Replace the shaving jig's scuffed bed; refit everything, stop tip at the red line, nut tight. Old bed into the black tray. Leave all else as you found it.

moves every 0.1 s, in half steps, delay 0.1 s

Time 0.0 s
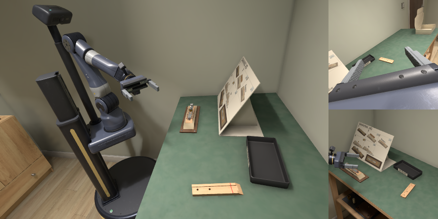C530 R468568400553516417416497446110e375513483

hold
B501498497
B503493488
B506487476
B510480464
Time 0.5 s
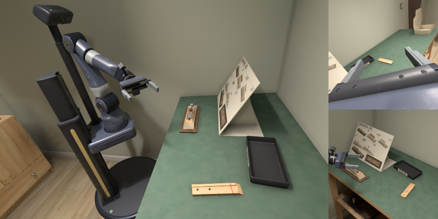C530 R468568396551516415415497448110e376513483

B513474453
B514469444
B516464436
B517461430
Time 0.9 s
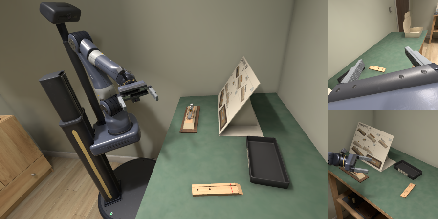C530 R467568376538516409408497461110e388513475

B518458425
B519456422
B519456422
B519457422
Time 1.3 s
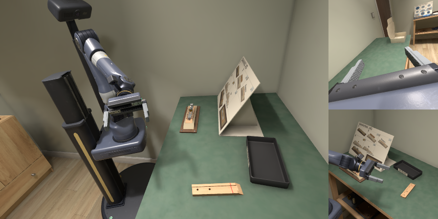C530 R459568344516516403402497483110e403513460

B518460427
B517463433
B515466439
B513471448
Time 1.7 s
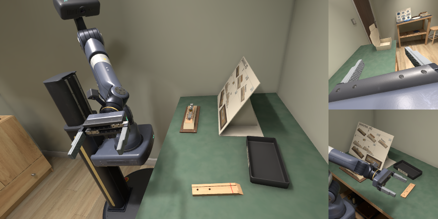C530 R445568318495516401400497504110e416513442

B511477457
B508483470
B505489481
hold
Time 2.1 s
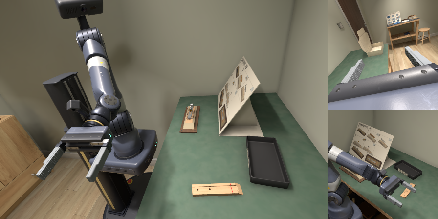C530 R435568304484516403401497516110e421513430

hold
R504502504500500498460 B500500500
R523516508507498489460
R544532516514496480460
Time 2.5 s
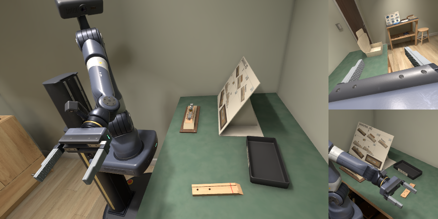C530 R435569304484516403401498516104e421513428

R559544526517496474460
R566554534521496472460
R569558541525496473460
R571560547527494473462
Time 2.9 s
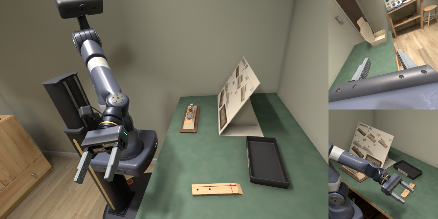C530 R447579310491532406402515515068e418513427

R572560553530494475500
R568558557530494477500
R569560565532492479500
R566560572534492478500
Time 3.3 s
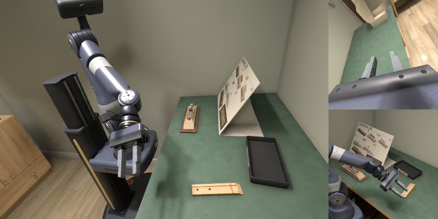C530 R462591322502552415406529516034e415513424

R564558578534494480500
R561554584534494482500
R559552590537492486500
R558548593537492486500
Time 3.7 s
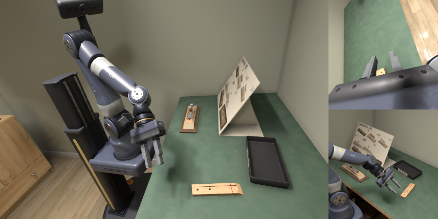C530 R476604340513570430410538520034e413513421

R556544597537492488500
R552540601537492490500
R549534604535492492500
R547528606536492494500
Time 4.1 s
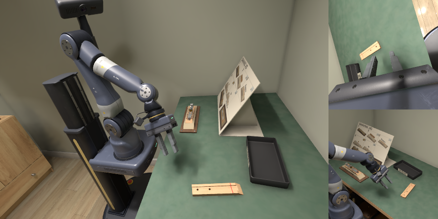C530 R488613361523584451412539526034e412513417

R545522608536492496500
R542518612536492498500
R537512611532492501500
R538506613530492503500
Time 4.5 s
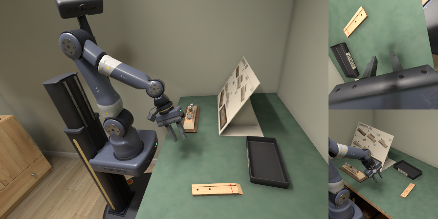C530 R497617385526593475411533530034e415512413

R535500611529494507500
R533496611527494509500
R533492611523492510500
R533488607519492510500
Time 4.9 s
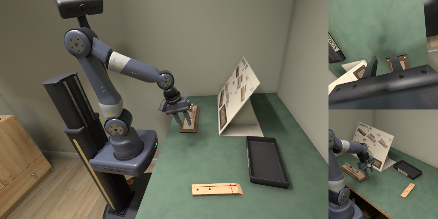C530 R504617409522597494408522532034e421511410

R535484605513494513500
R536484601508494515500
R535486603504494516500
R531488603499496514500
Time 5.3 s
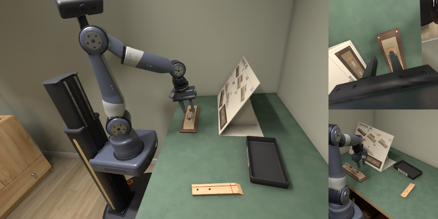C530 R512614431512599502405510528034e433511412

R523494606499496512500
R514502601497496512500
R508514580497498508500
R503524554499498506500
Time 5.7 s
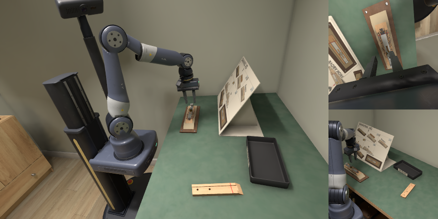C530 R516613454502600500403502526034e447514419

R501518526
hold
hold
hold
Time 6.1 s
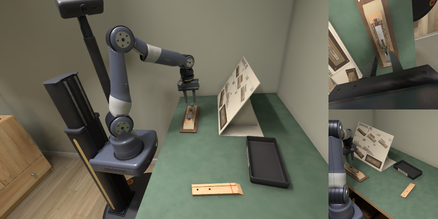C530 R516617459500600500403500525034e452516424

hold
hold
R500498496
hold
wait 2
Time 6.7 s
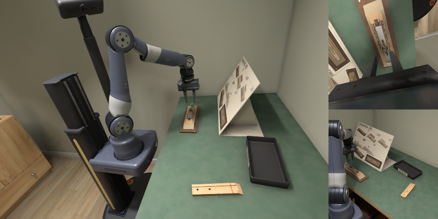C530 R517617459500600500403500525034e452515424

R494516499
R490532499
R492538501
R496536500
R496534498
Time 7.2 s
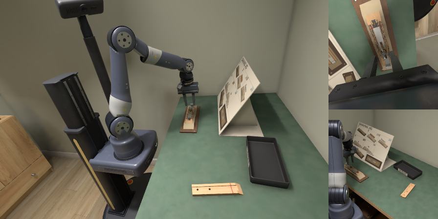C530 R515622459500600500403500525034e454516425

R498528498
R498516498
R498506498
hold
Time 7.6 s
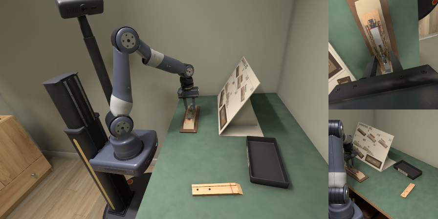C530 R515628459500600500403500525034e456517426

hold
R500498498500502500466
hold
hold
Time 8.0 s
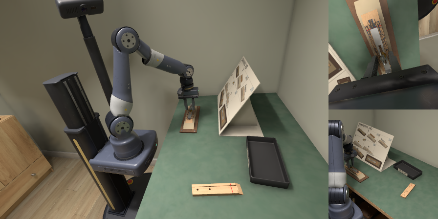C530 R515628459500600500403500526025e456517426

R500500500
hold
hold
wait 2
R498500500500454500500
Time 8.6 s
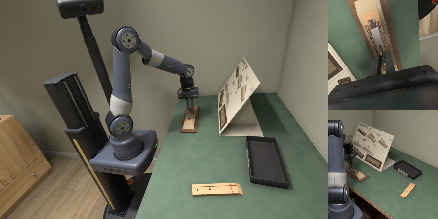C530 R515628459500600500403500526013e457517426

R498500500498408498500
R498500500498392498500
R496500500498390498500
R496500500498388500500
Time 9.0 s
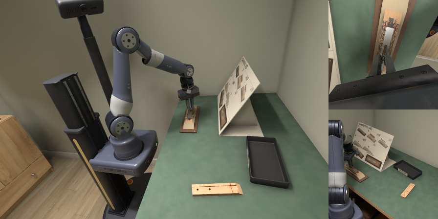C530 R515628459500600500407500464013e457517426

R496500500498396500500
R496500498498436500500
R496500498500476500500
hold
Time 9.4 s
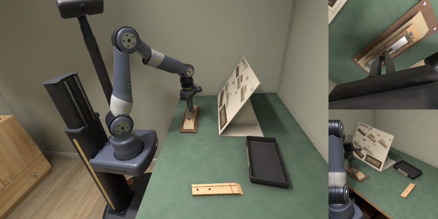C530 R516628459500600500442500418013e457517426

hold
R494500499500500500527
hold
hold
hold
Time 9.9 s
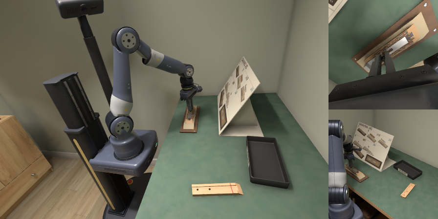C530 R516628459501600499443500418013e456517426

hold
hold
hold
hold
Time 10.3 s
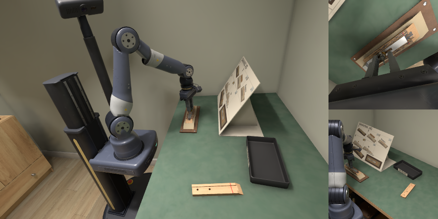C530 R515628459500600499443500418031e456517426

hold
hold
R504498500
R524492498
R544486500500498500500
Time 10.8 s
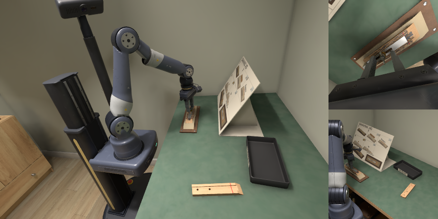C530 R515628459500600500443500418040e457517426

R545490511
R531496527
R506498538500498500500
R486498544
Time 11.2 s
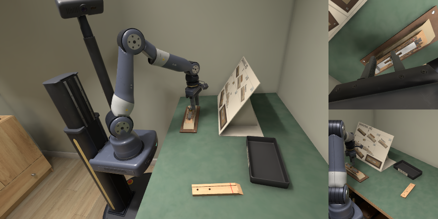C530 R524627461500600499444499417040e462520429

R465498536502498500500
R452498523
R450498501
R460498480500498500500
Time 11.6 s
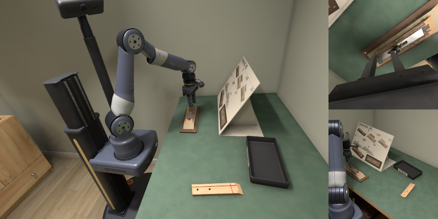C530 R518627469500600499445500416040e459519431

R480498462
R501500454
R524500457
R541498470500498500500
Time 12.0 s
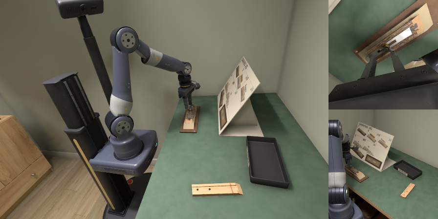C530 R514626463500600500446500416039e455517427

R549498489
R541500510
R523500530498498500500
R502498542
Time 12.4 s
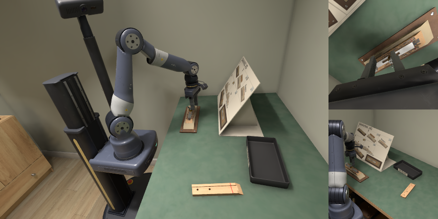C530 R522626460500600500447500415040e461519428

R480498542502498498500
R459498532
R449498513500498500500
R451498493
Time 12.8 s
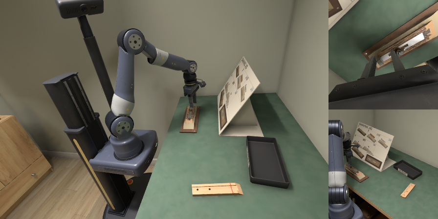C530 R520626468501600500448500415040e460520431

R467498473
R486500459
R511500455500498500500
R532500459
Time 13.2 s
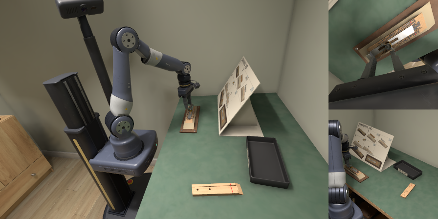C530 R513626465501600500449500414039e455517428

R546498475500498500500
R548498495
R536498518500498500500
R518498534
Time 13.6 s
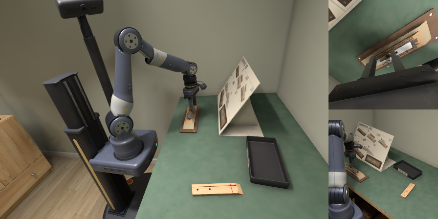C530 R521626460500600500450500413040e460519427

R494498543500498498500
R472500541
R455498529502498500500
R447498509
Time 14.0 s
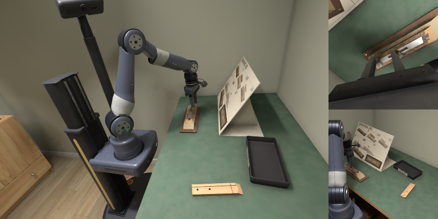C530 R521626467500600499452499413040e461520431

R454498487
R471500467500498500500
R496500456
R517498454
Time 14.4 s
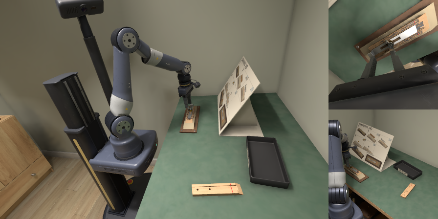C530 R513626466501600500453500412039e455517428

R537498466
R547498483500498500500
R545500506
R533498525500498500500
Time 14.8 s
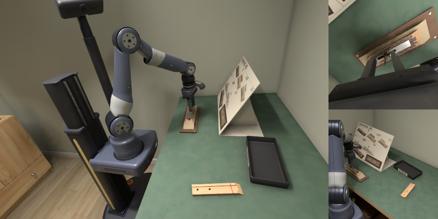C530 R519626460500600500454500411040e458518427

R510498537
R488498543500498498500
R465498536
R452498521500498500500
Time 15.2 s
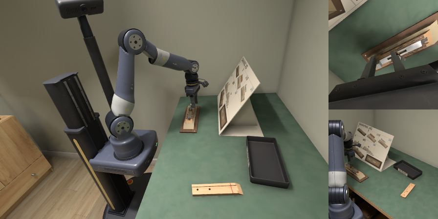C530 R522626466500600499455500411040e461520431

R450498499
R458500480
R478500462500498500500
R500498456
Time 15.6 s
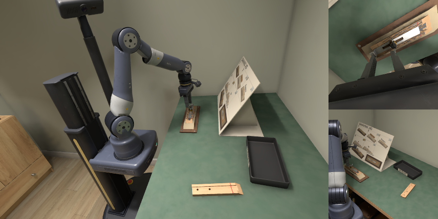C530 R513626468501600499456500410039e456518429

R524498459
R543498469500498502500
R549498489
R543500510
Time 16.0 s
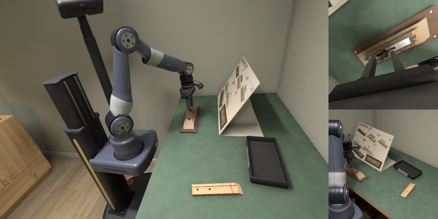C530 R517626460500600500457500410040e457518427

R525500530500498498500
R504498540
R480498540
R459498534502498500500
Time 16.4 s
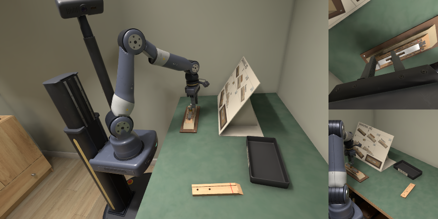C530 R523626465500600499458499409040e462520430

R449498515
R449500495500498500500
R465498473
R484498459
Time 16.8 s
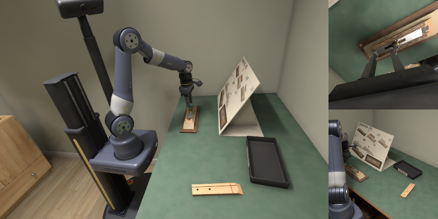C530 R514626469500600500460500409039e456518430

R509498455500498500500
R532498461
R546498477
R546500493
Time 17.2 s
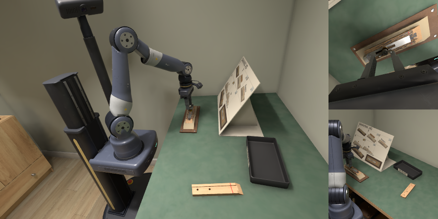C530 R515626461500600500461500408040e456517426

R514500497
R479498492
R467498491
R473498493500498500500
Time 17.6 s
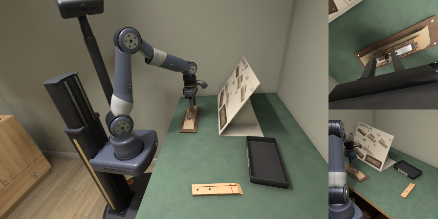C530 R518626459500600500461500408040e458518427

R485500495
R496498498500500500500
hold
hold
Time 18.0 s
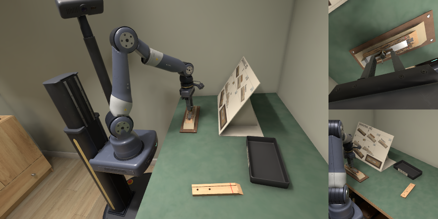C530 R515626459500600500461500408040e455517426

R498504498
R498510500500500500460
hold
R500502498
hold
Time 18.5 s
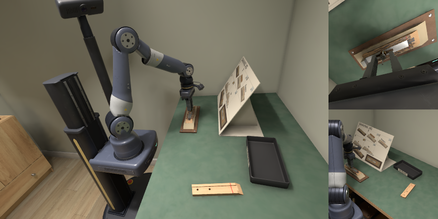C530 R515627459500600500461500408028e456517426

hold
hold
R498498498
R498494498
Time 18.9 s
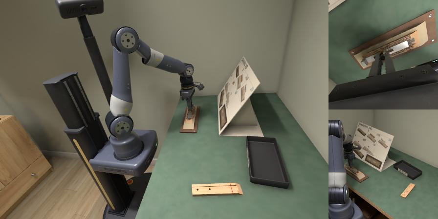C530 R515627459500600500461500408012e456517426

R498492498
hold
hold
hold
R501474494500504500500
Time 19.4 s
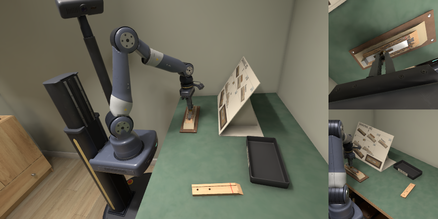C530 R515626459500600500461500408012e456517426

R507456487500510500500
R515466472502522500500
R524490459502532500500
R527506453500536500500
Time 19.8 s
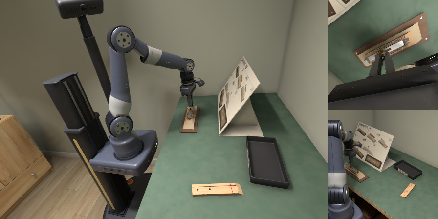C530 R517620456500600500453500412012e453516424

R527514451500538500500
R525518449500540500500
R523522447500540500500
R521524448500538500500
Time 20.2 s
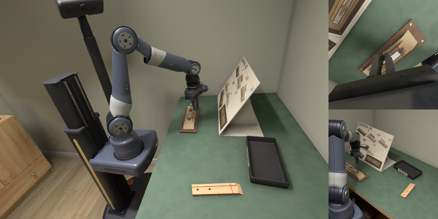C530 R523623446500600500430500428012e457517421

R519526448500538498500
R517530446500540498500
R515534448500538500500
R511540453500532500500
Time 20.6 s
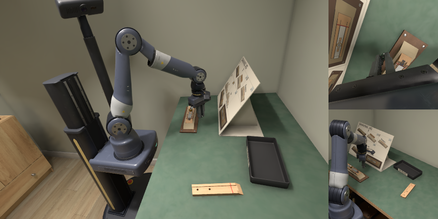C530 R527629435500600500412500452012e462518419

R508546459500528500500
R504542476500516500500
R501530492
R500516500
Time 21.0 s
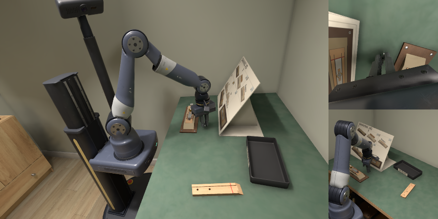C530 R529638427500600500405500470012e468521417

R498504500500500498500
hold
hold
R500500500500500500522
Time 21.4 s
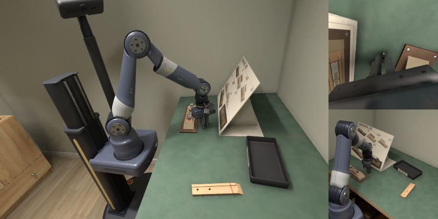C530 R529640427501600500405500470012e469522417

hold
hold
hold
hold
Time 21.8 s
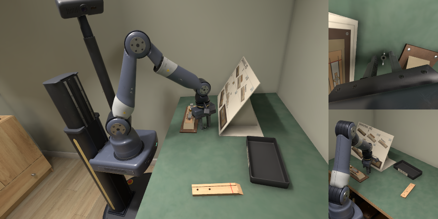C530 R529640427500600500405500470034e470522417

hold
R498474498
R496448502502502500500
R492434521506512497503
R486436542512524497503
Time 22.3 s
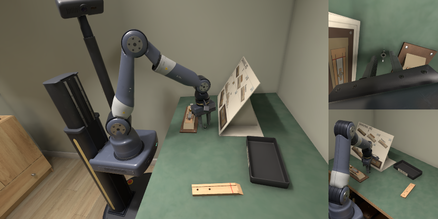C530 R529635427501600500404501471034e466520417

R481448554514530495500
R480462558516534496500
R478472559518534498500
R476476557520534498500
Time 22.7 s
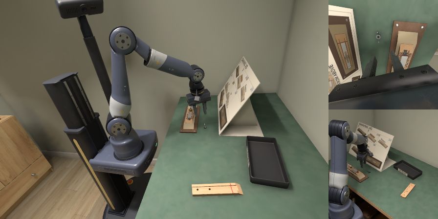C530 R526624438505600508401505492037e456516417

R473478555520534498500
R473480555518532500500
R473486553518532502500
R475496549521532504500
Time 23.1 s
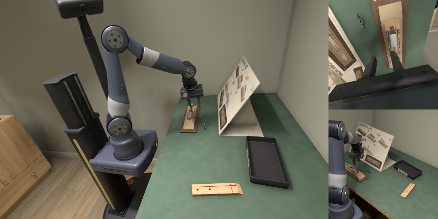C530 R520620451510598519402506518037e449514417

R476514539519526504500
R483526526512518503500
R489520513506510501500
hold
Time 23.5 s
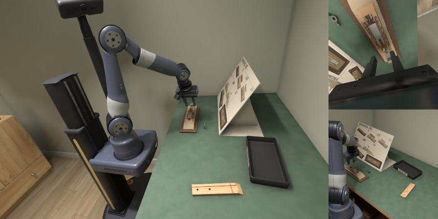C530 R516622459512595528407501537037e447514418

hold
hold
R500514502
R500528502
R500530500
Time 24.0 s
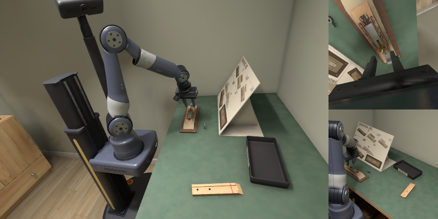C530 R516624460513595529408500539037e448514419

R500524498
R500516498
R498506500
hold
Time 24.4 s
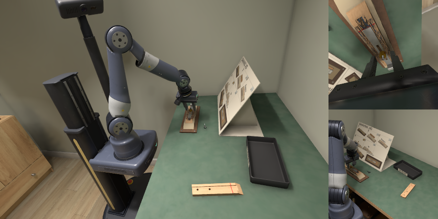C530 R516630460512595529408500539037e452515420

R500500498
R500500498500500500463
hold
hold
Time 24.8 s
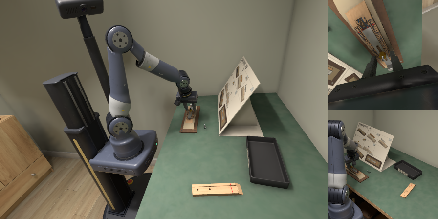C530 R516630460512595529408500539031e452515420

hold
hold
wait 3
R500472498
R500446498
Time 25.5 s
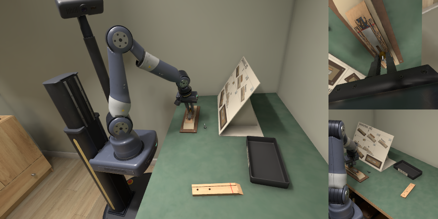C530 R516630460512595529408500539016e452515420

R502434502
R513440509
R539464528
R567492547
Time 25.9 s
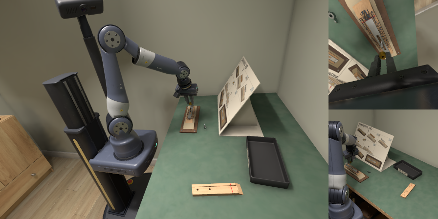C530 R517618461513595529408501539016e446513418

R580520560
R581540562502500500500
R573558561
R562566554
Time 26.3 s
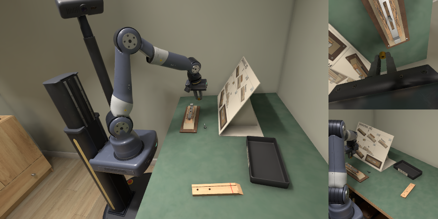C530 R533621473512595529408500538016e461519426

R542568538
R522562520
R507548507
R500532500
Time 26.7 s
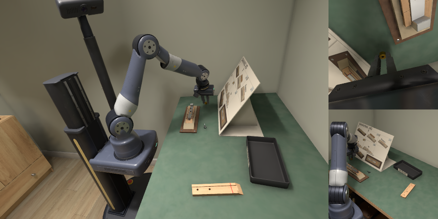C530 R543635482512595529408500538016e475528434

R498516498
hold
hold
R498498498500500500520
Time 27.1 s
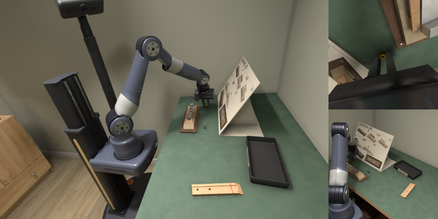C530 R543640482512595529408500539016e477530435

hold
hold
R500500498
hold
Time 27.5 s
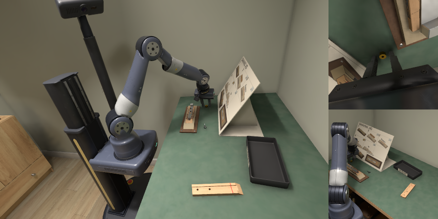C530 R543640482512595529408500539036e477530435

hold
hold
R492472497
R481446494500498500500
R456432484500492500500
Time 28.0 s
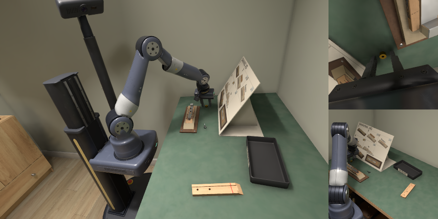C530 R543638482512595529408500539036e476529435

R435430476502488500500
R419438470502486500500
R414456468500484500500
R427484473500486500500
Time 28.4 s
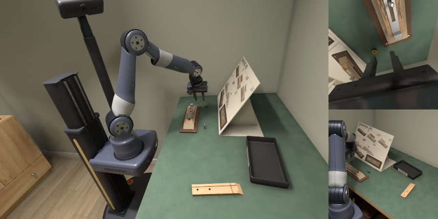C530 R530624477510595531405500532036e462520428

R448508481500492500500
R473514491500496500500
hold
hold
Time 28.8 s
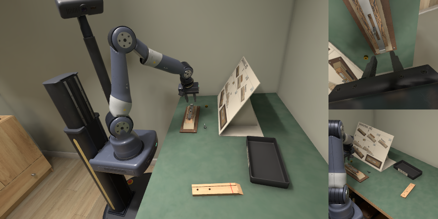C530 R519623474509594532403500525036e454516424

R500498498
R500500498
R500512498
R500526496500500502500
R500528496
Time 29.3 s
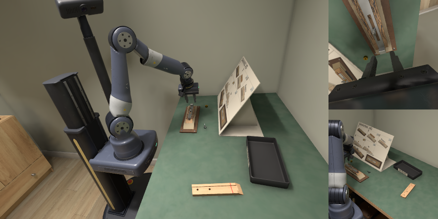C530 R519624474508594532403500525036e455516424

R500524498
R500514498
R498506498
hold
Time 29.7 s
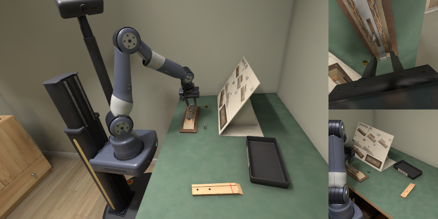C530 R519630473507595532403499525036e458518426

hold
R500498498500500500464
hold
hold
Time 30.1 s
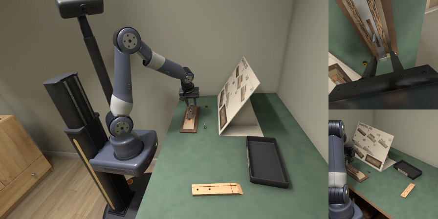C530 R519630473507595532403499525032e458518426

hold
hold
hold
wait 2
R498472498
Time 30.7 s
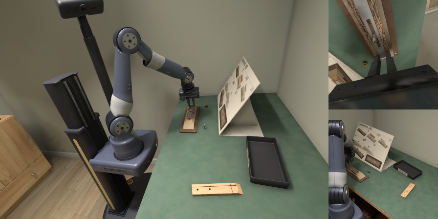C530 R519630473507595532403499525017e458518426

R498446498
R502434498
R512440499
R539474492
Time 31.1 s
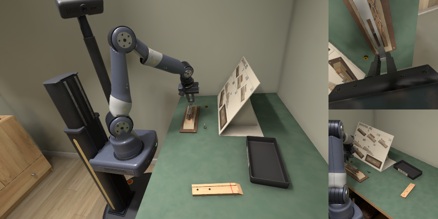C530 R519621473508595532403500525017e453516423

R569514485
R580548480
R574566476
R552572481500500498500
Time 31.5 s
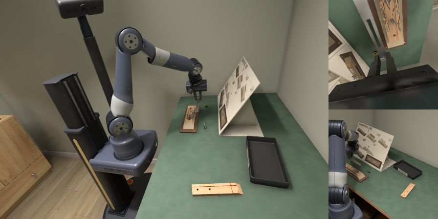C530 R532622471507595532403499524017e462519425

R529566487
R511550493
R502532498
R498516498
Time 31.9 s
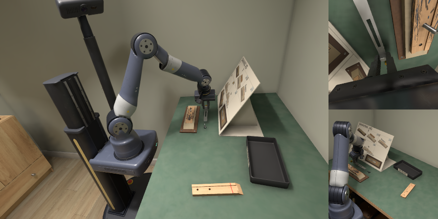C530 R540636468507595532403499524017e474526427

hold
hold
hold
R498498498500500500519
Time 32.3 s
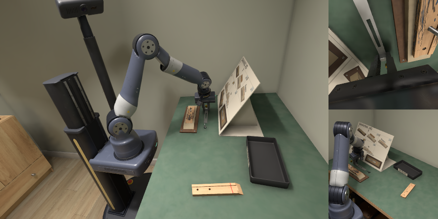C530 R540638468508595532403500524017e475526427

hold
hold
hold
hold
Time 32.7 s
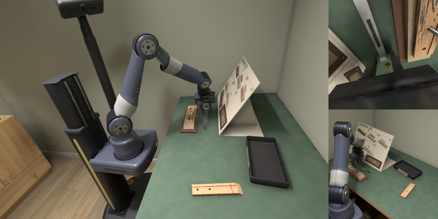C530 R539638468507595532403499524036e475526427

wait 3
R498476498500500500522
R494454497
R478436486
R459432474502500500500
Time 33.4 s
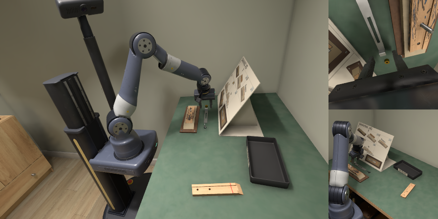C530 R539632468507595532403499524053e472525427

R440444464
R427466457
R419488454
R423504458502500500500
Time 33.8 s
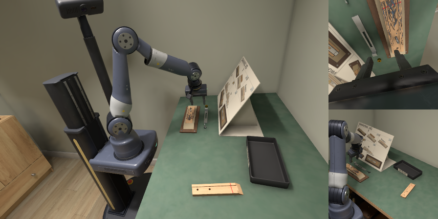C530 R525622460508594533403500525058e457517420

R441518470
R464526482
R483520490
hold
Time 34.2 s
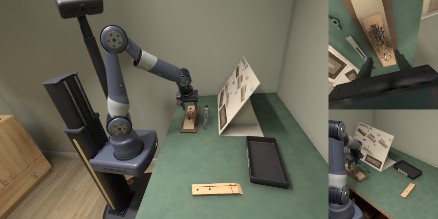C530 R514626454508594534403500525058e449514417

hold
R500500500
R500502500
R500514502
R498526502
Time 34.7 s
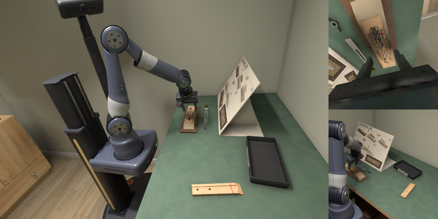C530 R514627454508594533403500525058e449514417

R498530502500500498500
R498526500
R500516498
R500506498
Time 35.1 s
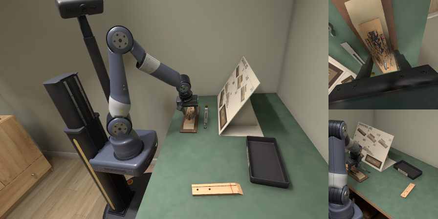C530 R514633455509594533403500525058e453515418

hold
hold
R500500500500500500460
R500500500500500500460
R500498498500500500460
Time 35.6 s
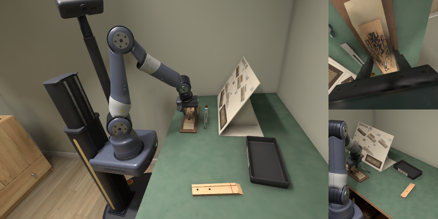C530 R514633455509594533403500525052e454516418

R498498498500500500460
R498498498500500500490
R498498498500500500490
R500498498500500500490
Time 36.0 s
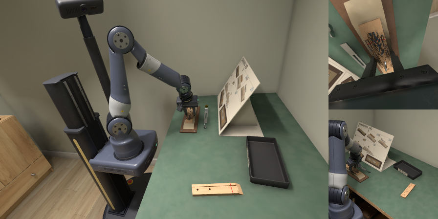C530 R514633455509594533403500525037e454515418

hold
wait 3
R498474498
R498448498
R500432498
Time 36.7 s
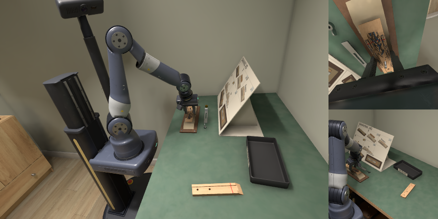C530 R514630455509594533403500525037e453515418

R501430494
R509434471496502496500
R520446442493508493500
R530466415489512491500
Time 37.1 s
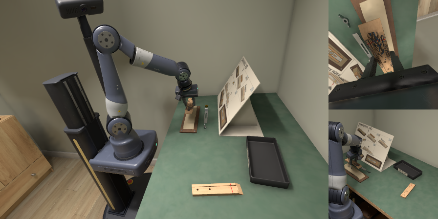C530 R516616451511594531403503526037e443512415

R532486396485514489500
R527498387483514490500
R520504383483514490500
R516510384481514490500
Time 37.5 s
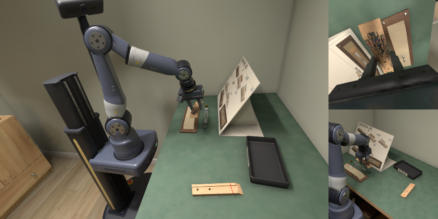C530 R521613429520596520407512535037e438512411

R512512384481514492500
R514510384483514494500
R520508383485512495500
R531506388488512499500
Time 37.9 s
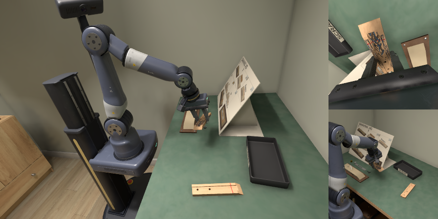C530 R525615404527596506412522541037e438512409

R543502393492514501500
R557502404498514504500
R568502417505512506500
R582504431509508505500
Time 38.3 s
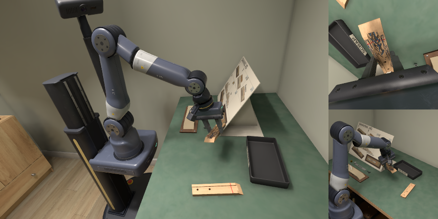C530 R535615383525597501415521549037e449514404

R591506443515506505500
R596510452519504504500
R596516458522502504500
R593526462524500504500
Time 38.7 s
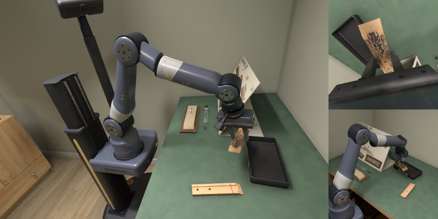C530 R554617371521597512417511554037e468522394

R585536463522500504500
R563542471518498500500
R538540482512498499500
R517524492
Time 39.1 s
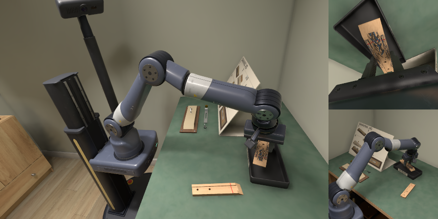C530 R571625364518595527416501554037e487539383

hold
hold
hold
hold
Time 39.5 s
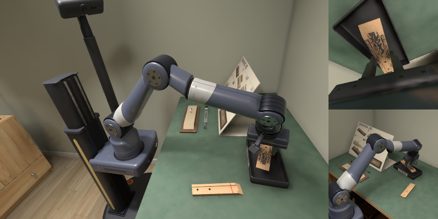C530 R572628363519594528416500554037e489542381

hold
hold
R498498502502500500500
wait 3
R498516504
R499534508500502498500
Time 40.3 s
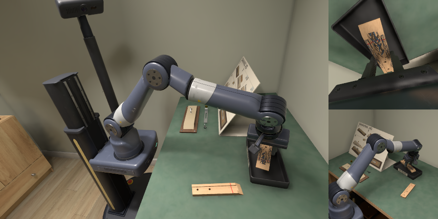C530 R572628364519594529416500554037e489542381

R499538508
R498534504
R498528500
R498520500
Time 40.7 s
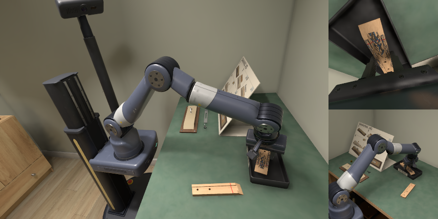C530 R572635365519594529416501555037e491544380

R498510500
hold
hold
hold
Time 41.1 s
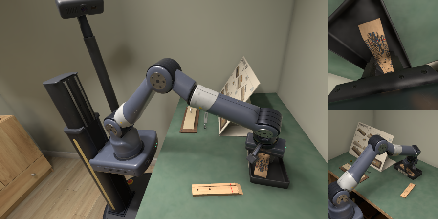C530 R572638365520594529416501555037e492545380

R498498500500500500511
hold
hold
hold
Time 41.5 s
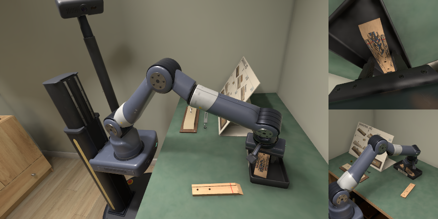C530 R572638365519594529416501555048e492545380

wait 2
R498472500
R498446500498502500510
R492432497496506500500
R481440494496512502500
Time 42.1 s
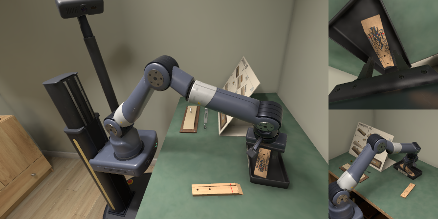C530 R572631365520594527417501556055e490543381

R467456489494522505500
R454476487490532505500
R446490485488536503500
R440498484486536503500
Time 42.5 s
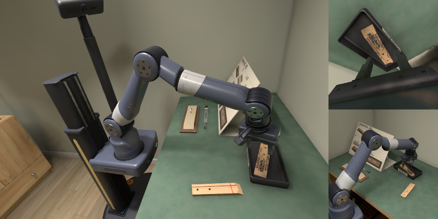C530 R565624362521596518429502570058e483535384

R436502482488536503500
R432502481490536503500
R425502475492536505500
R423502470493536507500
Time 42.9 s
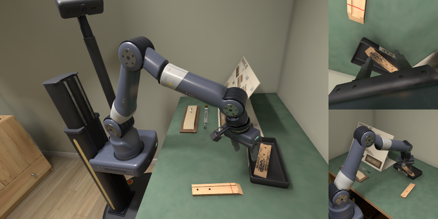C530 R550624359521598504451507587058e472526388

R420504462497536508500
R417504456499536510500
R419502452501536512500
R419500452503536514500
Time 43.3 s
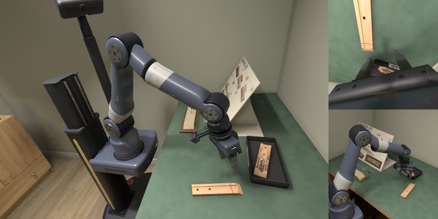C530 R533625350515599497476507597058e464521389

R417504452506534516500
R421510456506532516500
R434520464505528514500
R451528475503520510500
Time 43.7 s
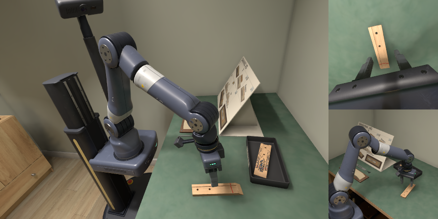C530 R516626341504600498500502600058e459520386

R475522486501510506500
R492508497
hold
R498498502500500500500
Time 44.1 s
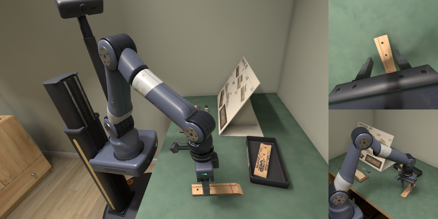C530 R511630338500600499507501600058e459521383

R498502502
R502520504502500500500
R505538508
R503544506
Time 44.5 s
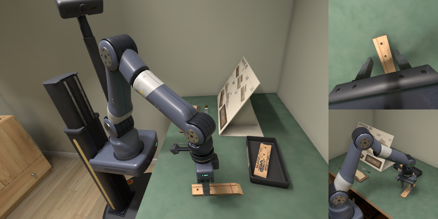C530 R512633339500600500507500600058e460522382

R500540504
R500524500
R498510500
hold
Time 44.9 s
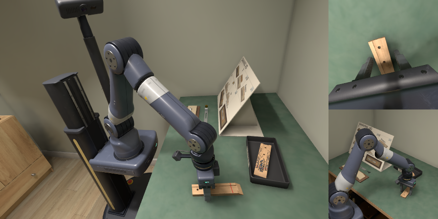C530 R512640340500600500507500600058e464524380

R498500500500502500500
R500498500500502500460
R500498500500500500460
R500498500500500500460
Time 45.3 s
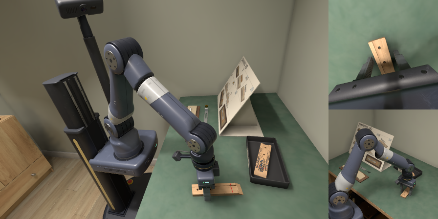C530 R512640340500600500508500600051e464524380

R498498500500500500460
R498500502500500500462
hold
hold
hold
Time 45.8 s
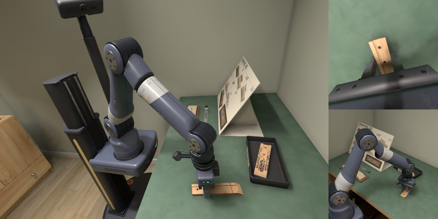C530 R512640340500600500508500600037e464524380

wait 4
R503480512500504498500
R509458527498510496500
R513454553497522492500
R516464575497530488500
R515474585497534486500
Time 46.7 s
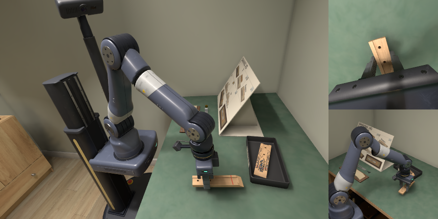C530 R514634346502600498517501599037e460521386

R511480587499536486500
R507486586503536486500
R503490586505534485500
R499492585507534485500
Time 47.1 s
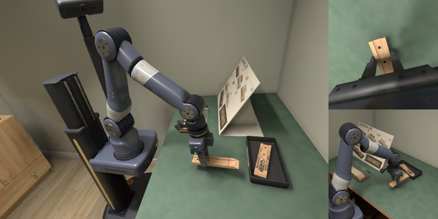C530 R516629364511599494542501591037e453516397

R497492585507536485500
R498494583509534487500
R500494580513534489500
R500494582515536492500
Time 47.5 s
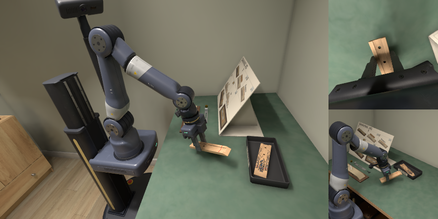C530 R516628382519598493564493577037e446513404

R502492582516534494500
R504492582516534496500
R506490584516536498500
R508490584516534502500
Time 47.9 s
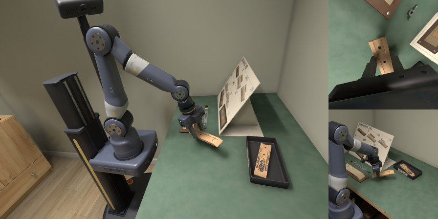C530 R517627400522597497581483556037e442512409

R509490588517534504500
R509490588515534509500
R509486592513534511500
R507486594511534513500
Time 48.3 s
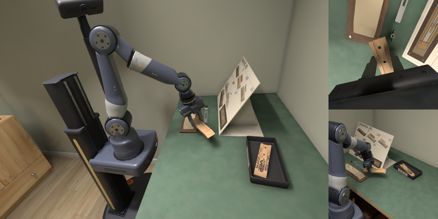C530 R519625418519598501593482531037e443512412

R504486596509534513500
R498486599507536513500
R492488599503536514500
R486492600501536514500
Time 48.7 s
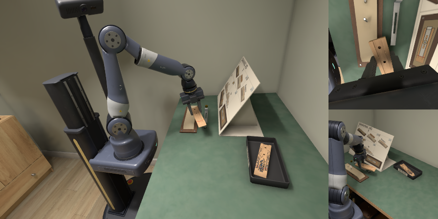C530 R520622439510599503599490505037e448514417

R482498598501534514500
R480508578501528510500
R484518556499522506500
R491514529500512504500
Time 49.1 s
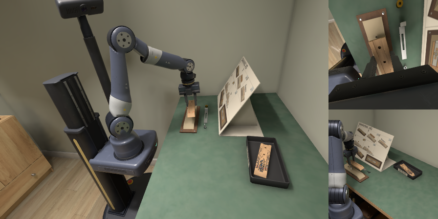C530 R517622459502600500598498481037e454516425

R497504508
hold
hold
hold
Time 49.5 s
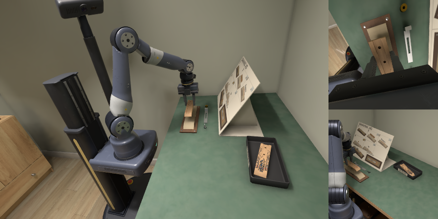C530 R516623463500600500597500475037e455517427

hold
R500498496
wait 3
R499502494498500500500
R499506492
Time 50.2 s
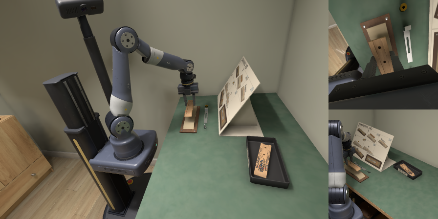C530 R516623463500600500597500475037e455517427

R499510494498502500500
R500510496
R500508498
hold
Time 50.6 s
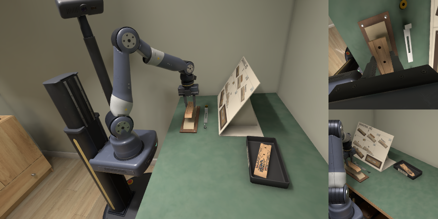C530 R516625462500600499597500475037e457518427

hold
hold
R498514498
R498530498498498502500
R498530500
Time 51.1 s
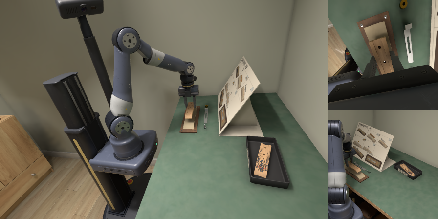C530 R516627462500600499597500475037e457518428

R498524500
R498518498
R498514498
R498508498
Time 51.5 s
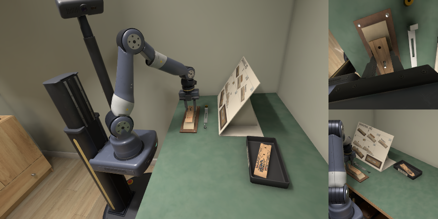C530 R516633462499600498597501475037e461520430

hold
hold
R498500498500500500521
hold
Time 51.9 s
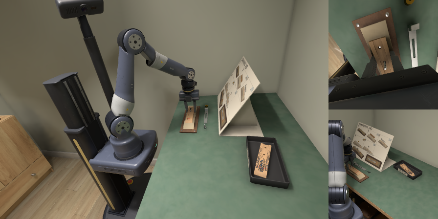C530 R516634462499600498597501475037e461520430

hold
hold
hold
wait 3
R502470500500496500478
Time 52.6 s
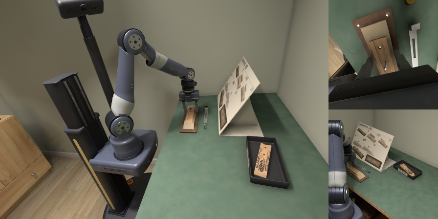C530 R516634462499600498597501475058e461520430

R504440502502492498500
R504424502502484496500
R504424502502474496500
R506440503503466494500
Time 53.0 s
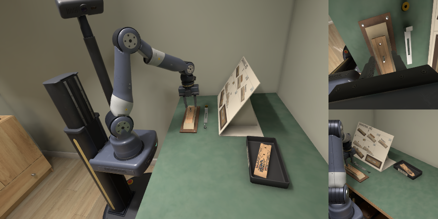C530 R517624462500600498598500482040e456517427

R506462503503464494500
R506476501503462492500
R504484502503462492500
R504490502501462492500
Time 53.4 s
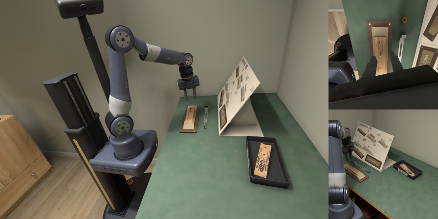C530 R518614463505600502600495508036e451515424

R506494503501464492500
R506498503501464490500
R506500501499462490500
R506502503499462490500
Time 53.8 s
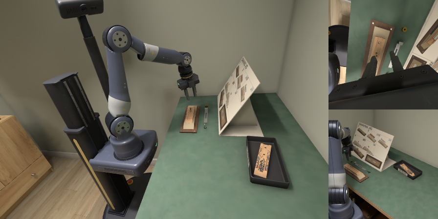C530 R520613464511599505593488535036e449515423

R506504503499464490500
R506506501499464490500
R506506501499462490500
R506504503497464490500
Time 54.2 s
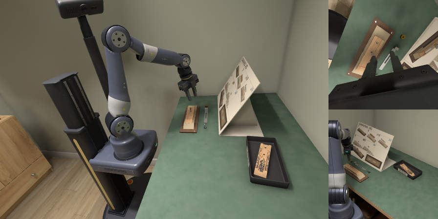C530 R521614465516598508578482560036e449514423

R506504503497464490500
R506504501497464490500
R508504501497462492500
R508504501495462492500
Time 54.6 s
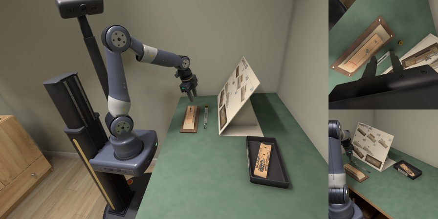C530 R523616466520597512557479579036e449514423

R508506501495464490500
R506506501495464492500
R508504501495462492500
R508504501495462492500
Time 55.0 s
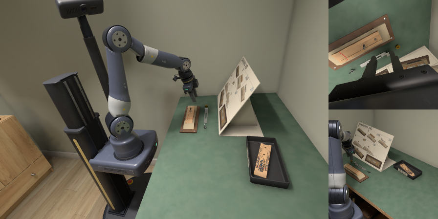C530 R525617467521597514531479593036e450515423

R508504499495464492500
R510504499493464493500
R510504499493462495500
R508506499495462494500
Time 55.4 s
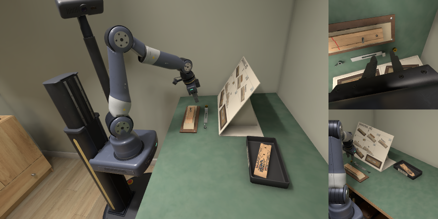C530 R527618467522596517503482598036e451515423

R510506499495464494500
R510506501495464494500
R510506501495462494500
R512506499493462495500
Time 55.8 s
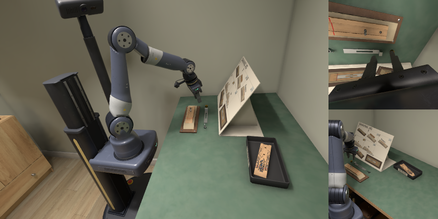C530 R529620467520596520475486596036e454516424

R512506499493462495500
R512506499496462496500
R510506499498462496500
R510508499498462496500
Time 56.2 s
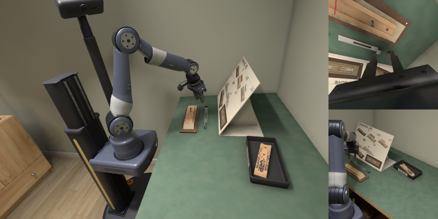C530 R532621468517596522448490585036e458518425

R512506499497462494500
R512508499497462494500
R512508499499462494500
R512508499499462494500
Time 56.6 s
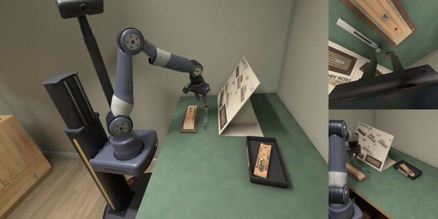C530 R534623468514596525426493566036e462519425

R510510499499466494500
R506508499500478496500
hold
hold
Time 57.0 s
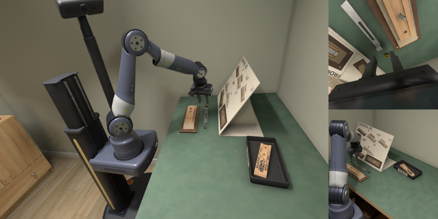C530 R537625468511595528412496547036e466521425

hold
R504506498502484496500
R510516499501470494500
R512526499501468494500
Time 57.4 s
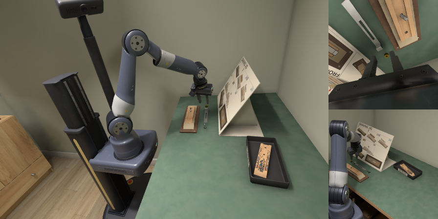C530 R537626468510595529410497543036e466521425

R508530499499474494500
R504520498500484496500
hold
hold
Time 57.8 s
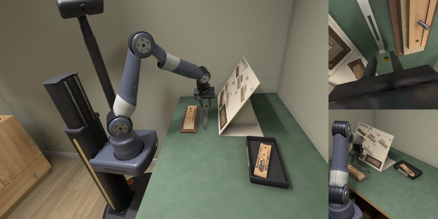C530 R539631468508595531403500525036e471524426

hold
hold
R498514500
R498528500
R498530500
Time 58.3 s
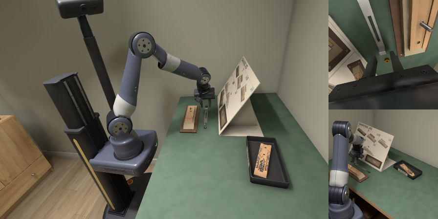C530 R539633468508595531403500524036e472524426

R498524498
R498516498
R500506498
hold
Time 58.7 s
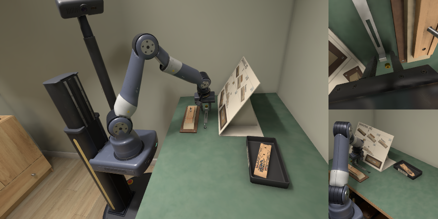C530 R539638468508595531403500524036e475526428

hold
R498498498502500500464
hold
R498498498500500500500
hold
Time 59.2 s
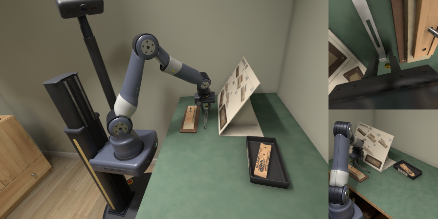C530 R539638468508594532403500524024e475526427

R500498500
hold
hold
hold
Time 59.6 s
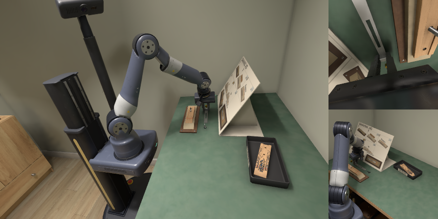C530 R539638468508594532403500524017e475526428

R494476501
R486450503
R465432510
R445430516
R429434517
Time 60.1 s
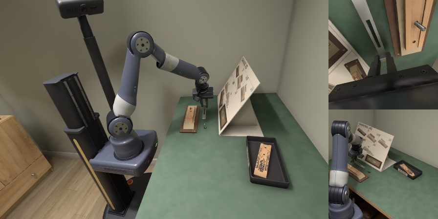C530 R536630469508594532403500525017e468522426

R423450516
R435478511
R456504504
R478510500
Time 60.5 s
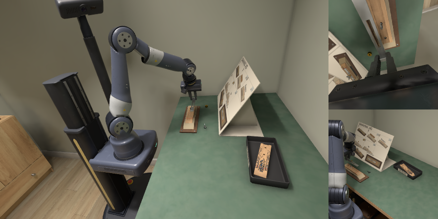C530 R521619473509595531403501525017e454516423

R492504499
hold
hold
R500504498500502500500
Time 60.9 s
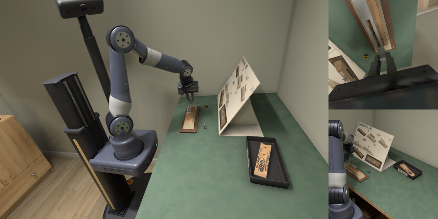C530 R519621473508595532403500524017e453516423

R500510498
R500516498
R500516498
hold
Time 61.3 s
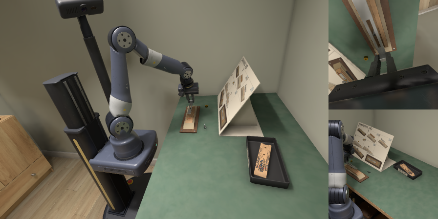C530 R519624473508595531403500525017e454516424

hold
hold
R500512500
R500526500
R498528498
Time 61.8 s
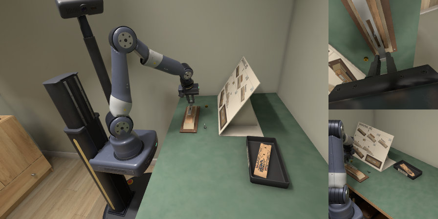C530 R519625473508595531403500525017e455517425

R498518498
R498510498
hold
hold
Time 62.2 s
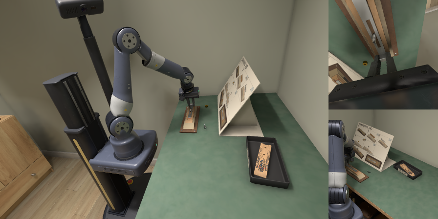C530 R519630473508595531403500525017e458518426

R500498498502500502519
hold
hold
hold
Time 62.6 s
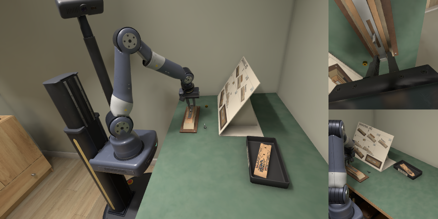C530 R519630473508594532403499525027e458518426

hold
hold
R502478500
R506456503500502500500
R523448508500504500500
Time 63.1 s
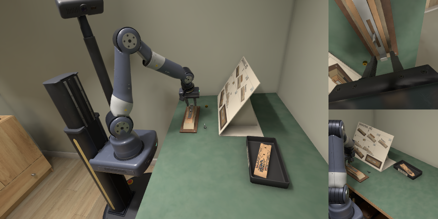C530 R519628473508594532403499525036e457517425

R542454514500508500500
R563480522498512500500
R575512525498512500500
R577536526500512500500
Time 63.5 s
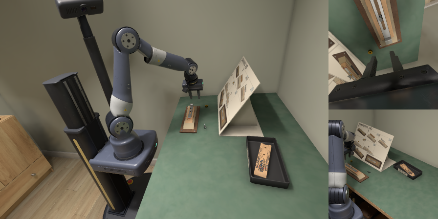C530 R528620476509595531405499531036e459518426

R566548521500512498500
R544548514500508498500
R523540508
R510524501502502498500
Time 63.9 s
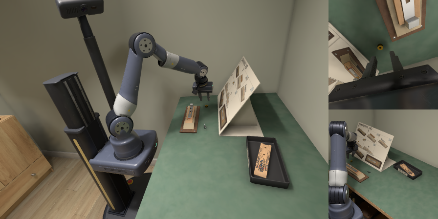C530 R542629481512595529407500538036e472526433

hold
R498498498500502500500
hold
hold
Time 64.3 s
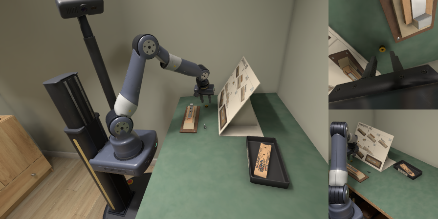C530 R543633482512595529408500539036e474527433

R498512500
R498526500500498498500
R498532500
R498526498
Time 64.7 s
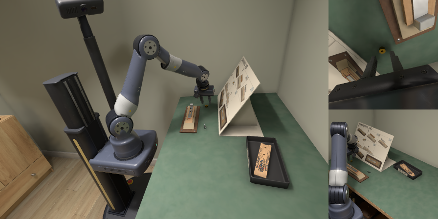C530 R543635482513595529408500539036e475528434

R498514498
R498506498
hold
hold
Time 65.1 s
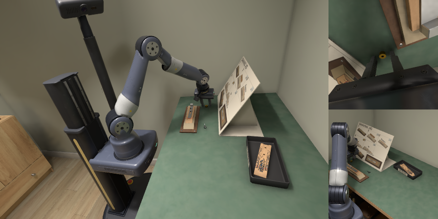C530 R543639482513595529408500539036e477530435

R500498500500500500464
hold
R498498498
hold
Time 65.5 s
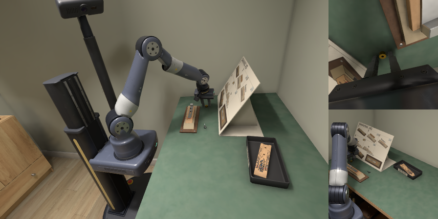C530 R543640482513595529408500539023e477530435

hold
hold
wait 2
R496476496
R489452489
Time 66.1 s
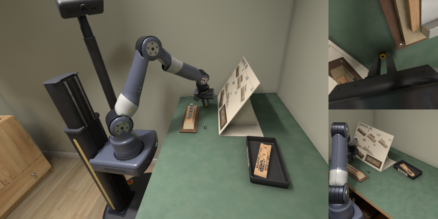C530 R543639482512595529408500539016e477530435

R473436473
R455434456
R438438444
R428450441
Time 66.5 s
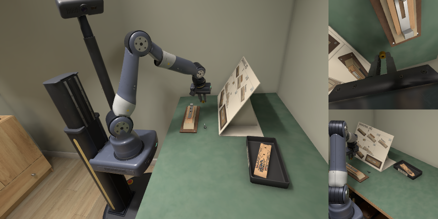C530 R536626475513595529408501539016e468523429

R422466440
R424480441
R437500452
R456516466
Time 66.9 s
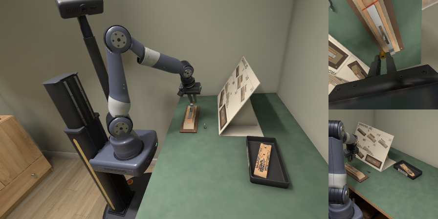C530 R520620463513595530408501539016e450515420

R478516484
hold
hold
hold
R500504498
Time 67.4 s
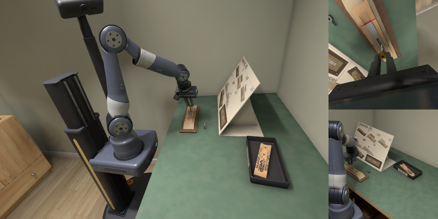C530 R516622460513595529408500539016e447514418

R500510498
R500514500
R498514500
R498508498
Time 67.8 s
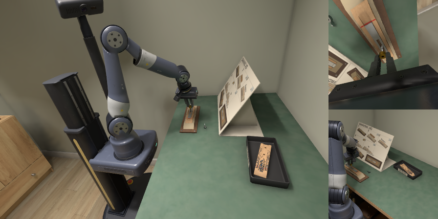C530 R516624460513595529408500539016e448514419

R500502498
hold
hold
R498508498500502500500
R498518498
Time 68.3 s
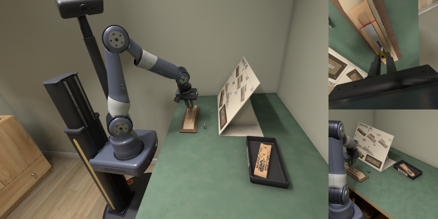C530 R516625460513595529408500539016e449514419

R500522500
R500516498
R498508498
hold
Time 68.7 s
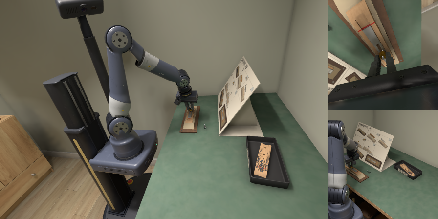C530 R516629460513595529408500539016e452515420

hold
hold
R500498498500500500520
R500496498
hold
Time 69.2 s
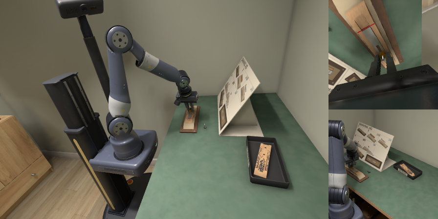C530 R516630460513595529408500539016e452515420

hold
hold
hold
R498478500
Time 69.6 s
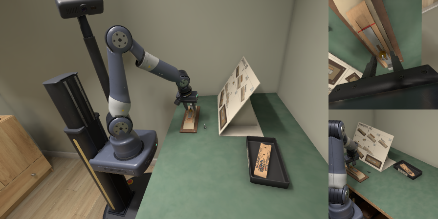C530 R516629460513595529408500539036e452515420

R500458498
R505454487496500502500
R514462475492500503497
R527482449486500505500
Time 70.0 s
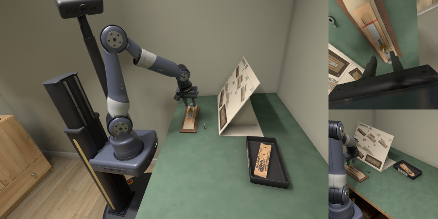C530 R517622459512595527408500539036e448514418

R537504426479500506500
R539522414477500508500
R537530412477502508500
R531536412477502510500
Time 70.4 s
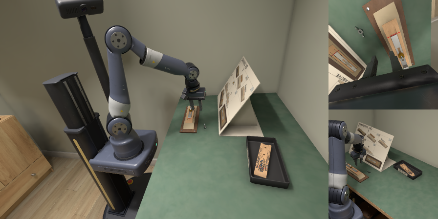C530 R524623443506599514408501539033e453515417

R526540419479502510500
R518542440484500506500
R508538463490500503500
R502522482
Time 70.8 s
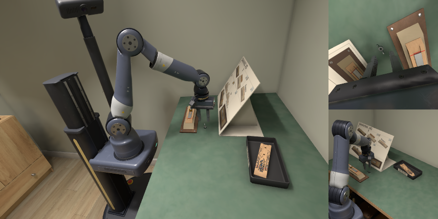C530 R529632429500600501408500540033e463519417

hold
hold
hold
hold
R498514498500506500500
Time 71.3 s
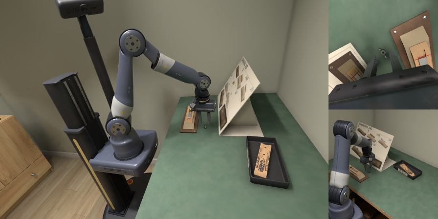C530 R529633427500600500408500540033e465520417

R496528496500512500500
R496532496500510500500
R498526496
R500516498
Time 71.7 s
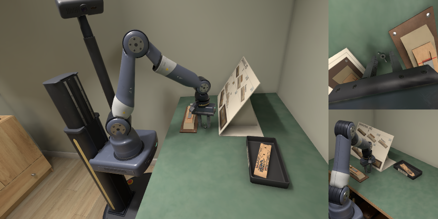C530 R529639427500600499411500546033e468521417

hold
hold
R498498498502500500467
hold
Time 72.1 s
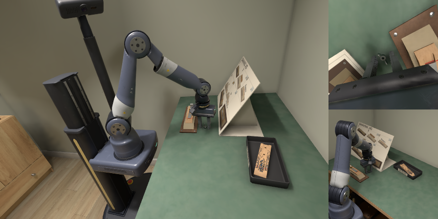C530 R529640427500600499411500545033e470522417

hold
R500500500
hold
hold
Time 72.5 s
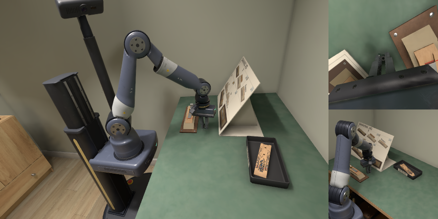C530 R529640427500600500411500546012e470522417

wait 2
R497476506
R496454517
R488442541
R478444565
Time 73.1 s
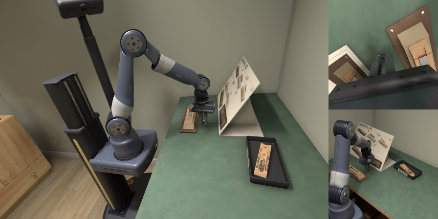C530 R528634430500600500411500546012e466520417

R470448579
R464454586
R460464584
R456474581
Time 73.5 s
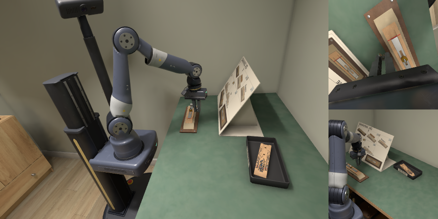C530 R522624447500600499411501546012e458517421

R462494562
R472510539
R486512518
hold
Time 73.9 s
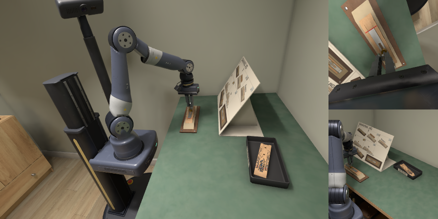C530 R515623459500600499411500546012e454516425

hold
hold
R500506496502500500500
R500512496502498500500
R500518496
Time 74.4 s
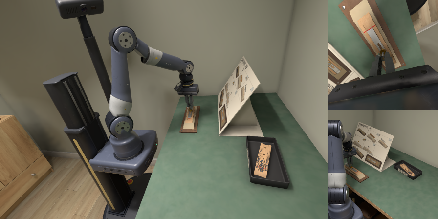C530 R515624459500600500411500546012e454516425

R500516498
R500510498
hold
hold
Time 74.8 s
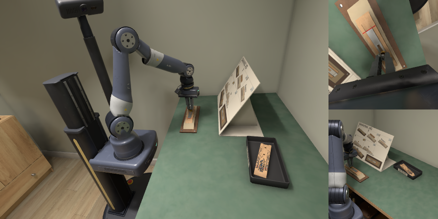C530 R515627459500600500411500545012e456517426

R498500498500500500528
hold
hold
hold
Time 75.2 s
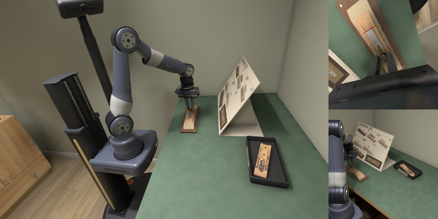C530 R515627459500600500411500545023e456517426

hold
hold
R502498500
R521492512500496500500
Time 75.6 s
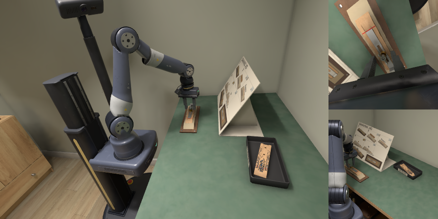C530 R515627459500600500411500545040e456517426

R538488522500492500500
R546492515500490498500
R540498496500490498500
R530498475500490498500
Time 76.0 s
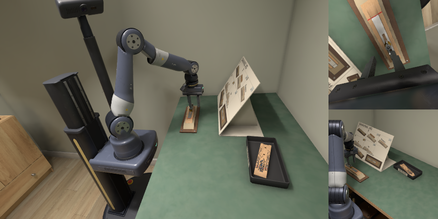C530 R523626462500600500408500539040e461519428

R516498458500488500500
R497498450500488500500
R479500454500490500500
R465500469500490500500
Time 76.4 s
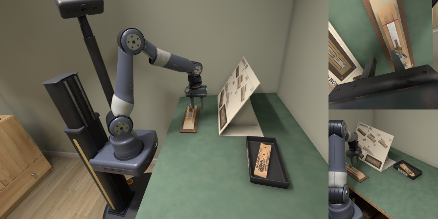C530 R525626454500600500405500532040e462519426

R459498492500490500500
R461498516500488500500
R471498535500488500500
R489500547500490500500
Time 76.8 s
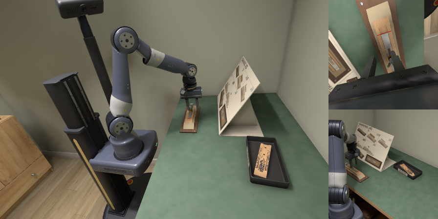C530 R518626454500600501403500524040e456517424

R507500552500490500500
R524498542500490500500
R535500525500490500500
R538500500500490500500
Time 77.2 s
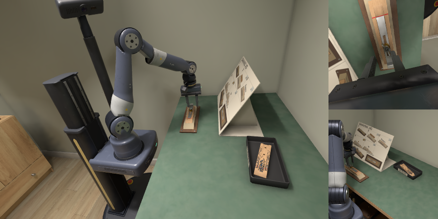C530 R520626463500600500401500517040e459519428

R536498478502490500500
R522498460502488500500
R505498449500488498500
R485498453498490498500
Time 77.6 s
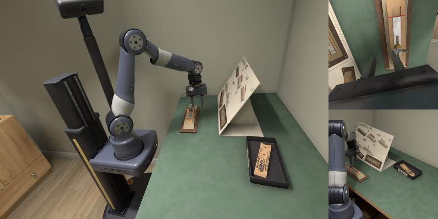C530 R526626458499600501400499508040e463520428

R470500465500490498500
R463500490500490500500
R459500510500490500500
R467498531500488500500
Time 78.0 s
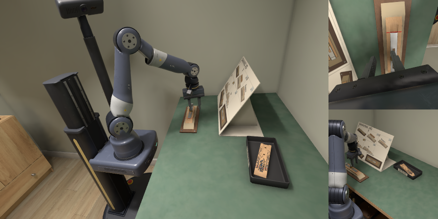C530 R520626454500600501400500501039e458518424

R479498546500488500500
R499498552500490502500
R517500547500490502500
R531500527500490500500
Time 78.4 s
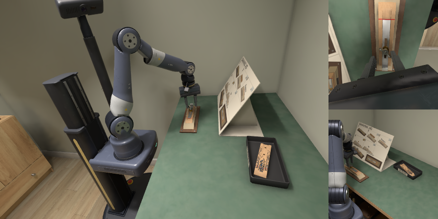C530 R518626463500600500400500493040e457518427

R537498504500490500500
R536498482502490498500
R528500461502490498500
R509498451500490500500
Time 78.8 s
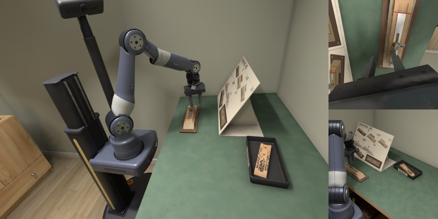C530 R525626463500600500401500485040e463520430

R495498452500488500500
R476498464500488498500
R462500482500490498500
R456500506498490500500
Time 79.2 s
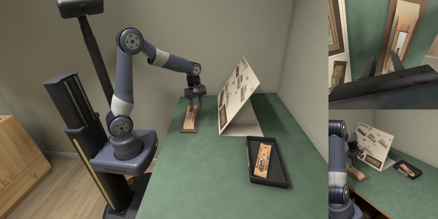C530 R523626455501600501403501477039e461519426

R461500528498490502500
R472500545500488502500
R489498551500490500500
R509498545500490500500
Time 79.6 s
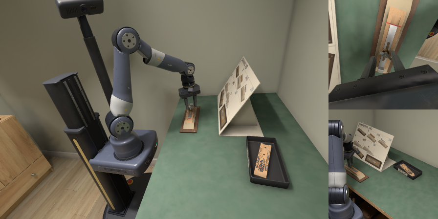C530 R517626462500600500405500469040e457518427

R527498529502490500500
R537500508502490500500
R539500486500490500500
R533500467500488500500
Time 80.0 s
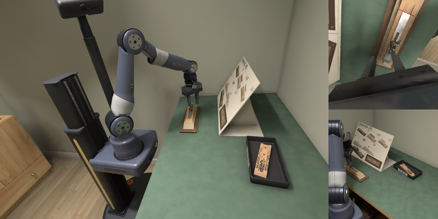C530 R522626466500600500407500462040e461520430

R519498454500490500500
R499498452500490498500
R480498460500488498500
R466498479500488500500
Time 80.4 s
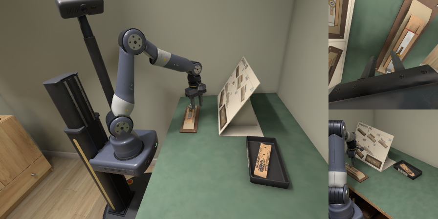C530 R525626458500600501411501455040e462520428

R456500500498490500500
R456500523498490500500
R464500540500490500500
R481500548500490502500
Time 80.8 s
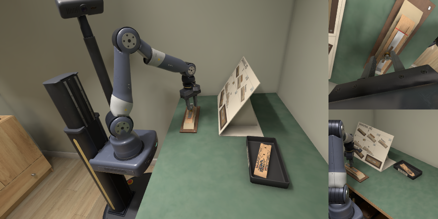C530 R517626460501600500415501448040e457518426

R501498546500490502500
R521498532500490500500
R534498515502490500500
R541498492502488500500
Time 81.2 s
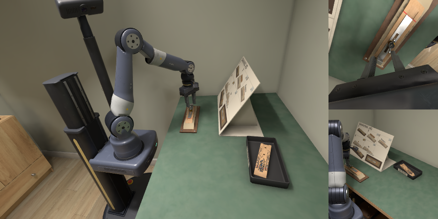C530 R519626468500600500419500441040e459519430

R539500470500488500500
R524500457500490498500
R507500453500490498500
R484498461500490500500
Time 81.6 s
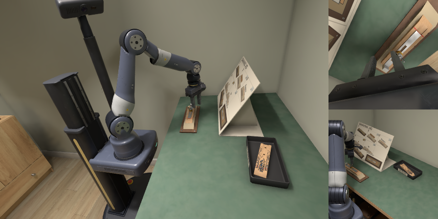C530 R525627462500600500424500435040e463521429

R467498475500488500500
R455498494498488500500
R451500515498490500500
R459500534500490500500
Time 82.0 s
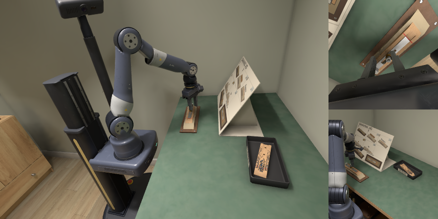C530 R518626459500600500430500429039e458518426

R472498539500490500500
R491498513
R504500479
R507500467
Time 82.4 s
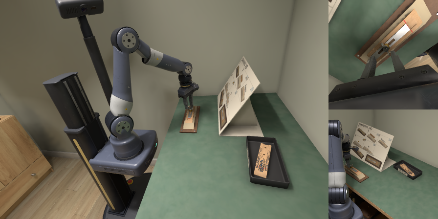C530 R514627463500600500434500425040e456517428

R505498473
R502498484
hold
hold
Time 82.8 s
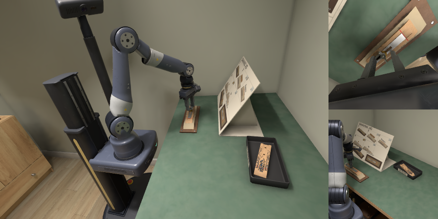C530 R515627459500600500433500425040e456517426

hold
R500506498
R500512498500498500460
hold
hold
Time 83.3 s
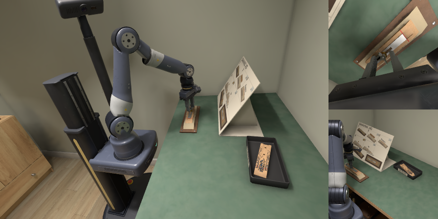C530 R515628459500600500434500425031e457517426

hold
hold
hold
R500500498500506500500
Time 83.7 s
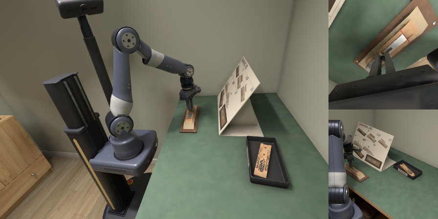C530 R515628459500600500434500425012e457517426

R500500498502542500500
R498500498502578500500
R498500498502596500500
R498500500502600500500
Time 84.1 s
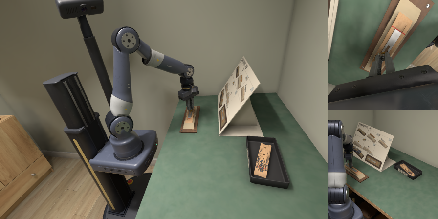C530 R515628459500600500411500455012e457517426

R500500500504600502500
R500500500504598502500
R500500498502600500500
R500500498502600500500
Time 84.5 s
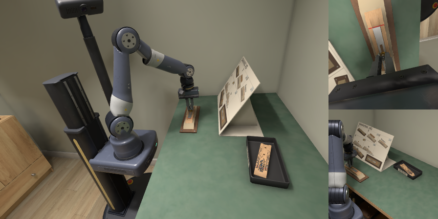C530 R515628459500600500404500528012e457517426

R500500498504600500500
R500500500502600500500
R500500498502600500500
R500500498502600500500
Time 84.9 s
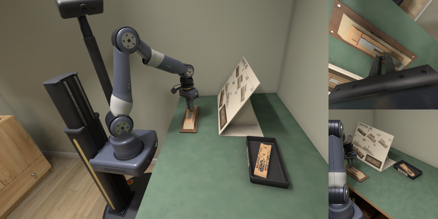C530 R515628459500600500448500585012e457517427

R500500498504604500500
R500500498504604500500
R500500498504604500500
R500500498502596500500
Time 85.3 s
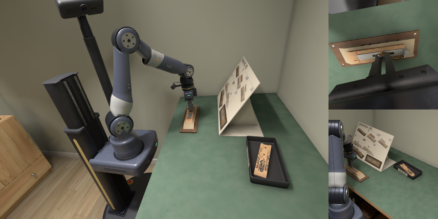C530 R515628459500600500519500598012e457517426

R500500498502564500500
R500500498502528500500
hold
hold
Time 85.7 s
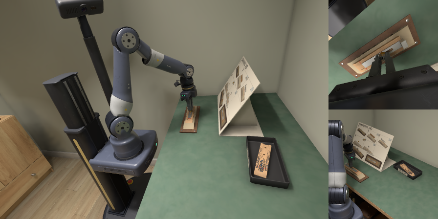C530 R515628459500600500551500586013e457517426

R500500498502528500500
R500500498502552500500
R500500498502562500500
R500500498502562500500
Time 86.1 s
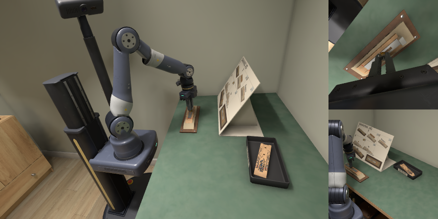C530 R515628459500600500568500573013e457517426

R500500498502562502500
R500500498502560502500
R498500498502540500500
R498500498502520500500
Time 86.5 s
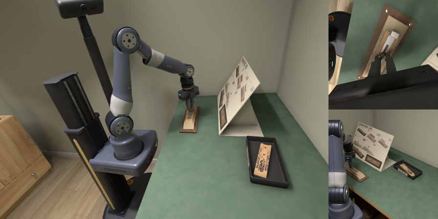C530 R515628459500600499590500544015e457518427

R498500498502512500500
hold
R498500498502510500528
hold
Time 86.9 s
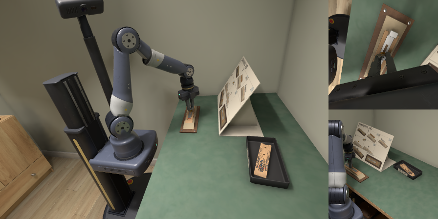C530 R515628459500600500590500543016e457517427

hold
hold
hold
hold
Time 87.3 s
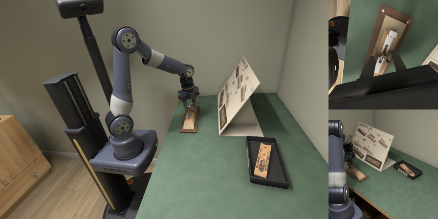C530 R515628459500600500592500539044e457517426

R500494498
R500472498
R498446498500498498500
R491430495503490494500
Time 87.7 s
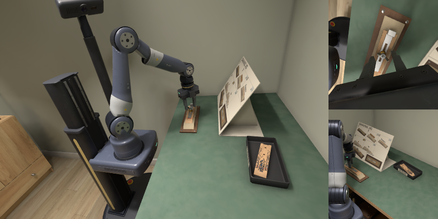C530 R515625459500600500592500539044e456517426

R485426491507480487500
R478438486508472481500
R474454485506468479500
R476464484506468479500
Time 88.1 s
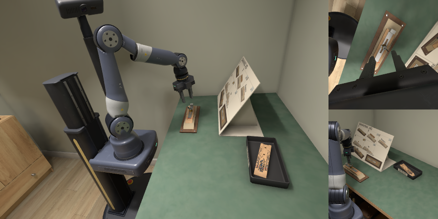C530 R512611457511599506584488553044e442513419

R477470486506470479500
R477476486504472478500
R479482488502476480500
R487490491501486488500
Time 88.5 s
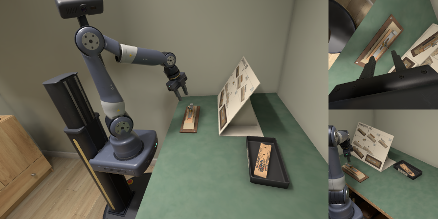C530 R507605454525596513567473569044e428511411

R496496496
hold
hold
hold
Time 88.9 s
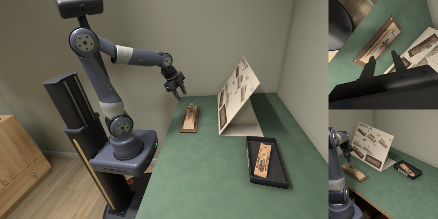C530 R506604454527595514563471572044e424511408

hold
hold
hold
hold
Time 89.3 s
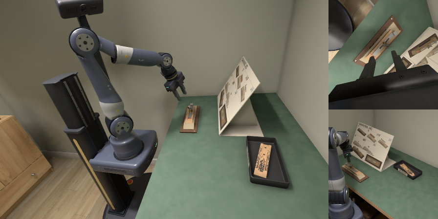C530 R506604454527595514563471572044e424511408

hold
hold
hold
hold
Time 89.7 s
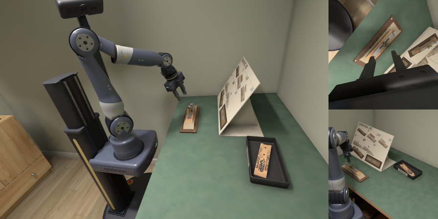C530 R506604454527595514563471572044e424511408

done
